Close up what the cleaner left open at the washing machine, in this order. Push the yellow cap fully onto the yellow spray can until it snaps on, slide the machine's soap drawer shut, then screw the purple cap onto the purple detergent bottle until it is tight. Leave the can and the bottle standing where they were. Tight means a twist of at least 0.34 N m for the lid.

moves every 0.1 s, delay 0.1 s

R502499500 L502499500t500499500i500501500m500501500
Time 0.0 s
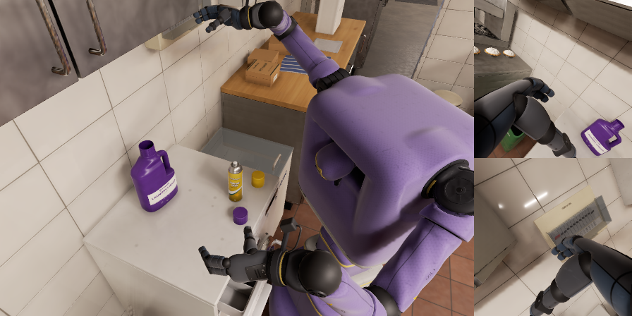C542 R477580491411527463461498592083t517489604i526592607m507592607e548606547 L497640340460541582587488548083t517511604i526408607m507408607e582679322

R503506502501498500500 L504506500t500496501i500505500m500505500
R504517504502494499500 L509518501
R505530508503489498500 L514531502499499500500t500492501i500505500m500505500
R506542511504485497500 L519542503498498500500t500493501i500505500m500505500
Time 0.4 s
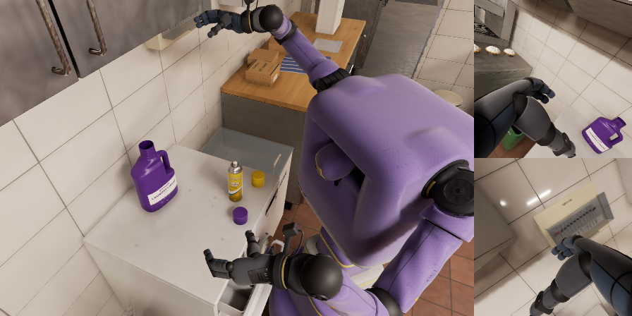C542 R478586492414529458455496589083t517489604i526592607m507592607e549610549 L499646341460541582587488549079t517507605i526412607m507412607e584682323

R507547512505483497500 L521547504498498500500t500494500i500505500m500505500
R507548512505483496500 L521549504t500496500i500505500m500505500
R506548511505483496500e526564504 L521549503499499500500t500496500i500505500m500505500
R506549510505483497500e531558499 L521549503498498500500t500495500i500505500m500505500
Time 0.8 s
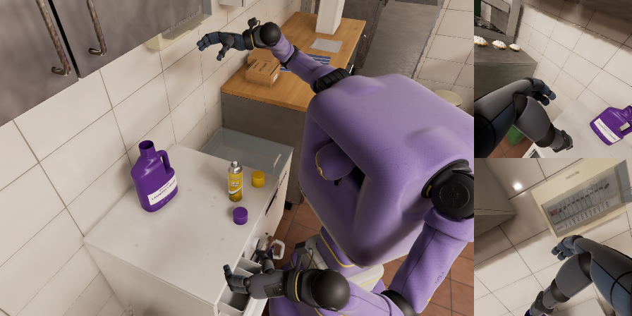C542 R481607497428537441434493575083t517489604i526592607m507592607e557637555 L507667343458543580585489551066t517500606i526418607m507418607e600695327

R508549510505484497500 L521549503t500495500i500505500m500505500
R510548508505485497500 L521549503499499500500t500495500i500505500m500505500
R511548505504485497500 L521550503498498500500t500496500i500505500m500505500
R513549502504486497500 L521550503t500496500i500505500m500505500
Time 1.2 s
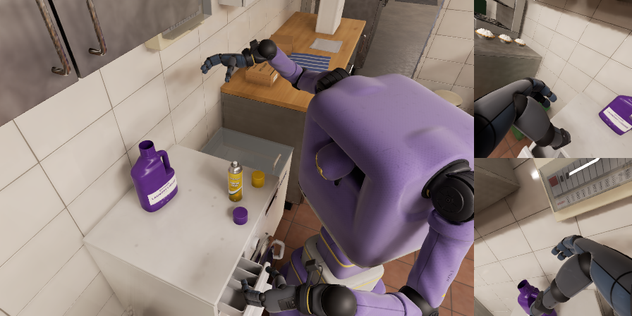C542 R484630501446544428418491557083t517489604i526592607m507592607e571661553 L516689344456545578584490554054t517494606i526424607m507424607e618703334

R514549501504487497500e534523491 L521549503499499499500t500496500i500505500m500505500
R515548500504487497500 L521549504498498499500t500496500i500505500m500505500
R516547498504487497500 L520549504498498500500t500496500i500505500m500505500
R517546496504488498500 L520550505498498500500t500496500i500505500m500505500
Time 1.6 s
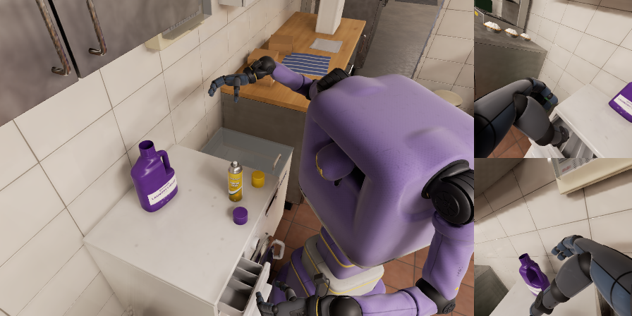C542 R490652501463550422408493539083t517489604i526592607m507592607e586673549 L525711346454547575582491556044t517490606i526430607m507430607e634706342

R518547495504489498500 L519550506498497500500t500496500i500505500m500505500
R519547494504490498500 L518550506497496500500t500496500i500505500m500505500
R520546492503490498500 L516550508496496500500t500496500i500505500m500505500e513500518
R521545491503490498500 L514550511495495499500t500496500i500505500m500505500e509500517
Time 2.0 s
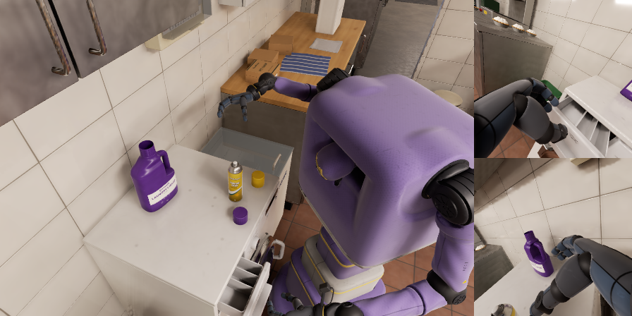C542 R497670499476555420403493524083t517489604i526592607m507592607e597678544 L531731348451550572580493560034t517486606i526436607m507436607e644706348

R522546491503491498500 L509544514494493499500t500496500i500505500m500505500e505500512
R522545491503491498500 L503535516494493499500t500496500i500505500m500505500e500502512
R522545490503491498500 L499524514494494500500t500495500i500505500m500505500e496503517
R521545490503491498500 L498516511495495500500t500495500i500505500m500505500e495503520
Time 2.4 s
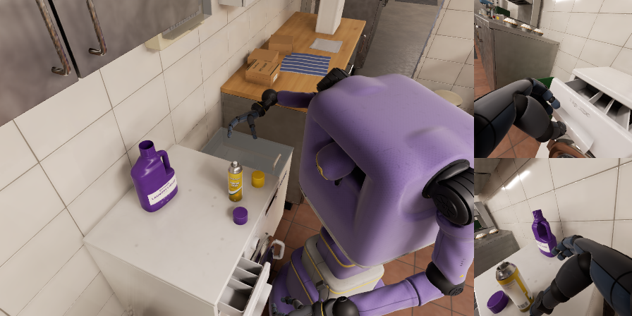C542 R507693494491559420400496509083t517489604i526592607m507592607e606680539 L535752355445556562574498568022t517481606i526443607m507443607e647707354

R521545490503491498500 L499510507497496500500t500495500i500505500m500505500e496502516
R521544490503492498500 Lt500495500i500505500m500505500e498501508
R520540490503492498500 Lt500495500i500505500m500505500
R516532492502493499500 Lt500495500i500505500m500505500
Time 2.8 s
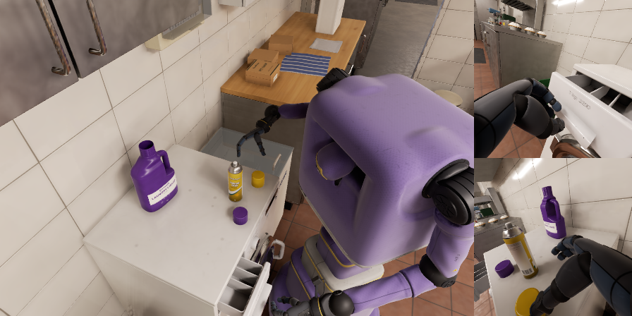C542 R516714490502563422400499496083t517489604i526592607m507592607e611683535 L534756357442559557570501571010t517475606i526449607m507449607e645707360

R512524494501495499500 L500499500t499495500i500505500m500505500
R509516496501497499500 Lt499495500i500505500m500505500
R506509498501498500500 Lt500494500
R503503499501499500500 Lt500494500
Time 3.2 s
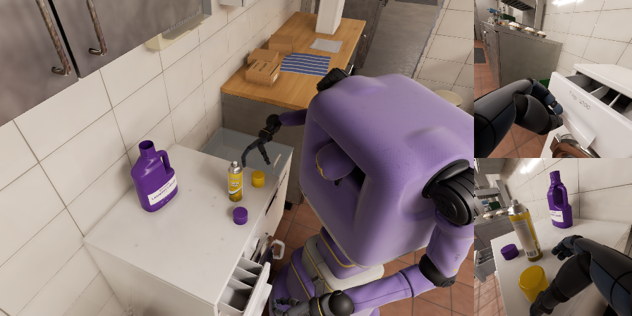C542 R521724488508564423401500489083t517489604i526592607m507592607e612685532 L534756357442559557570500571000t517469606i526455607m507455607e645708360

Lt500495498i500503498m500502499
Lt501487495i500509496m500505498
Lt503479490i500514492m500508496
Lt502485494i500510495m500505498
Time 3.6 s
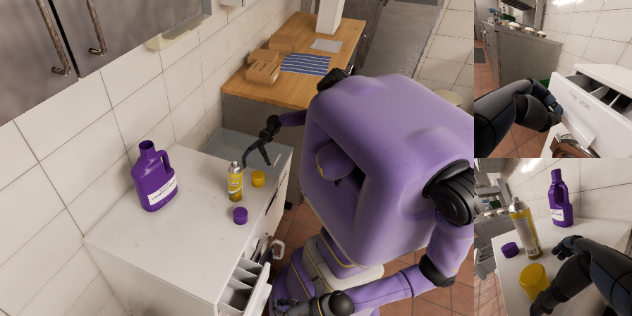C542 R521724488509564424401500488083t517489604i526592607m507592607e612685532 L534756357442559557570500571000t517464605i526457606m507457606e645708360

Lt501494498i500504498m500501499
R501498500 L502498499t500500499i500500499m500499500
hold
R502498500 Lt500499499i500501499
hold
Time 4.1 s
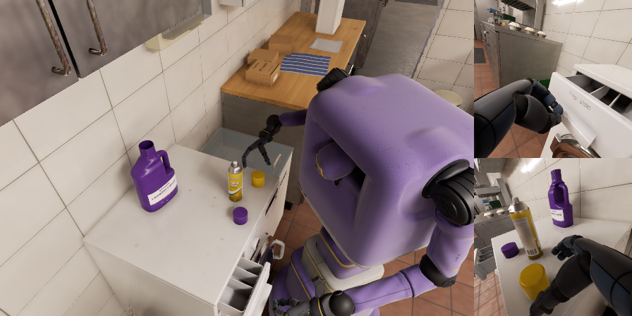C542 R521724488509564424401500488083t517489604i526592607m507592607e613685532 L534755357442559557570500571000t517465605i526457606m507457606e645707360

Li500501500
R501500498t500504501i500495500m500495500
R502505493
R503510487i500495500m500495500 Lt500498500
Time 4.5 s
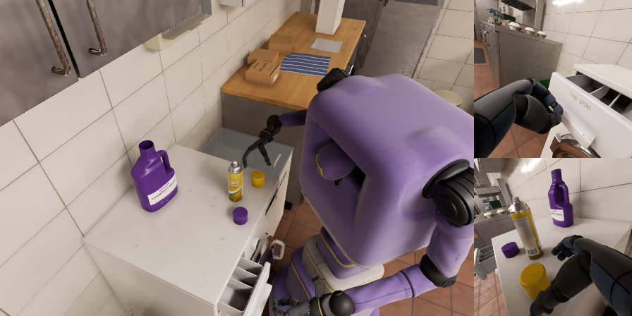C542 R521725487509564424401500488083t517491605i526589607m507589607e613685532 L534755357442559557570500571000t517465604i526457606m507457606e645707360

R503514483t500507501i500495500m500495500 Li500502499
R503515481i500495500m500495500
R503513483t500505500i500495500m500495500
R502509488t500504500i500495500m500495500
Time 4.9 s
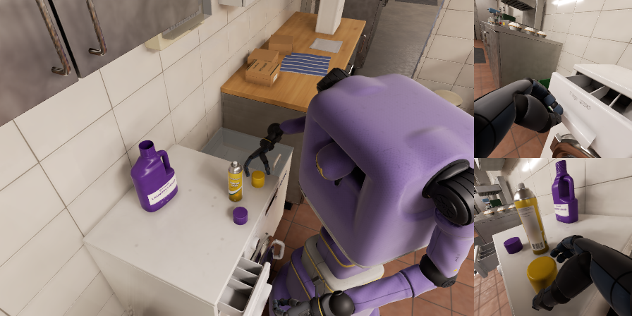C542 R522731480509564424401500488069t517498606i526583607m507583607e613688528 L534755357442559557570500571000t517465605i526457606m507457606e645707360

R502505493t500503500i500495500m500495500
R502502497t500504500i500495500m500495500
Rt500504500i500495500m500495500
Rt500504500i500495500m500495500 Lm500501500
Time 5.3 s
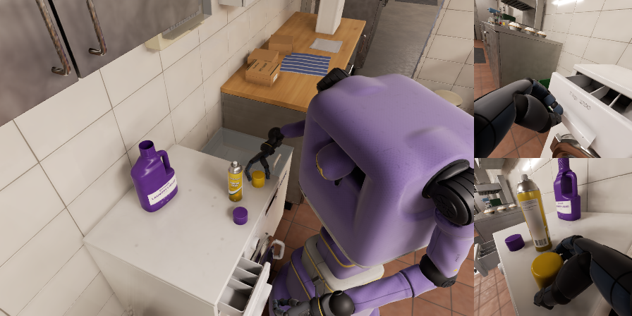C542 R523734477509564424401500488059t517502606i526577607m507577607e613690526 L534755357442559557570500571000t517465605i526457606m507457606e645707360

Rt500504500i500495500m500495500
Rt500504500i500495500m500495500
Rt500499500i500499500m500499500
Rt500511500i500492499m500496500
Rt501524498i500485497m500492499
Rt502533494i500479495m500489498
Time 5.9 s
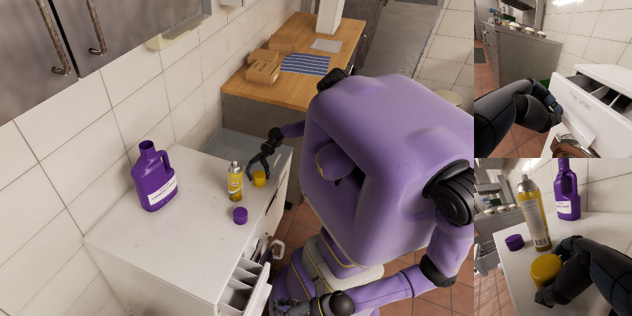C542 R523733477509564424401500488053t517504606i526573607m507573607e613690526 L534755357442559557570500571000t517465605i526457606m507457606e645707360

hold
Rt502531493i500477494m500486498
R501496499i500476493
R500486499
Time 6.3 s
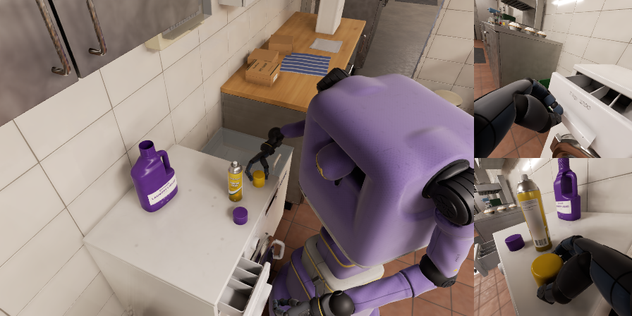C542 R523733477509564424401500488046t517510606i526571607m507571607e613690526 L534755357442559557570500571000t517465605i526457606m507457606e645707360

R500474500
R498461501
R496453501500499500500
R494450501500498501500
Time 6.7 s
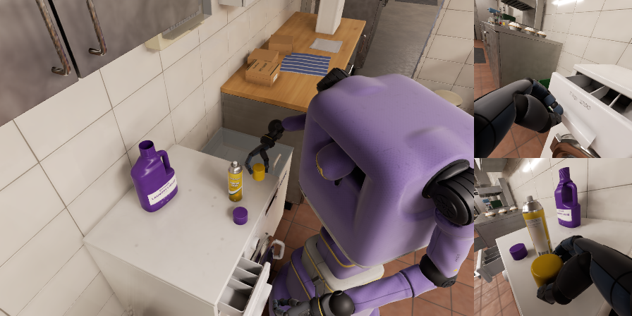C542 R522721477509565424401500488045t516509606i526570607m507570607e613687529 L534755357442559557570500571000t517465605i526457606m507457606e645707360

R493450501500498501500
R492450500500498500500
R491450499499497500500
R489451497499497501500
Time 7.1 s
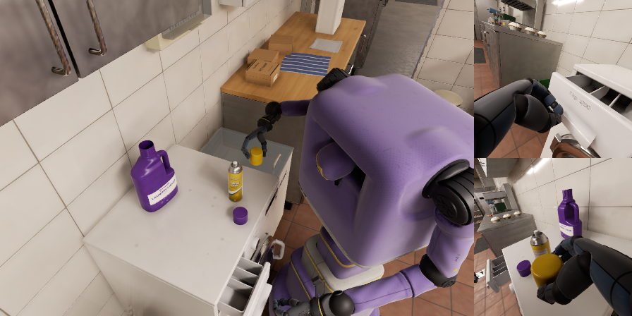C542 R519699478511565425401500485045t516509606i526570607m507570607e608682537 L534755357442559557570500571000t517465605i526457606m507457606e645707360

R486453492500497501500
R481458484500496501500
R476467477500495501500
R473479469501494501500
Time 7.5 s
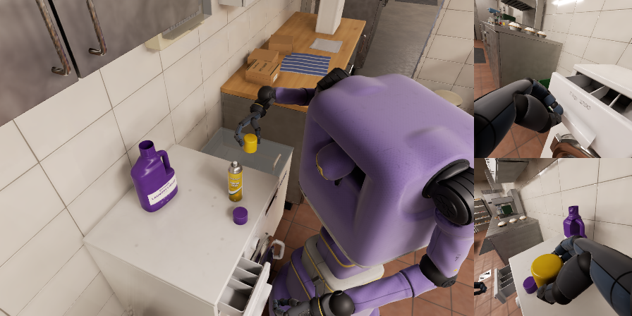C542 R511680473515565425402498479045t516509606i526570607m507570607e592678545 L534755357442559557570500571000t517465605i526457606m507457606e645707360

R473490465501494502500
R477498469500496502500
R483505477500497501500t504530494i500478494
R492510487
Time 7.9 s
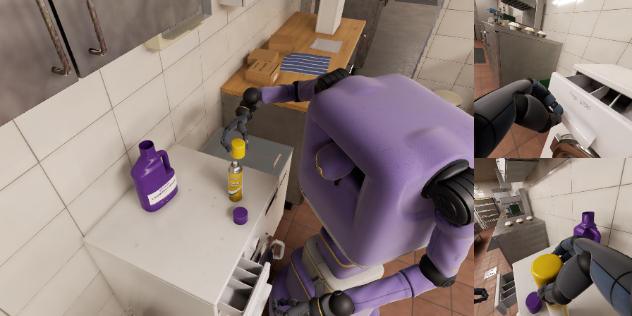C542 R500677459519566428404497472045t516509606i526570607m507570607e569673547 L534755357442559557570500571000t517465605i526457606m507457606e645707360

R499511496
R502507499
hold
hold
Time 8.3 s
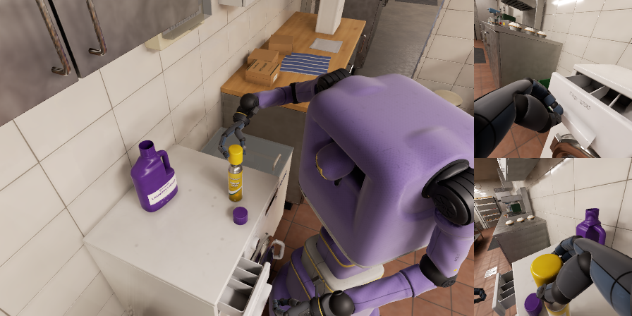C542 R499681457520566428404497471045t517509606i526570607m507570607e566673545 L534755357442559557570500571000t517465605i526457606m507457606e645707360

R501499500
R500501501
R499505502500500499500
R500510501
R501513500
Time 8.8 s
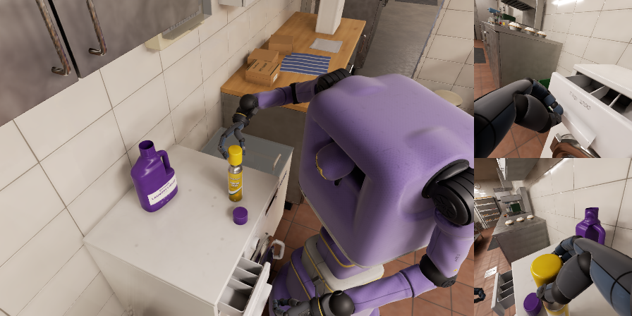C542 R498682458520566428404498471045t517509606i526570607m507570607e566674545 L534755357442559557570500571000t517465605i526457606m507457606e645707360

R502515500
R502515500500500500500t502532493m500488498
R502512499
R501509499
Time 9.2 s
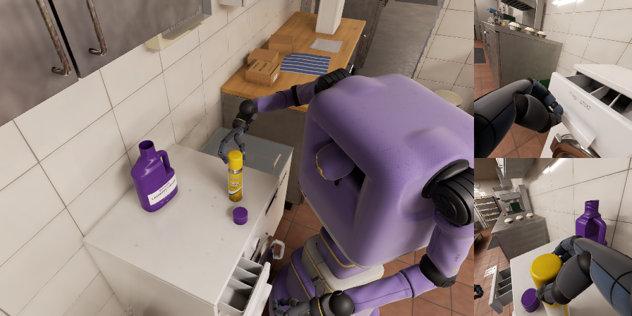C542 R498688458521566428404498471047t518508606i526570607m507570607e568676544 L534755357442559557570500571000t517465605i526457606m507457606e645707360

R501507500
R501507500
R501508500
R502510500
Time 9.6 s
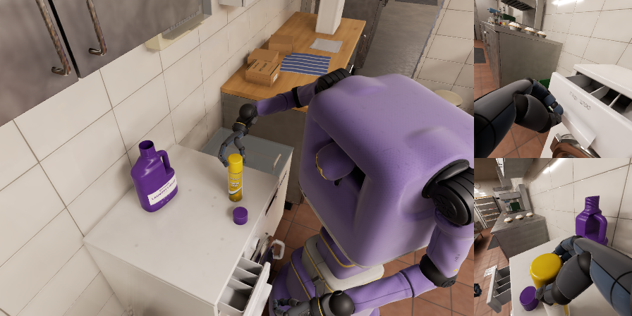C542 R498692458520565427404498471049t518506606i526571607m507571607e569677543 L534755357442559557570500571000t517465605i526457606m507457606e645707360

R502510500
R502510500
hold
hold
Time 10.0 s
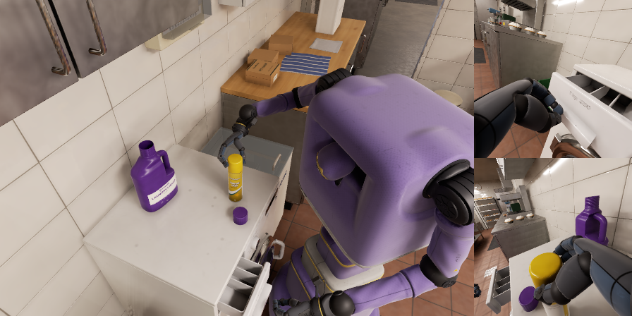C542 R498693458520565427404497471049t520506606i526571607m507571607e569678543 L534755357442559557570500571000t517465605i526457606m507457606e645707360

R502505499
R503500499
R502496499
R502494500
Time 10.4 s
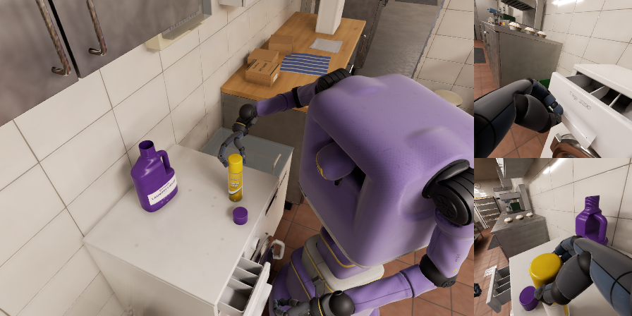C542 R498693458521566427404498471049t519506606i526571607m507571607e569678543 L534755357442559557570500571000t517465605i526457606m507457606e645708360

R502494500
hold
Rt504534493
hold
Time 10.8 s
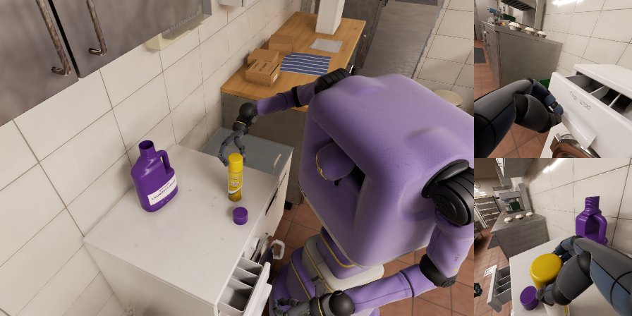C542 R498692458521566428404498471049t517506606i526571607m507571607e568677544 L534755357442559557570500571000t517465605i526457606m507457606e645707360

hold
hold
R501499499500500499500t503523497i500485496m500492498
R501501499t501505500i500496500m500498500
R501502500t500498500i500501500m500501500
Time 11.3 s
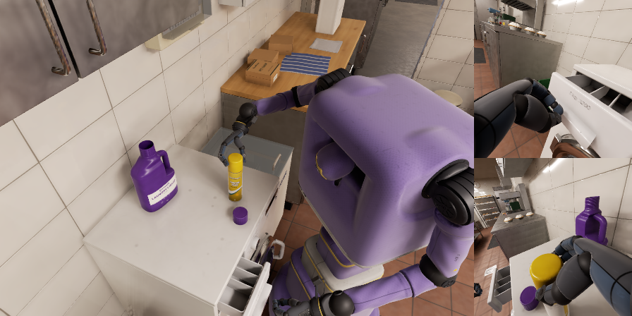C542 R498692458521566428404499471049t518506606i526571607m507571607e568677544 L534755357442559557570500571000t517465605i526457606m507457606e645707360

R502501500t500497500i500503500m500503500
R502500500t500494500i500506500m500506500
Rt500487499i500520499m500518499
Rt499485497i500519499 Le501499490
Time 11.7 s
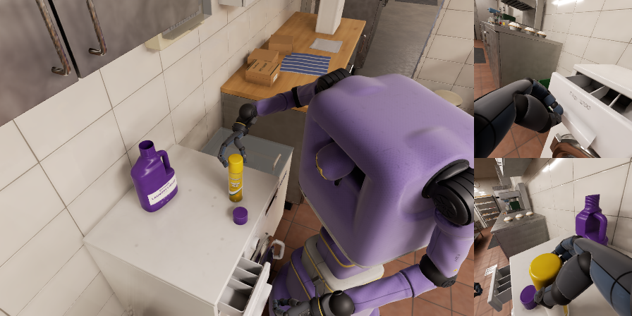C542 R498692458521566428404499471057t518502606i526575607m507575607e569677544 L534755357442559557570500571000t517465605i526457606m507457606e645707360

Rt499490498i500513499m500512499 Le502498481
Rt500496499 Le501498480
Ri500501500 Le500498482
R501499500t500501500 Le500498484
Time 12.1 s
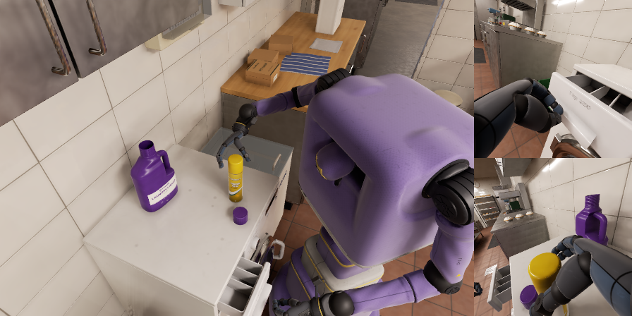C542 R498693458521566428404499471083t517488604i526592606m507592606e569677544 L534755357442559557570500571000t517465605i526457606m507457606e646707354

Le499498485
L500498500e499498486
Le498498487
Le498497488
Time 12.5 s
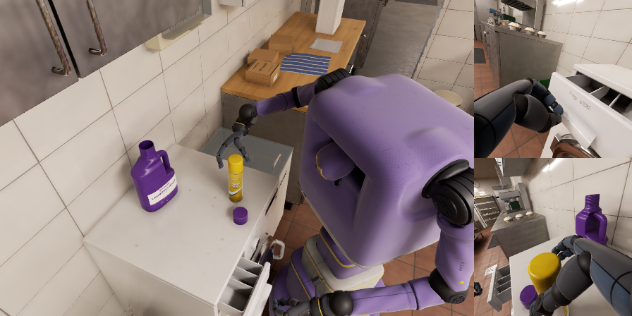C542 R498693458521566428404499471083t517489604i526592606m507592606e569677544 L534755357442559557570500571000t517465605i526457606m507457606e646706348

Le498497488
hold
Le498498489
Le497497486
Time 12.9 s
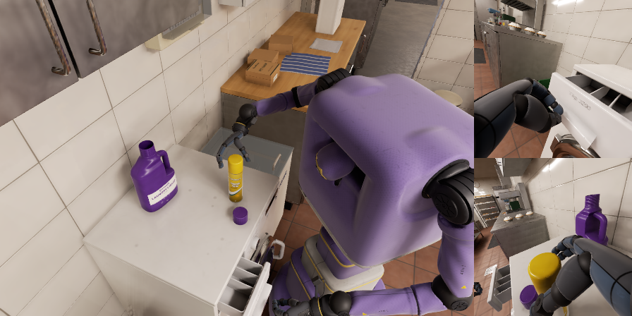C542 R498693458521566428404499471083t517489604i526592606m507592606e569677544 L534755357442559557570500571000t517465605i526457606m507457606e645705343

Le497496487
Le497496488
Le496496487
Le495496487
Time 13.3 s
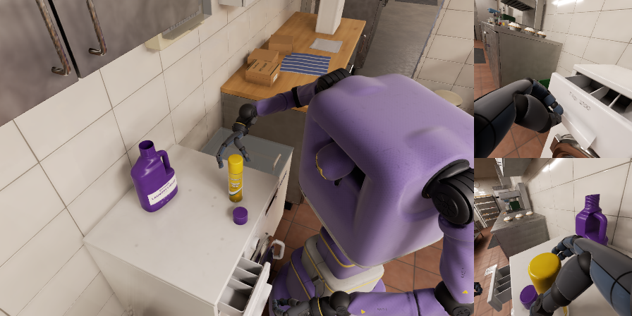C542 R498693458521566428404499471083t517489604i526592606m507592606e569677544 L534755357442559557571500571000t517465605i526457606m507457606e644703338

Le495496486
Le494495485
R501497501 L497498502e491496486
R499492507 L488498507e483500494
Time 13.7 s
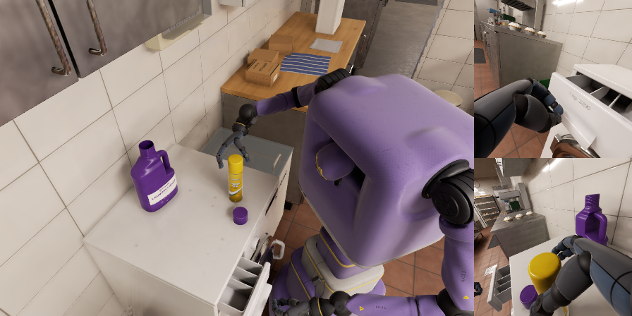C542 R498693458521566428404499471083t517489604i526592606m507592606e569677544 L534755357442559557570500571000t517465605i526457606m507457606e642701332

R497485512501500500500 L480498512e478503502
R495476517 L476497514
R497471510502500501500 L476498515
R503475483505500502500 L477499513
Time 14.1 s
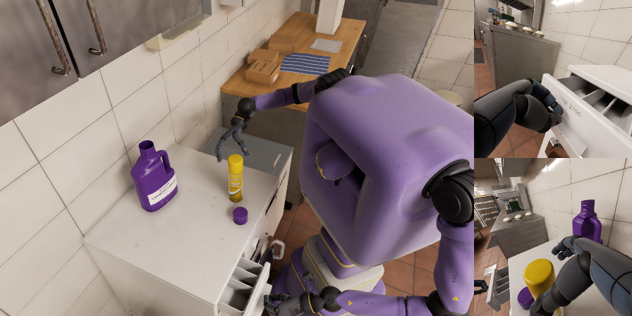C542 R497687463521566428404499471083t517489604i526592606m507592606e568673546 L526755361442559557571500571000t517465605i526457606m507457606e634702331

R509482459506500502500 L476499512
R511487450506500502500e463508480 L476499511
R511490449507500502500e463526464 L477499511
R512492448507500502500e462532452 L477499511
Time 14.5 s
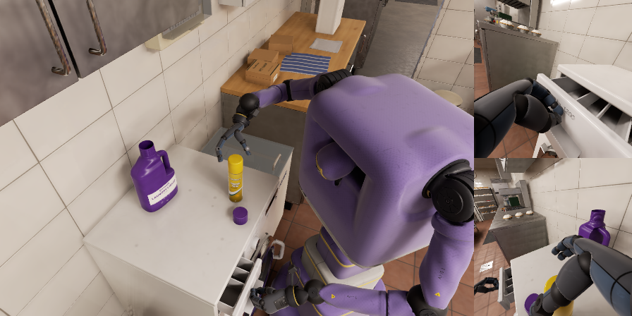C542 R499679449520572434404499471083t517489604i526592606m507592606e556671543 L515755366443559557571500571000t517465605i526457606m507457606e623704336

R512495448508499503500e462526447 L476498511
R512503449511499504500 L476498512
R511513455514500505500 L478499511
R509524470517500505500 L484499508e480497507
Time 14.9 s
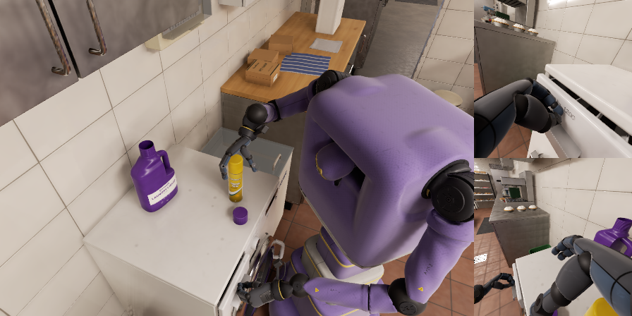C542 R504679427517582445405500470083t517489604i526592606m507592606e540683521 L504755371443559557571500571000t517466605i526457606m507457606e613704341

R506534486518499506500 L490498505
R502542501518499506500 L493498505501500500500
R499547511517499505500 L493497506i500499501
R498549516517500505500 L494497506500500500500m500497502
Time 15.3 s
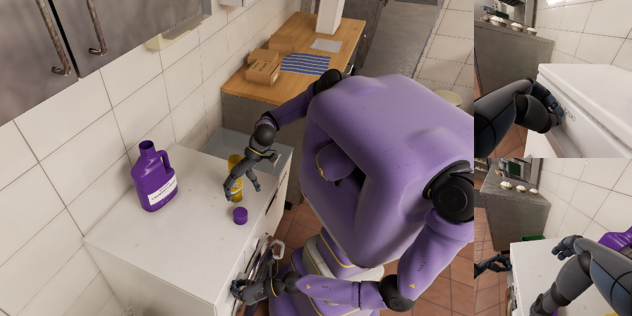C542 R506693420509594468405499470083t517489604i526592606m507592606e536686509 L500755373443559557570500571000t517467606i526460604m507460604e608704342

R498547518516500505500 Lm500496502
R498540516514499504500
R499532513511499503500e503501503
R499522509507500503500 Li500497502
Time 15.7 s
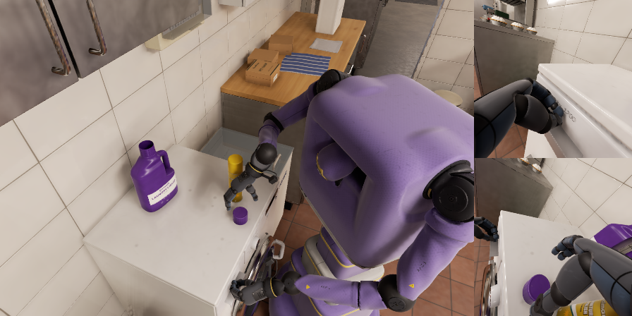C542 R505714427503600492405500469083t517489604i526592606m507592606e540688511 L500755373443559557570500571000t516468606i526461604m507461604e607703342

R499514507505500502500 Lt501496499
R500507504 Lm500495503
Lt501496498
Li500496502
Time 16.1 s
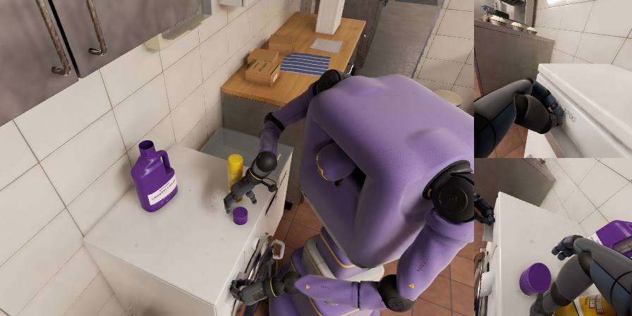C542 R504721430500600500405500469083t517489604i526592606m507592606e541689512 L500755373443559557570500571000t517468606i526461604m507461604e607703342

R500499501 Lm500494503
Lt501496499
hold
R500499502 Lt500497499m500494503
R499500502
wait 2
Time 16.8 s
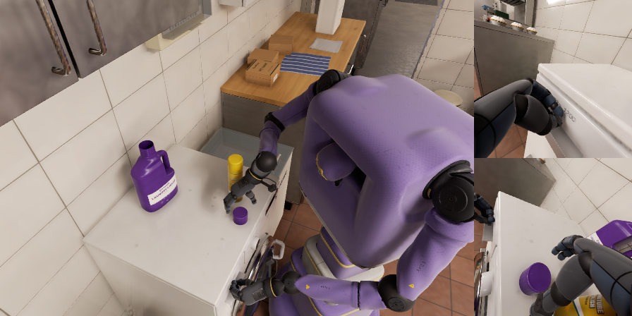C542 R504721430500600500405500469083t517489604i526592606m507592606e541689512 L500755373443559557570500571000t517468605i526461603m507461603e607703342

R501499501
hold
hold
hold
Lt501497499i500495502
hold
Lm500493503
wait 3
R500499501 Li500496503
R500501501t500511502i500494500m500494500 L496496505t500498499
R500507501 L500495504
R501514500t500510501i500494500m500494500 L505494501i500496503
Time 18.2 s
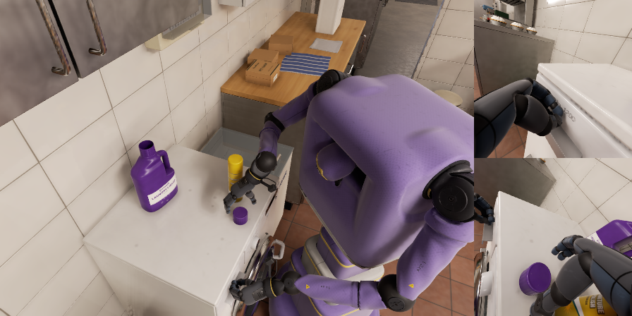C542 R504721430500600500405500469083t517491604i526591606m507591606e541689512 L500755373443559557570500571000t517468605i526460603m507460603e607704342

R501520500t500506500i500494500m500494500 L511493497
R502521500t500505500i500494500m500494500 L517494493m500497502
R502518500t500506500i500494500m500494500 L521495491t501493498i500504498m500501500
R501513500t500507500i500494500m500494500 L521495490t502482493i500512493m500506497
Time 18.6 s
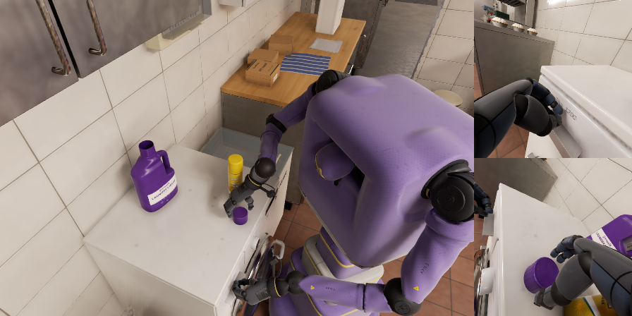C542 R503730430500600500405500469065t517502605i526582606m507582606e544691512 L504753372443559557571500571000t517467604i526456606m507456606e612704339

R501507500t500507500i500494500m500494500 L521495490t504474486i500518488m500509495
R501503500t500505500i500494500m500494500 L520494491t503482492i500512493m500506497e516496486
R501501500t500499500i500500501m500495500 L519494491t501491496i500507496m500502499e516496486
Ri500501500m500495500 L519495492t500500499i500502499m500499500e516496488
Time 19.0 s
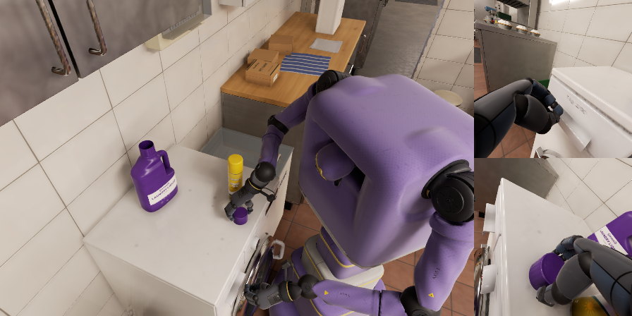C542 R503734430500600500405500469054t517507605i526577606m507577606e545692512 L513751367443559557570500571000t517461603i526458605m507458605e620703333

Rm500495500 L516496493t500504501i500499501m500497501
L513496495i500499501m500498501
L509497496
Rm500495500 L507498497
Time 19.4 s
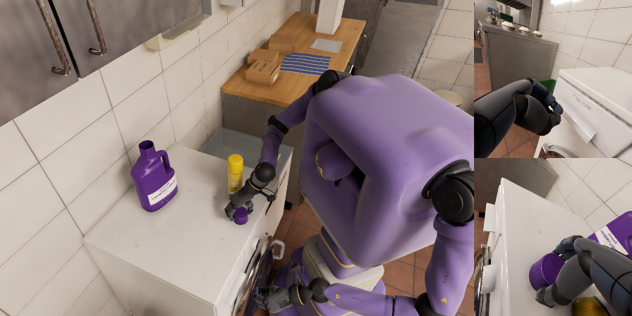C542 R504734430500600500405500469055t516505605i526576606m507576606e545692512 L520750364443559557570500571000t517465603i526456606m507456606e627701329

Rt500507500i500495500m500497500
Rt501520499i500487499m500493500
Rt502531495i500480496m500489499
Rt503532493i500478495m500488498 Li500501499
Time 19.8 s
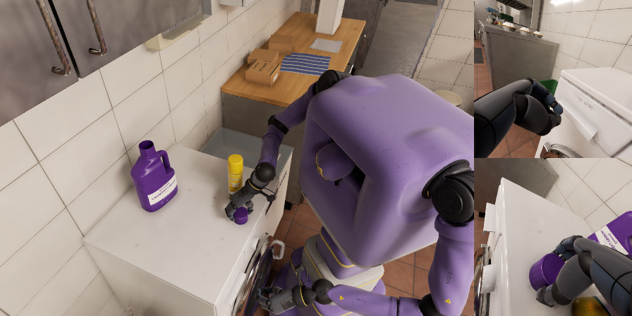C542 R504734430500600500405500469052t516507605i526574606m507574606e545692512 L521750363443559557570500571000t517466604i526456606m507456606e629701328

Rt504532493i500477495m500487498 Lm500501500
Lt500499500
R501499500 L501498501
R502499500 Li500501499
L501499501
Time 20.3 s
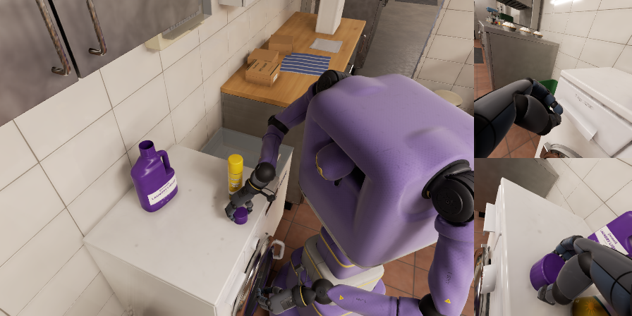C542 R504734430500600500405500469049t515509606i526574606m507574606e545692512 L521750364443559557570500571000t517465604i526456606m507456606e629701328

Li500502499
Lm500501500
Lt500499500
R501491500
R500480500 Lt500498500m500501500
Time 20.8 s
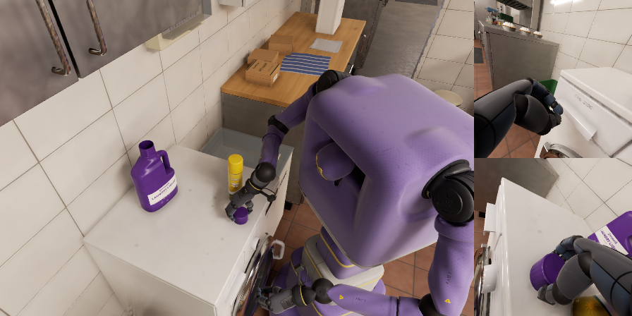C542 R504734430500600500405500469049t515509606i526574606m507574606e545692512 L521750364443559557570500571000t517466604i526456606m507456606e629701328

R495467500e486491499 Li500502499
R489457501501499500500 Lt500498500
R482452501501498500500t506532493
R478453501500498500500
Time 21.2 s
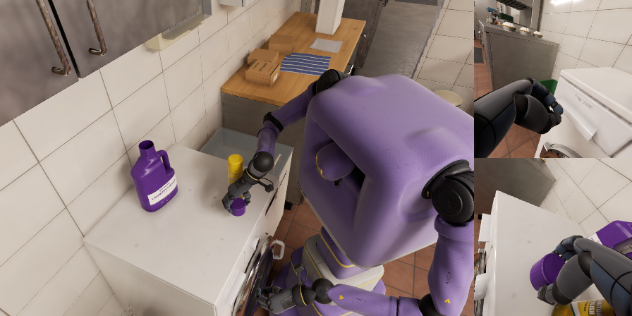C542 R500719430500600500405500468049t515509606i526574606m507574606e540688512 L521750364443559557570500571000t517465605i526456606m507456606e629701328

R475454502500497500500
R474454502500497500500
R473455502500498500500
R473456502500498500500e478477494 Lt500498500
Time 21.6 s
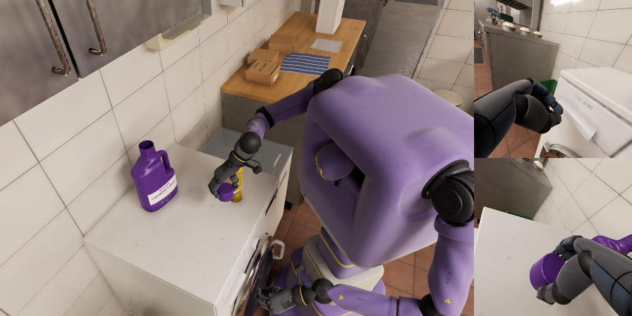C542 R489699430500600500407500464050t516509606i526574606m507574606e530681509 L521750364443559557570500571000t517465605i526456606m507456606e629701328

R472456504500497500500
R470457506500496500500
R467460508499496500500 Li500503499
R466463509499496501500
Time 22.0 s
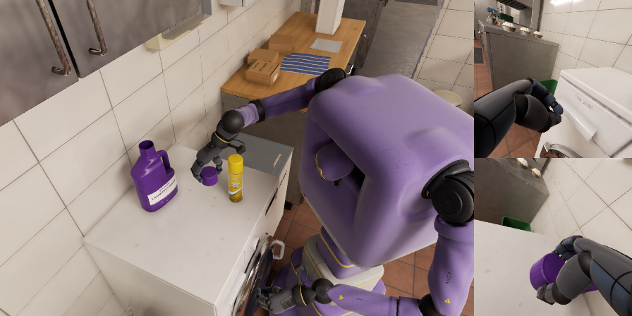C542 R476680432500600500409500459050t516509606i526574606m507574606e522670507 L521750364443559557570500571000t517465605i526456606m507456606e629701328

R463465512500496501500
R461469515500496500500
R460474517500495500500
R459478519500495501500
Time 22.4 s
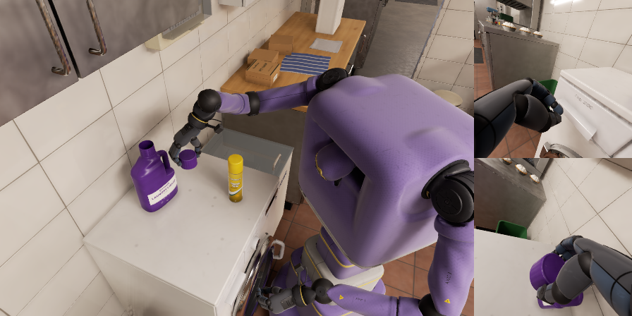C542 R461668437500600500411500454050t516509606i526574606m507574606e516661504 L521750364443559557570500571000t517465605i526456606m507456606e629701328

R458482521500495501500
R457485523500495501500
R459487523500495501500
R462489522500495500500
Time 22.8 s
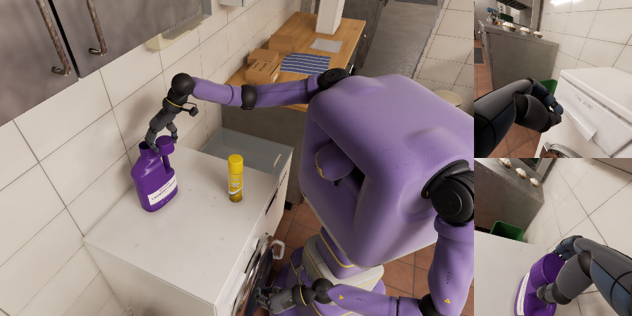C542 R440659447500600500416500446050t516509606i526574606m507574606e511651501 L521750364443559557570500571000t517465605i526456606m507456606e629701328

R465491520500495500500
R470495517500496501500
R477501513
R488508508501499501500
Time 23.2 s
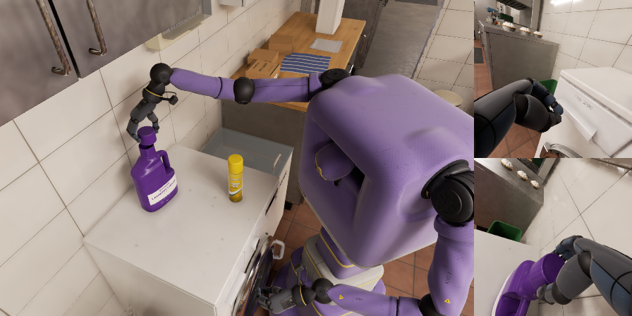C542 R426656454501600499420500441050t516509606i526574606m507574606e508640493 L521750364443559557570500571000t517465605i526456606m507456606e629701328

R498511503
R502507501
hold
hold
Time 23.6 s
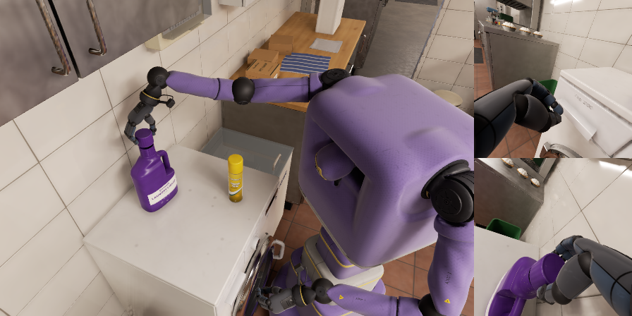C542 R422660456500600500420500440050t516509606i526574606m507574606e507639491 L521750364443559557570500571000t517465605i526456606m507456606e629701328

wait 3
R503498500
hold
hold
R502502499
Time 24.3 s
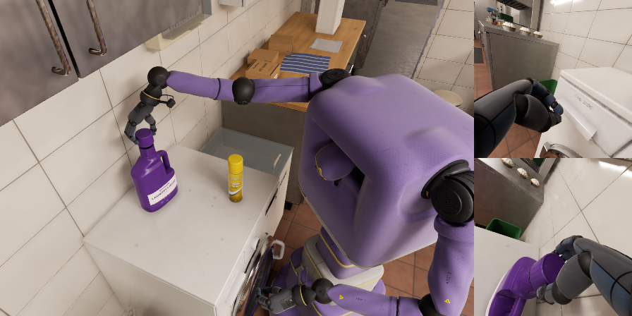C542 R423660456500600500420500440050t516509606i526574606m507574606e507639491 L521750364443559557570500571000t517465605i526456606m507456606e629701328

R501505499
R501509499500497500500
R502512499500495500500
R502513499500493500500
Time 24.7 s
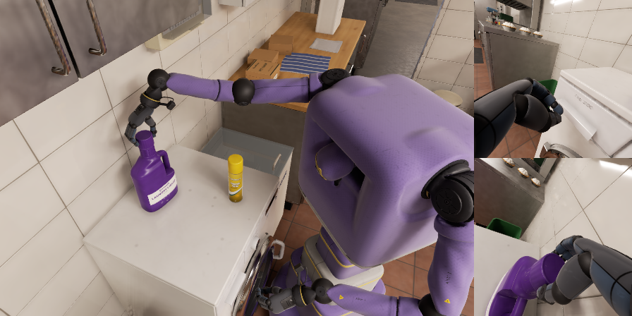C542 R423663456500600500421500439050t516509606i526574606m507574606e507640491 L521750364443559557570500571000t517465605i526456606m507456606e629701328

R502513500500491500500
R502511500500490500500
R502510500500491500500
R502508500500494500500
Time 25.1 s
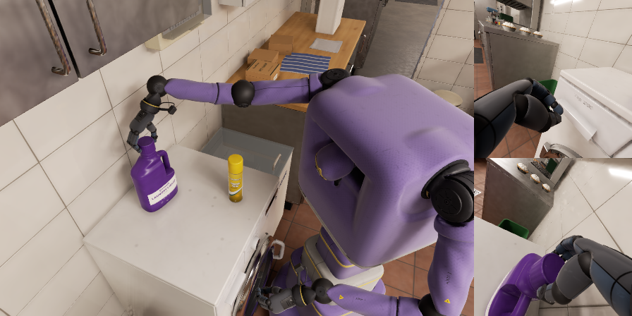C542 R422669455500600500430500429050t517509606i526574606m507574606e507640489 L521750364443559557570500571000t517465605i526456606m507456606e629701328

R503507500
R503505501500509500500
R503505500500520500500
R503505500500525500500
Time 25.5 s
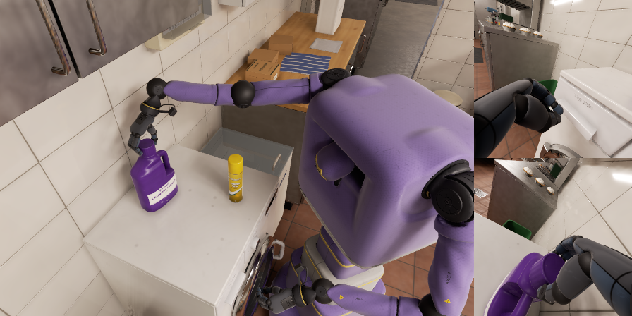C542 R422671455500600500430500429050t516509606i526574606m507574606e507641489 L521750364443559557570500571000t517465605i526456606m507456606e629701328

R502505500500529500500
R502505500500535499500 L500499500
R502505500500539499500
R502505500501543500500
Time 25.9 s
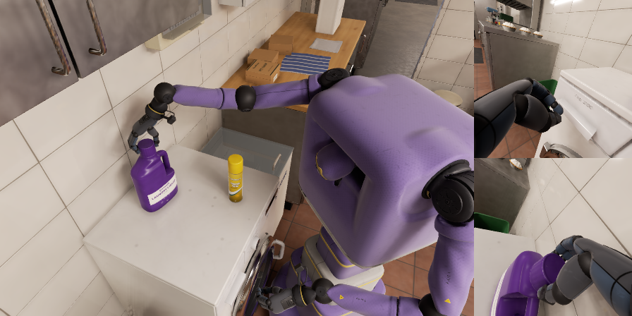C542 R423672455500600499406500465049t515509606i526574606m507574606e509649494 L521750364443559557570500571000t517465605i526456606m507456606e629701328

R502505500501546500500
R501505500501548500500
R501505500501545501500
R501505500501537501500
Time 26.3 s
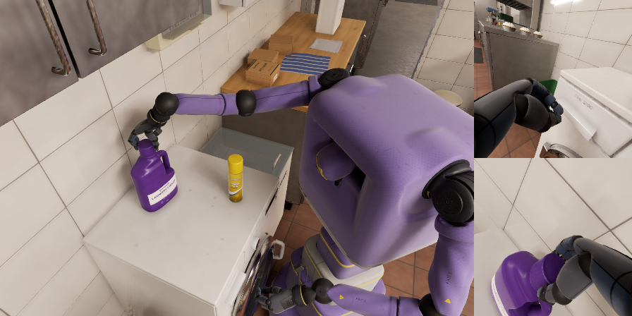C542 R423672455500600500405500530049t515509606i526574606m507574606e509649486 L521750364443559557570500571000t517465605i526456606m507456606e628701328

R501504501500528500500
R500504501500524500500
R500504501501522501500
R501504501501514501500t508532493
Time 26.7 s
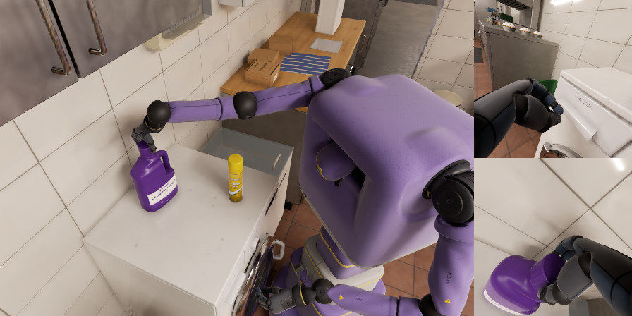C542 R423672455500600499428501569049t515509606i526574606m507574606e508641472 L521750364443559557570500571000t517465605i526456606m507456606e628701328

hold
hold
R501501502t506525496i500483497m500491499
R501498502t502509500i500494500m500497500
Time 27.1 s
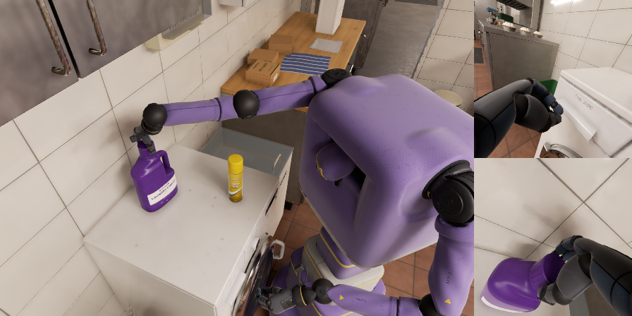C542 R423672455500600500436500577049t515509606i526574606m507574606e508637466 L521750364443559557570500571000t517465605i526456606m507456606e628701328

R501497502500499500500t499499500i500501500m500501500
R502498502500495500500t499497500i500503500m500503500
R502498501500486501500t500496500i500505500m500505500
R502499502500477501500t501488499i500512500m500511500
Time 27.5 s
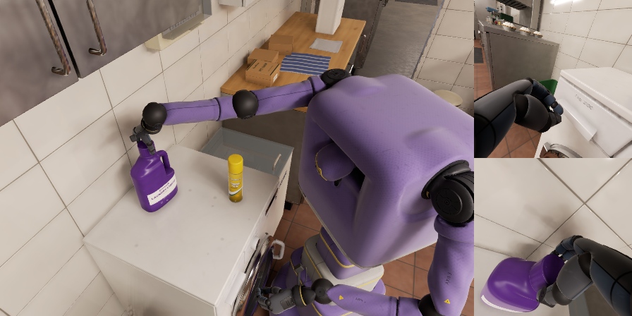C542 R423672455501600500434501575054t515505606i526575606m507575606e508639469 L521750364443559557570500571000t517465605i526456606m507456606e629701328

R502499502500472500500t501490499i500508500m500508500
R502499501500466499500t501494500i500503500m500503500
R502499500500460499500t501500500e503510533
R502499501499457500500
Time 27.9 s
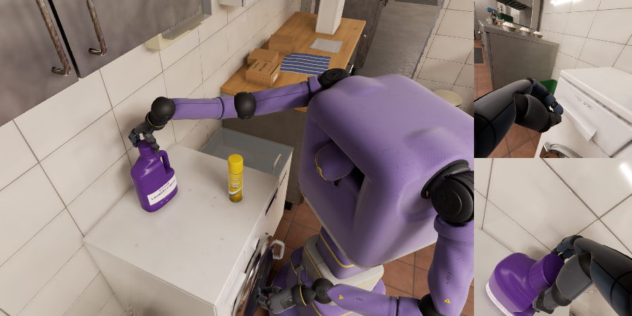C542 R423672455500600500409500541073t516495605i526584607m507584607e508648482 L521750364443559557570500571000t517465605i526456606m507456606e629701328

R501499501499455500500
R501498501499456500500
R501499501500458499500
R501498500500463500500
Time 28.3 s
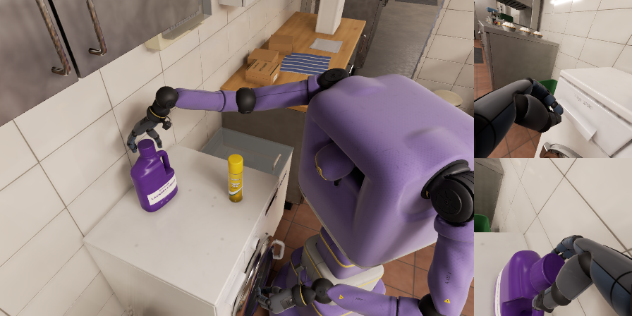C542 R423672455500600500403500476071t516497605i526583607m507583607e509650493 L521750364443559557570500571000t517465605i526456606m507456606e629701328

R501498499500470500500
R502499500500475500500
R502498501500477500500
R502498501500485500500
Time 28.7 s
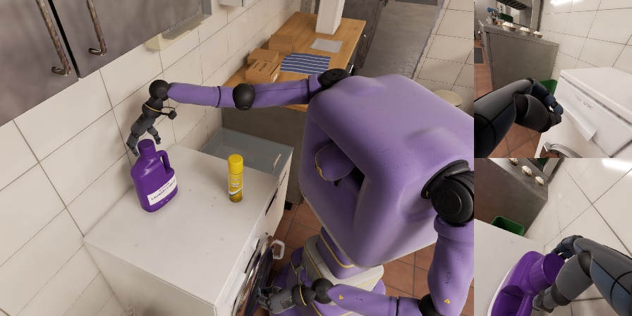C542 R422672455500600500425500434070t516497605i526583607m507583607e508644490 L521750364443559557570500571000t517465605i526456606m507456606e629701328

R502498500500494500500
hold
hold
R503498500t500506500i500496500m500496500
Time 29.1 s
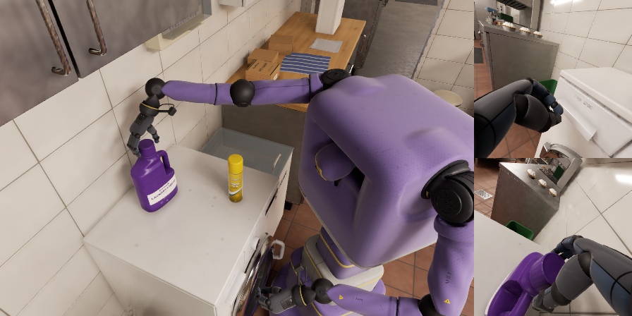C542 R422672455501600500435500424070t516497605i526583607m507583607e507638486 L521750364443559557570500571000t517465605i526456606m507456606e629701328

R503498500i500495500m500495500
Rt500506500
Rt500506500i500495500m500495500
Rt500506500i500495500m500495500
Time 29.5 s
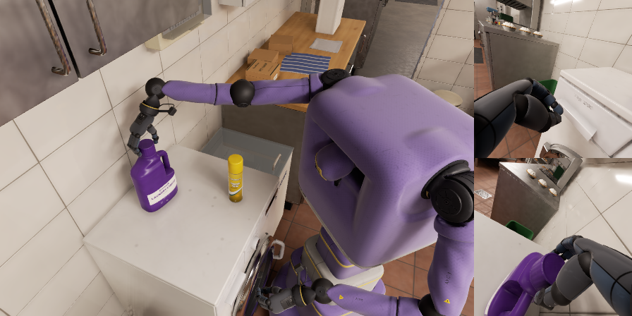C542 R422672455500600500435500424062t517502605i526579607m507579607e507638486 L521750364443559557570500571000t517465605i526456606m507456606e629701328

Rt500505500i500499500m500495500
Rt500505500i500501500m500495500
Rt500499500
Rt500499500
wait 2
R503499501m500499500
R503500501t501512500i500492500m500496500
R503502501500502500500t501524497i500484497m500491499
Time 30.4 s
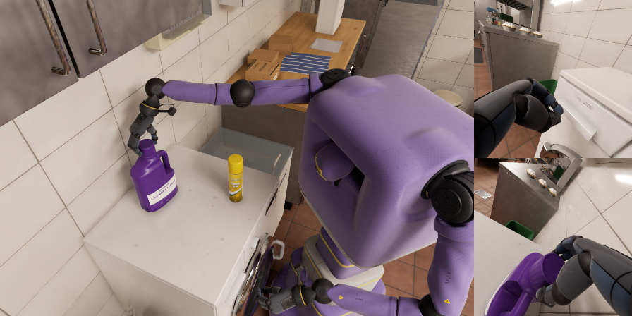C542 R422672455500600500434500424054t517507605i526577607m507577607e507638486 L521750364443559557570500571000t517465605i526456606m507456606e629701328

R503502501500510500500t502532493i500477495m500487498
R503502500501519500500
R502502500501523501500t505531493i500476495m500487499
R502503501500526501500
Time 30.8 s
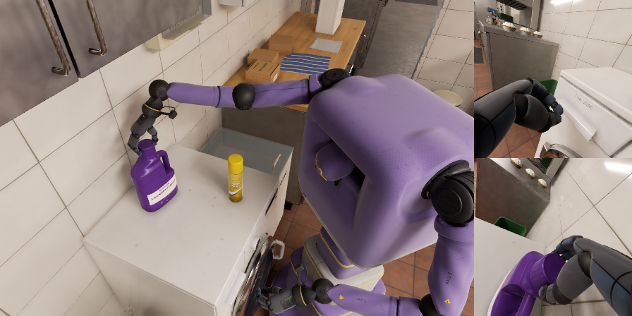C542 R423672455500600500421500438049t514510605i526575606m507575606e508644490 L521750364443559557570500571000t517465605i526456606m507456606e629701328

R502503501500533500500
R501504500500538499500
R501505500500542500500
R502505500501545500500t507532492i500477495m500488498
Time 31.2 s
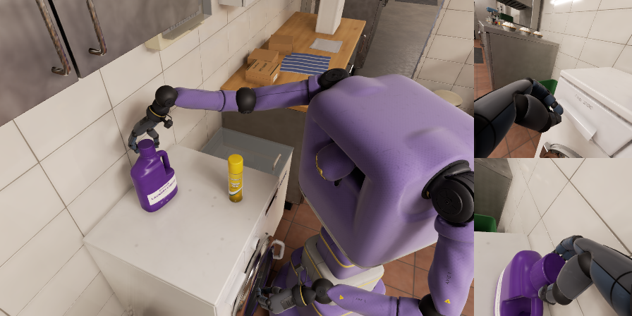C542 R423672455500600499401500484049t514510605i526574607m507574607e509650493 L521750364443559557570500571000t517465605i526456606m507456606e629701328

R501505501501547500500
R501504501501547500500
R501504501501538500500
R501504501501528500500
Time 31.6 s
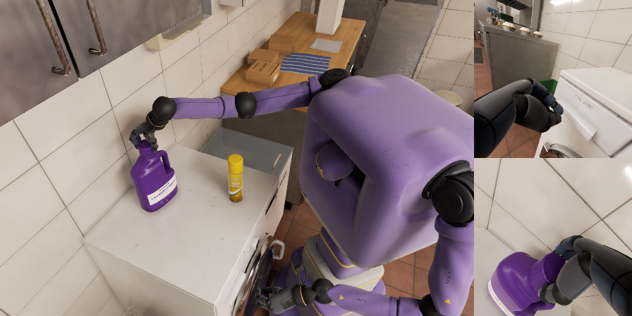C542 R423672455500600499413501549049t515509605i526574606m507574606e508648482 L521750364443559557570500571000t517465605i526456606m507456606e628701328

R501504502501524500500
R501504502501522500500
R501504502501516500500
R502503502
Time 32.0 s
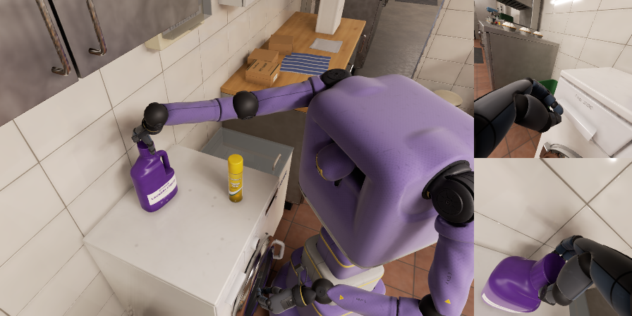C542 R423672454501600500434501575049t514509605i526574606m507574606e508640469 L521750364443559557570500571000t517465605i526456606m507456606e628701328

Rt508533492i500478495
hold
Rt508529494i500480496m500490499
R502501502t503514499i500491499m500495500
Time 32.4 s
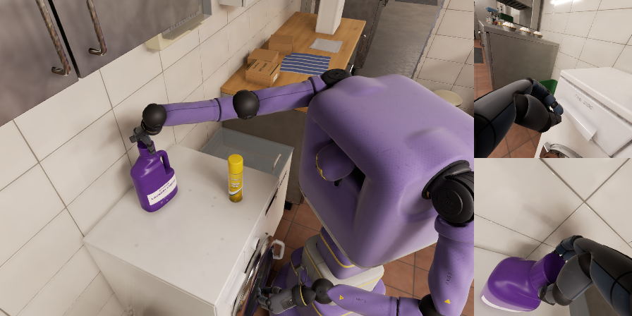C542 R423672455501600500437500577049t515509605i526574606m507574606e508637466 L521750364443559557570500571000t517465605i526456606m507456606e628701328

R501498502t499500500i500501500m500501500
R501497502500499501500t499498500i500503500m500503500
R502497502500497501500t500497500i500505500m500505500
R502498502500489500500t501487499i500512500m500511500
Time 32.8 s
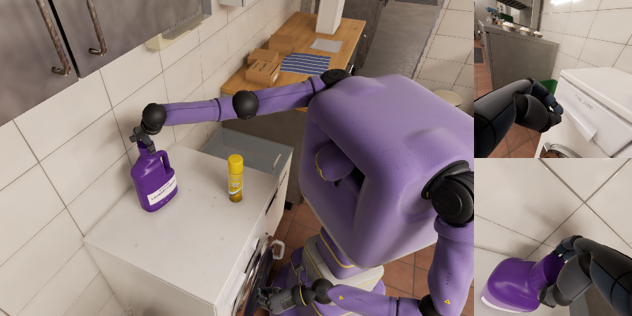C542 R423672455500600500436500577054t514506605i526575607m507575607e508637467 L521750364443559557570500571000t517465605i526456606m507456606e629701328

R502499501500480500500t502488499i500508500m500506500e499518528
R503499501500475500500t502492500i500503500m500503500
R503499501500471500500t501499501
R502499500499463499500t501502501
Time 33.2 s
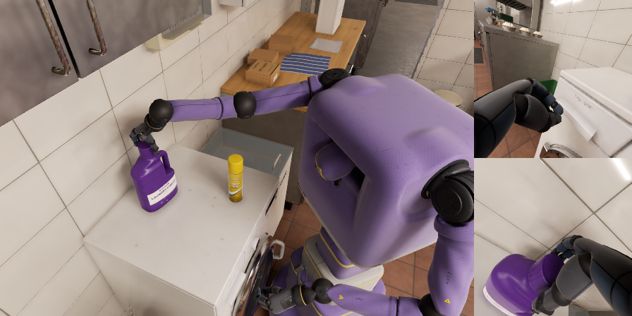C542 R423672455500600500419500558074t516494605i526584607m507584607e508645478 L521750364443559557570500571000t517465605i526456606m507456606e629701328

R501499500499457499500t500503500
R501498501499455500500
R501498501500456500500t500501500
R502499501500458500500
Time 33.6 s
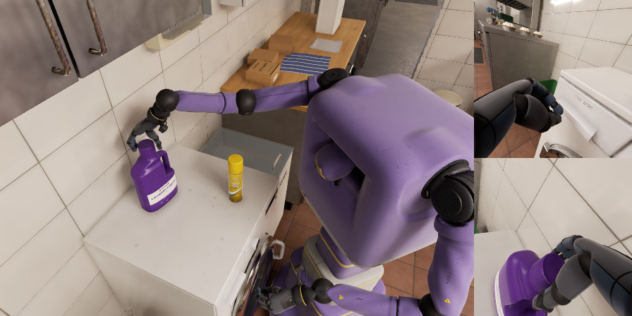C542 R423672455500600500400500492070t516497605i526583607m507583607e509650491 L521750364443559557570500571000t517465605i526456606m507456606e629701328

R501499500499461500500e497486503
R501498500499467500500
R501497501500473500500
R502499500500475500500
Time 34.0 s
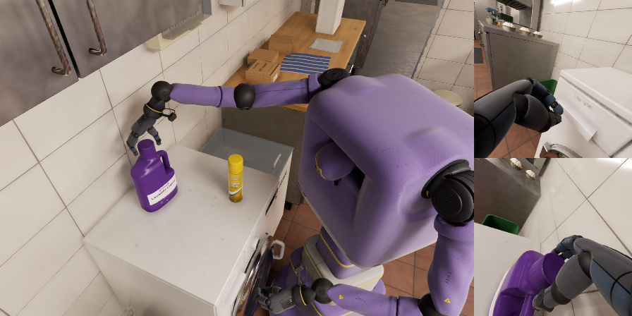C542 R422672455500600500419500442070t516497606i526583607m507583607e509646493 L521750364443559557570500571000t517465605i526456606m507456606e629701328

R502499500500480500500
R502498500500490500500
R503498500501497500500
hold
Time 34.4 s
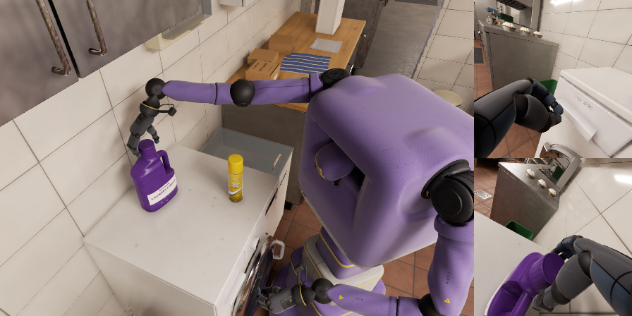C542 R422672455500600499434500425070t516497606i526583607m507583607e507638487 L521750364443559557570500571000t517465605i526456606m507456606e629701328

hold
R502498500t500505500i500495500m500495500
R502497500
Ri500495500m500495500
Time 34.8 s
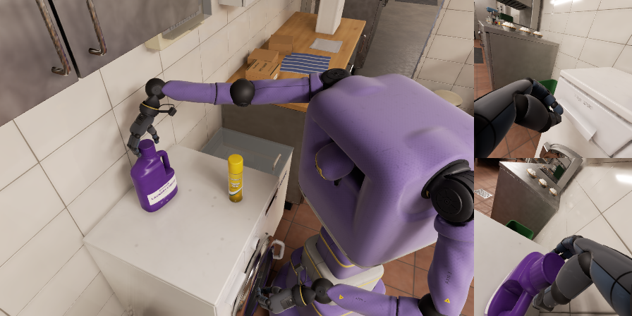C542 R422672455500600500435500424065t517500606i526581607m507581607e507638486 L521750364443559557570500571000t517465605i526456606m507456606e629701328

Rt500504500i500495500m500495500
Rt500504500i500495500m500495500
R503499500t500504500i500499500m500495500
Rt500504500i500501500m500495500
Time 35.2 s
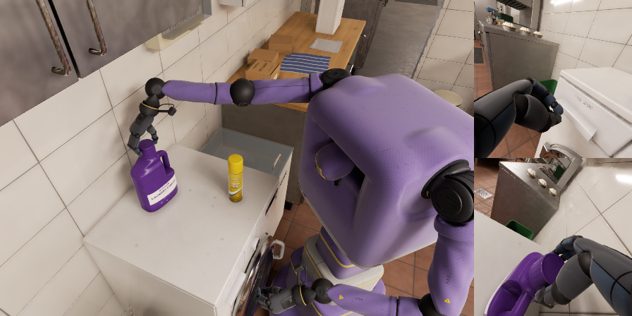C542 R422672455500600500435500424057t517504606i526576607m507576607e507638486 L521750364443559557570500571000t517465605i526456606m507456606e629701328

Rt500504500m500495500
Rt500504500
Rt500499500
hold
hold
R503499501
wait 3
R503500501
Ri500500499m500500499
R503503501t501511499i500492499m500496499
R503505501500502500500t501524497i500484497m500491499
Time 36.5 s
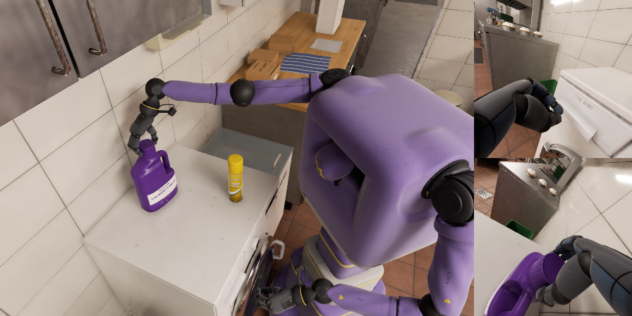C542 R422672455500600500434500424054t517506606i526576607m507576607e507638487 L521750364443559557570500571000t517465605i526456606m507456606e629701328

R503505501500510500500t502531494i500477496m500487499
R503504500500519500500
R502505500501524500500t505531493i500476495m500486499
R502506501501529500500
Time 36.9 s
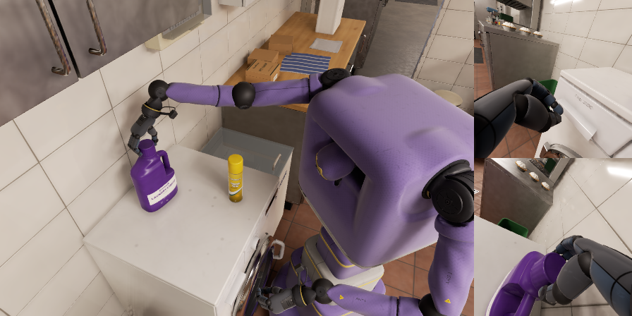C542 R423672455500600500424500435049t514510605i526574606m507574606e508644491 L521750364443559557570500571000t517465605i526456606m507456606e629701328

R502507501500535500500t506532493
R502507501500538499500
R502508501501539499500
R502513501501533500500
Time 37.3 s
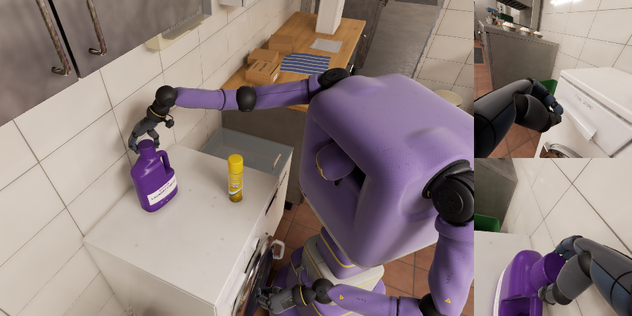C542 R423673455500600499402499478049t515509606i526574606m507574606e510649494 L521750364443559557570500571000t517465605i526456606m507456606e629701328

R502518500501524500500
R502520501500520499500t504532493
R502519501500520498500
R502519502501519498500
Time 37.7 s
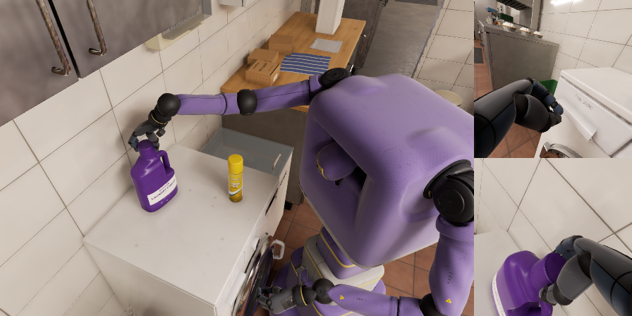C542 R423673455498600499401498515048t513509605i526573606m507573606e509650489 L522750364443559557570500571000t517465605i526456606m507456606e628701328

R502519503501519498500
R502519503501520498500
R502518503501520498500
R502518504501514498500
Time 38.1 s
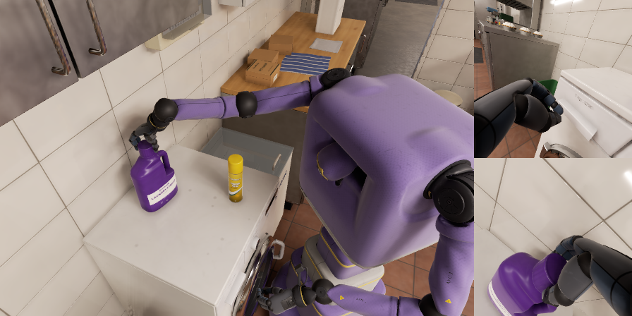C542 R423673454498600499410499544048t508510605i526573606m507573606e508648483 L521750364443559557570500571000t517465605i526456606m507456606e628701328

R503518504
hold
hold
R503515503500499498500t509527496i500481496m500489499
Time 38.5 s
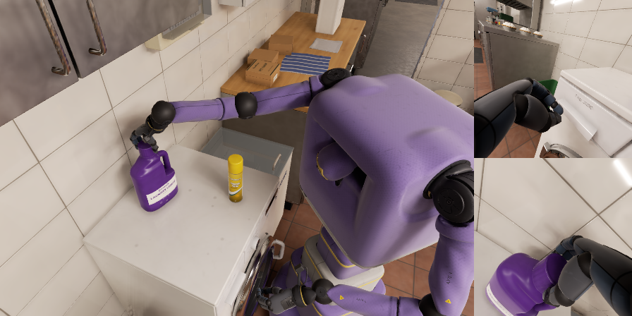C542 R422673454498600500415498553048t507510604i526573606m507574606e508647479 L521750364443559557570500571000t517465605i526456606m507456606e628701328

R503511503500496498500t504511500i500492499m500495500
R503505503500495498500t499499500i500501500m500501500
R502499503500495499500t499497500i500503500m500503500
R502496502500496500500t498496499i500504500m500505500
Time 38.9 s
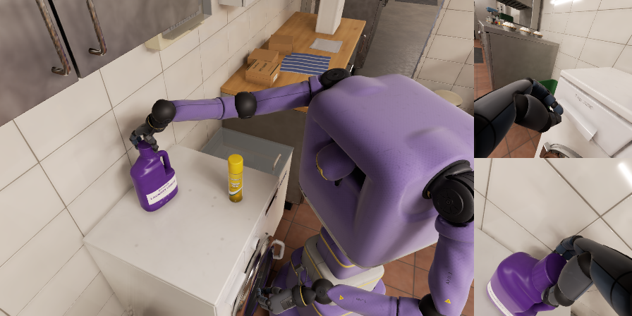C542 R423673455500600500412500548050t509509605i526574606m507574606e508647481 L521750364443559557570500571000t517465605i526456606m507456606e628701328

R502492501t502485499i500514500m500514500e499495504
R502487500499499500500t506480498i500516500m500514500
R502481500t508485499i500512500m500512500
R501473501498500501500t506493500
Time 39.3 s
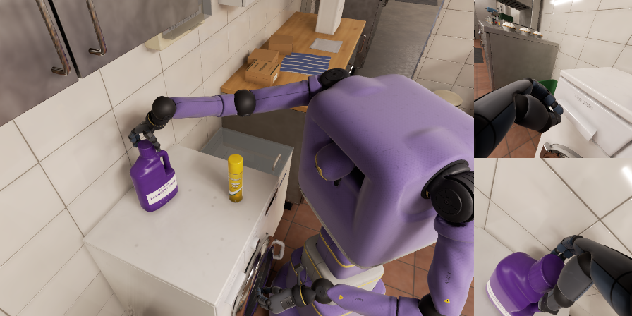C542 R423671455500600500410500544076t510495604i526587606m507587606e508646483 L521750364443559557570500571000t517465605i526456606m507456606e629701328

R500468502496501503500
R499474506492502506500t502501501
R498484508488503507500
R499492509486503508500
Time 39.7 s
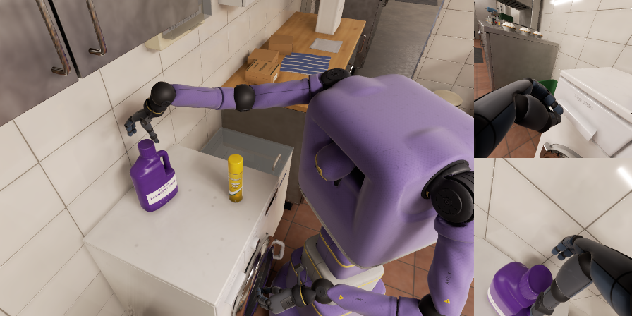C542 R422659456495600493411499546083t516488604i526592606m507592606e507642486 L521750364443559557570500571000t517465605i526456606m507456606e629701328

R501495509485503509500
R507497507486503509500
R513495505486503509500
R520494504486504509500
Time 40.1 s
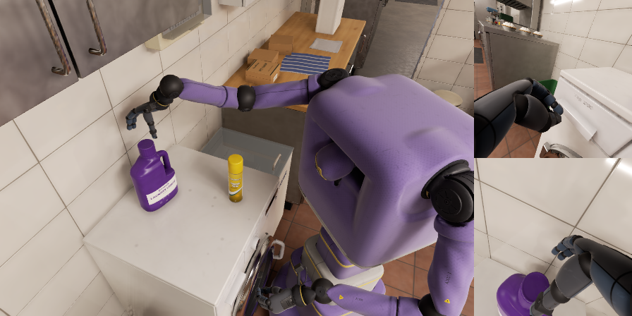C542 R422657459482595473413498550083t516489604i526592606m507592606e510650495 L521750364443559557570500571000t517465605i526456606m507456606e629701328

R526493502486504508500
R533492500486503508500
R537491499486503508500e519521527
R534492498488502507500
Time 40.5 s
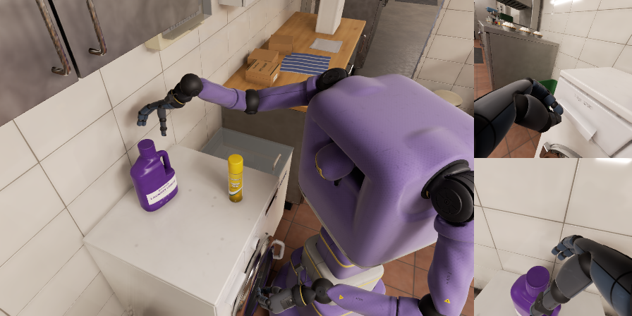C542 R432654460468583455417499555083t516489604i526592606m507592606e516661507 L521750364443559557570500571000t517465605i526456606m507456606e629701328

R527493498491501505500
R520495498493501504500
R514496499495501503500
R508497499
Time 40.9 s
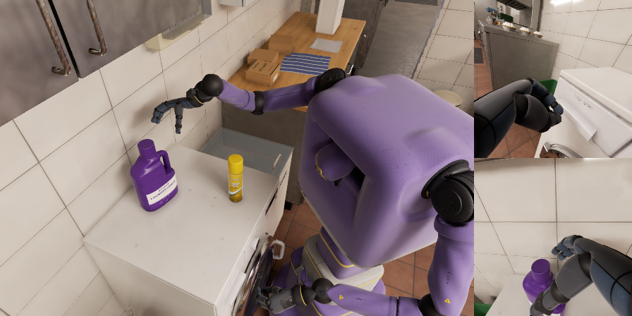C542 R444651459460572444418500558083t516489604i526592606m507592606e523667515 L521750364443559557570500571000t517465605i526456606m507456606e629701328

hold
R502499500500500500500
R501499500
hold
hold
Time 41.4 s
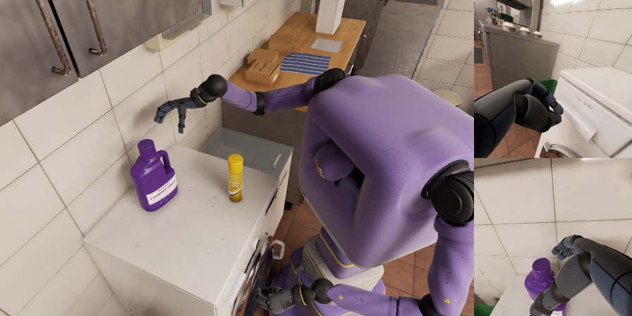C542 R445651459459571443419500558083t516489604i526592606m507592606e524668516 L521750364443559557570500571000t517465605i526456606m507456606e629701328

hold
R500499499
hold
hold
hold
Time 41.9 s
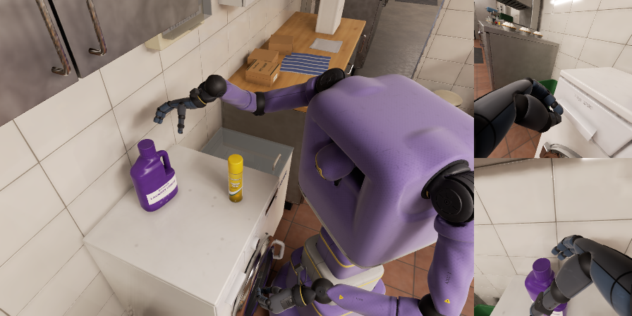C542 R445651459459571443419500558083t516489604i526592606m507592606e524668515 L521750364443559557570500571000t517465605i526456606m507456606e629701328

hold
hold
hold
hold
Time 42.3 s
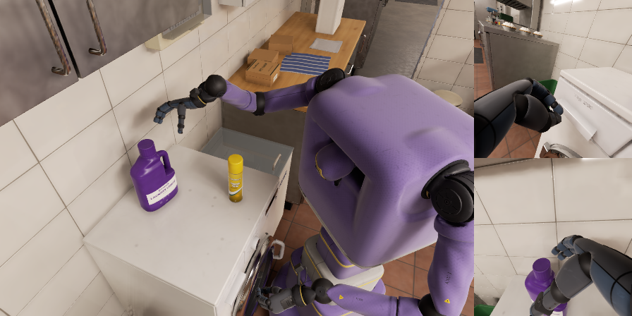C542 R445651459459571443419500558083t516489604i526592606m507592606e524668515 L521750364443559557570500571000t517465605i526456606m507456606e629701328

hold
hold
hold
hold
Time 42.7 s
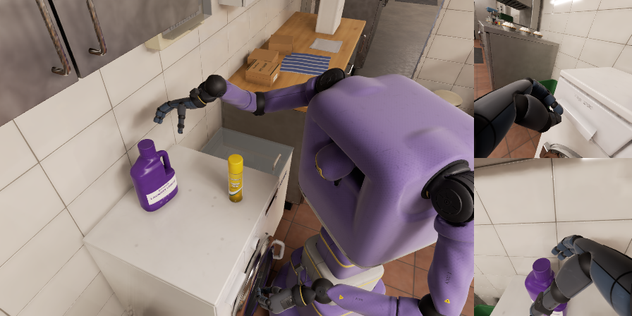C542 R445651459459571443419500558083t516489604i526592606m507592606e524668515 L521750364443559557570500571000t517465605i526456606m507456606e629701328

done
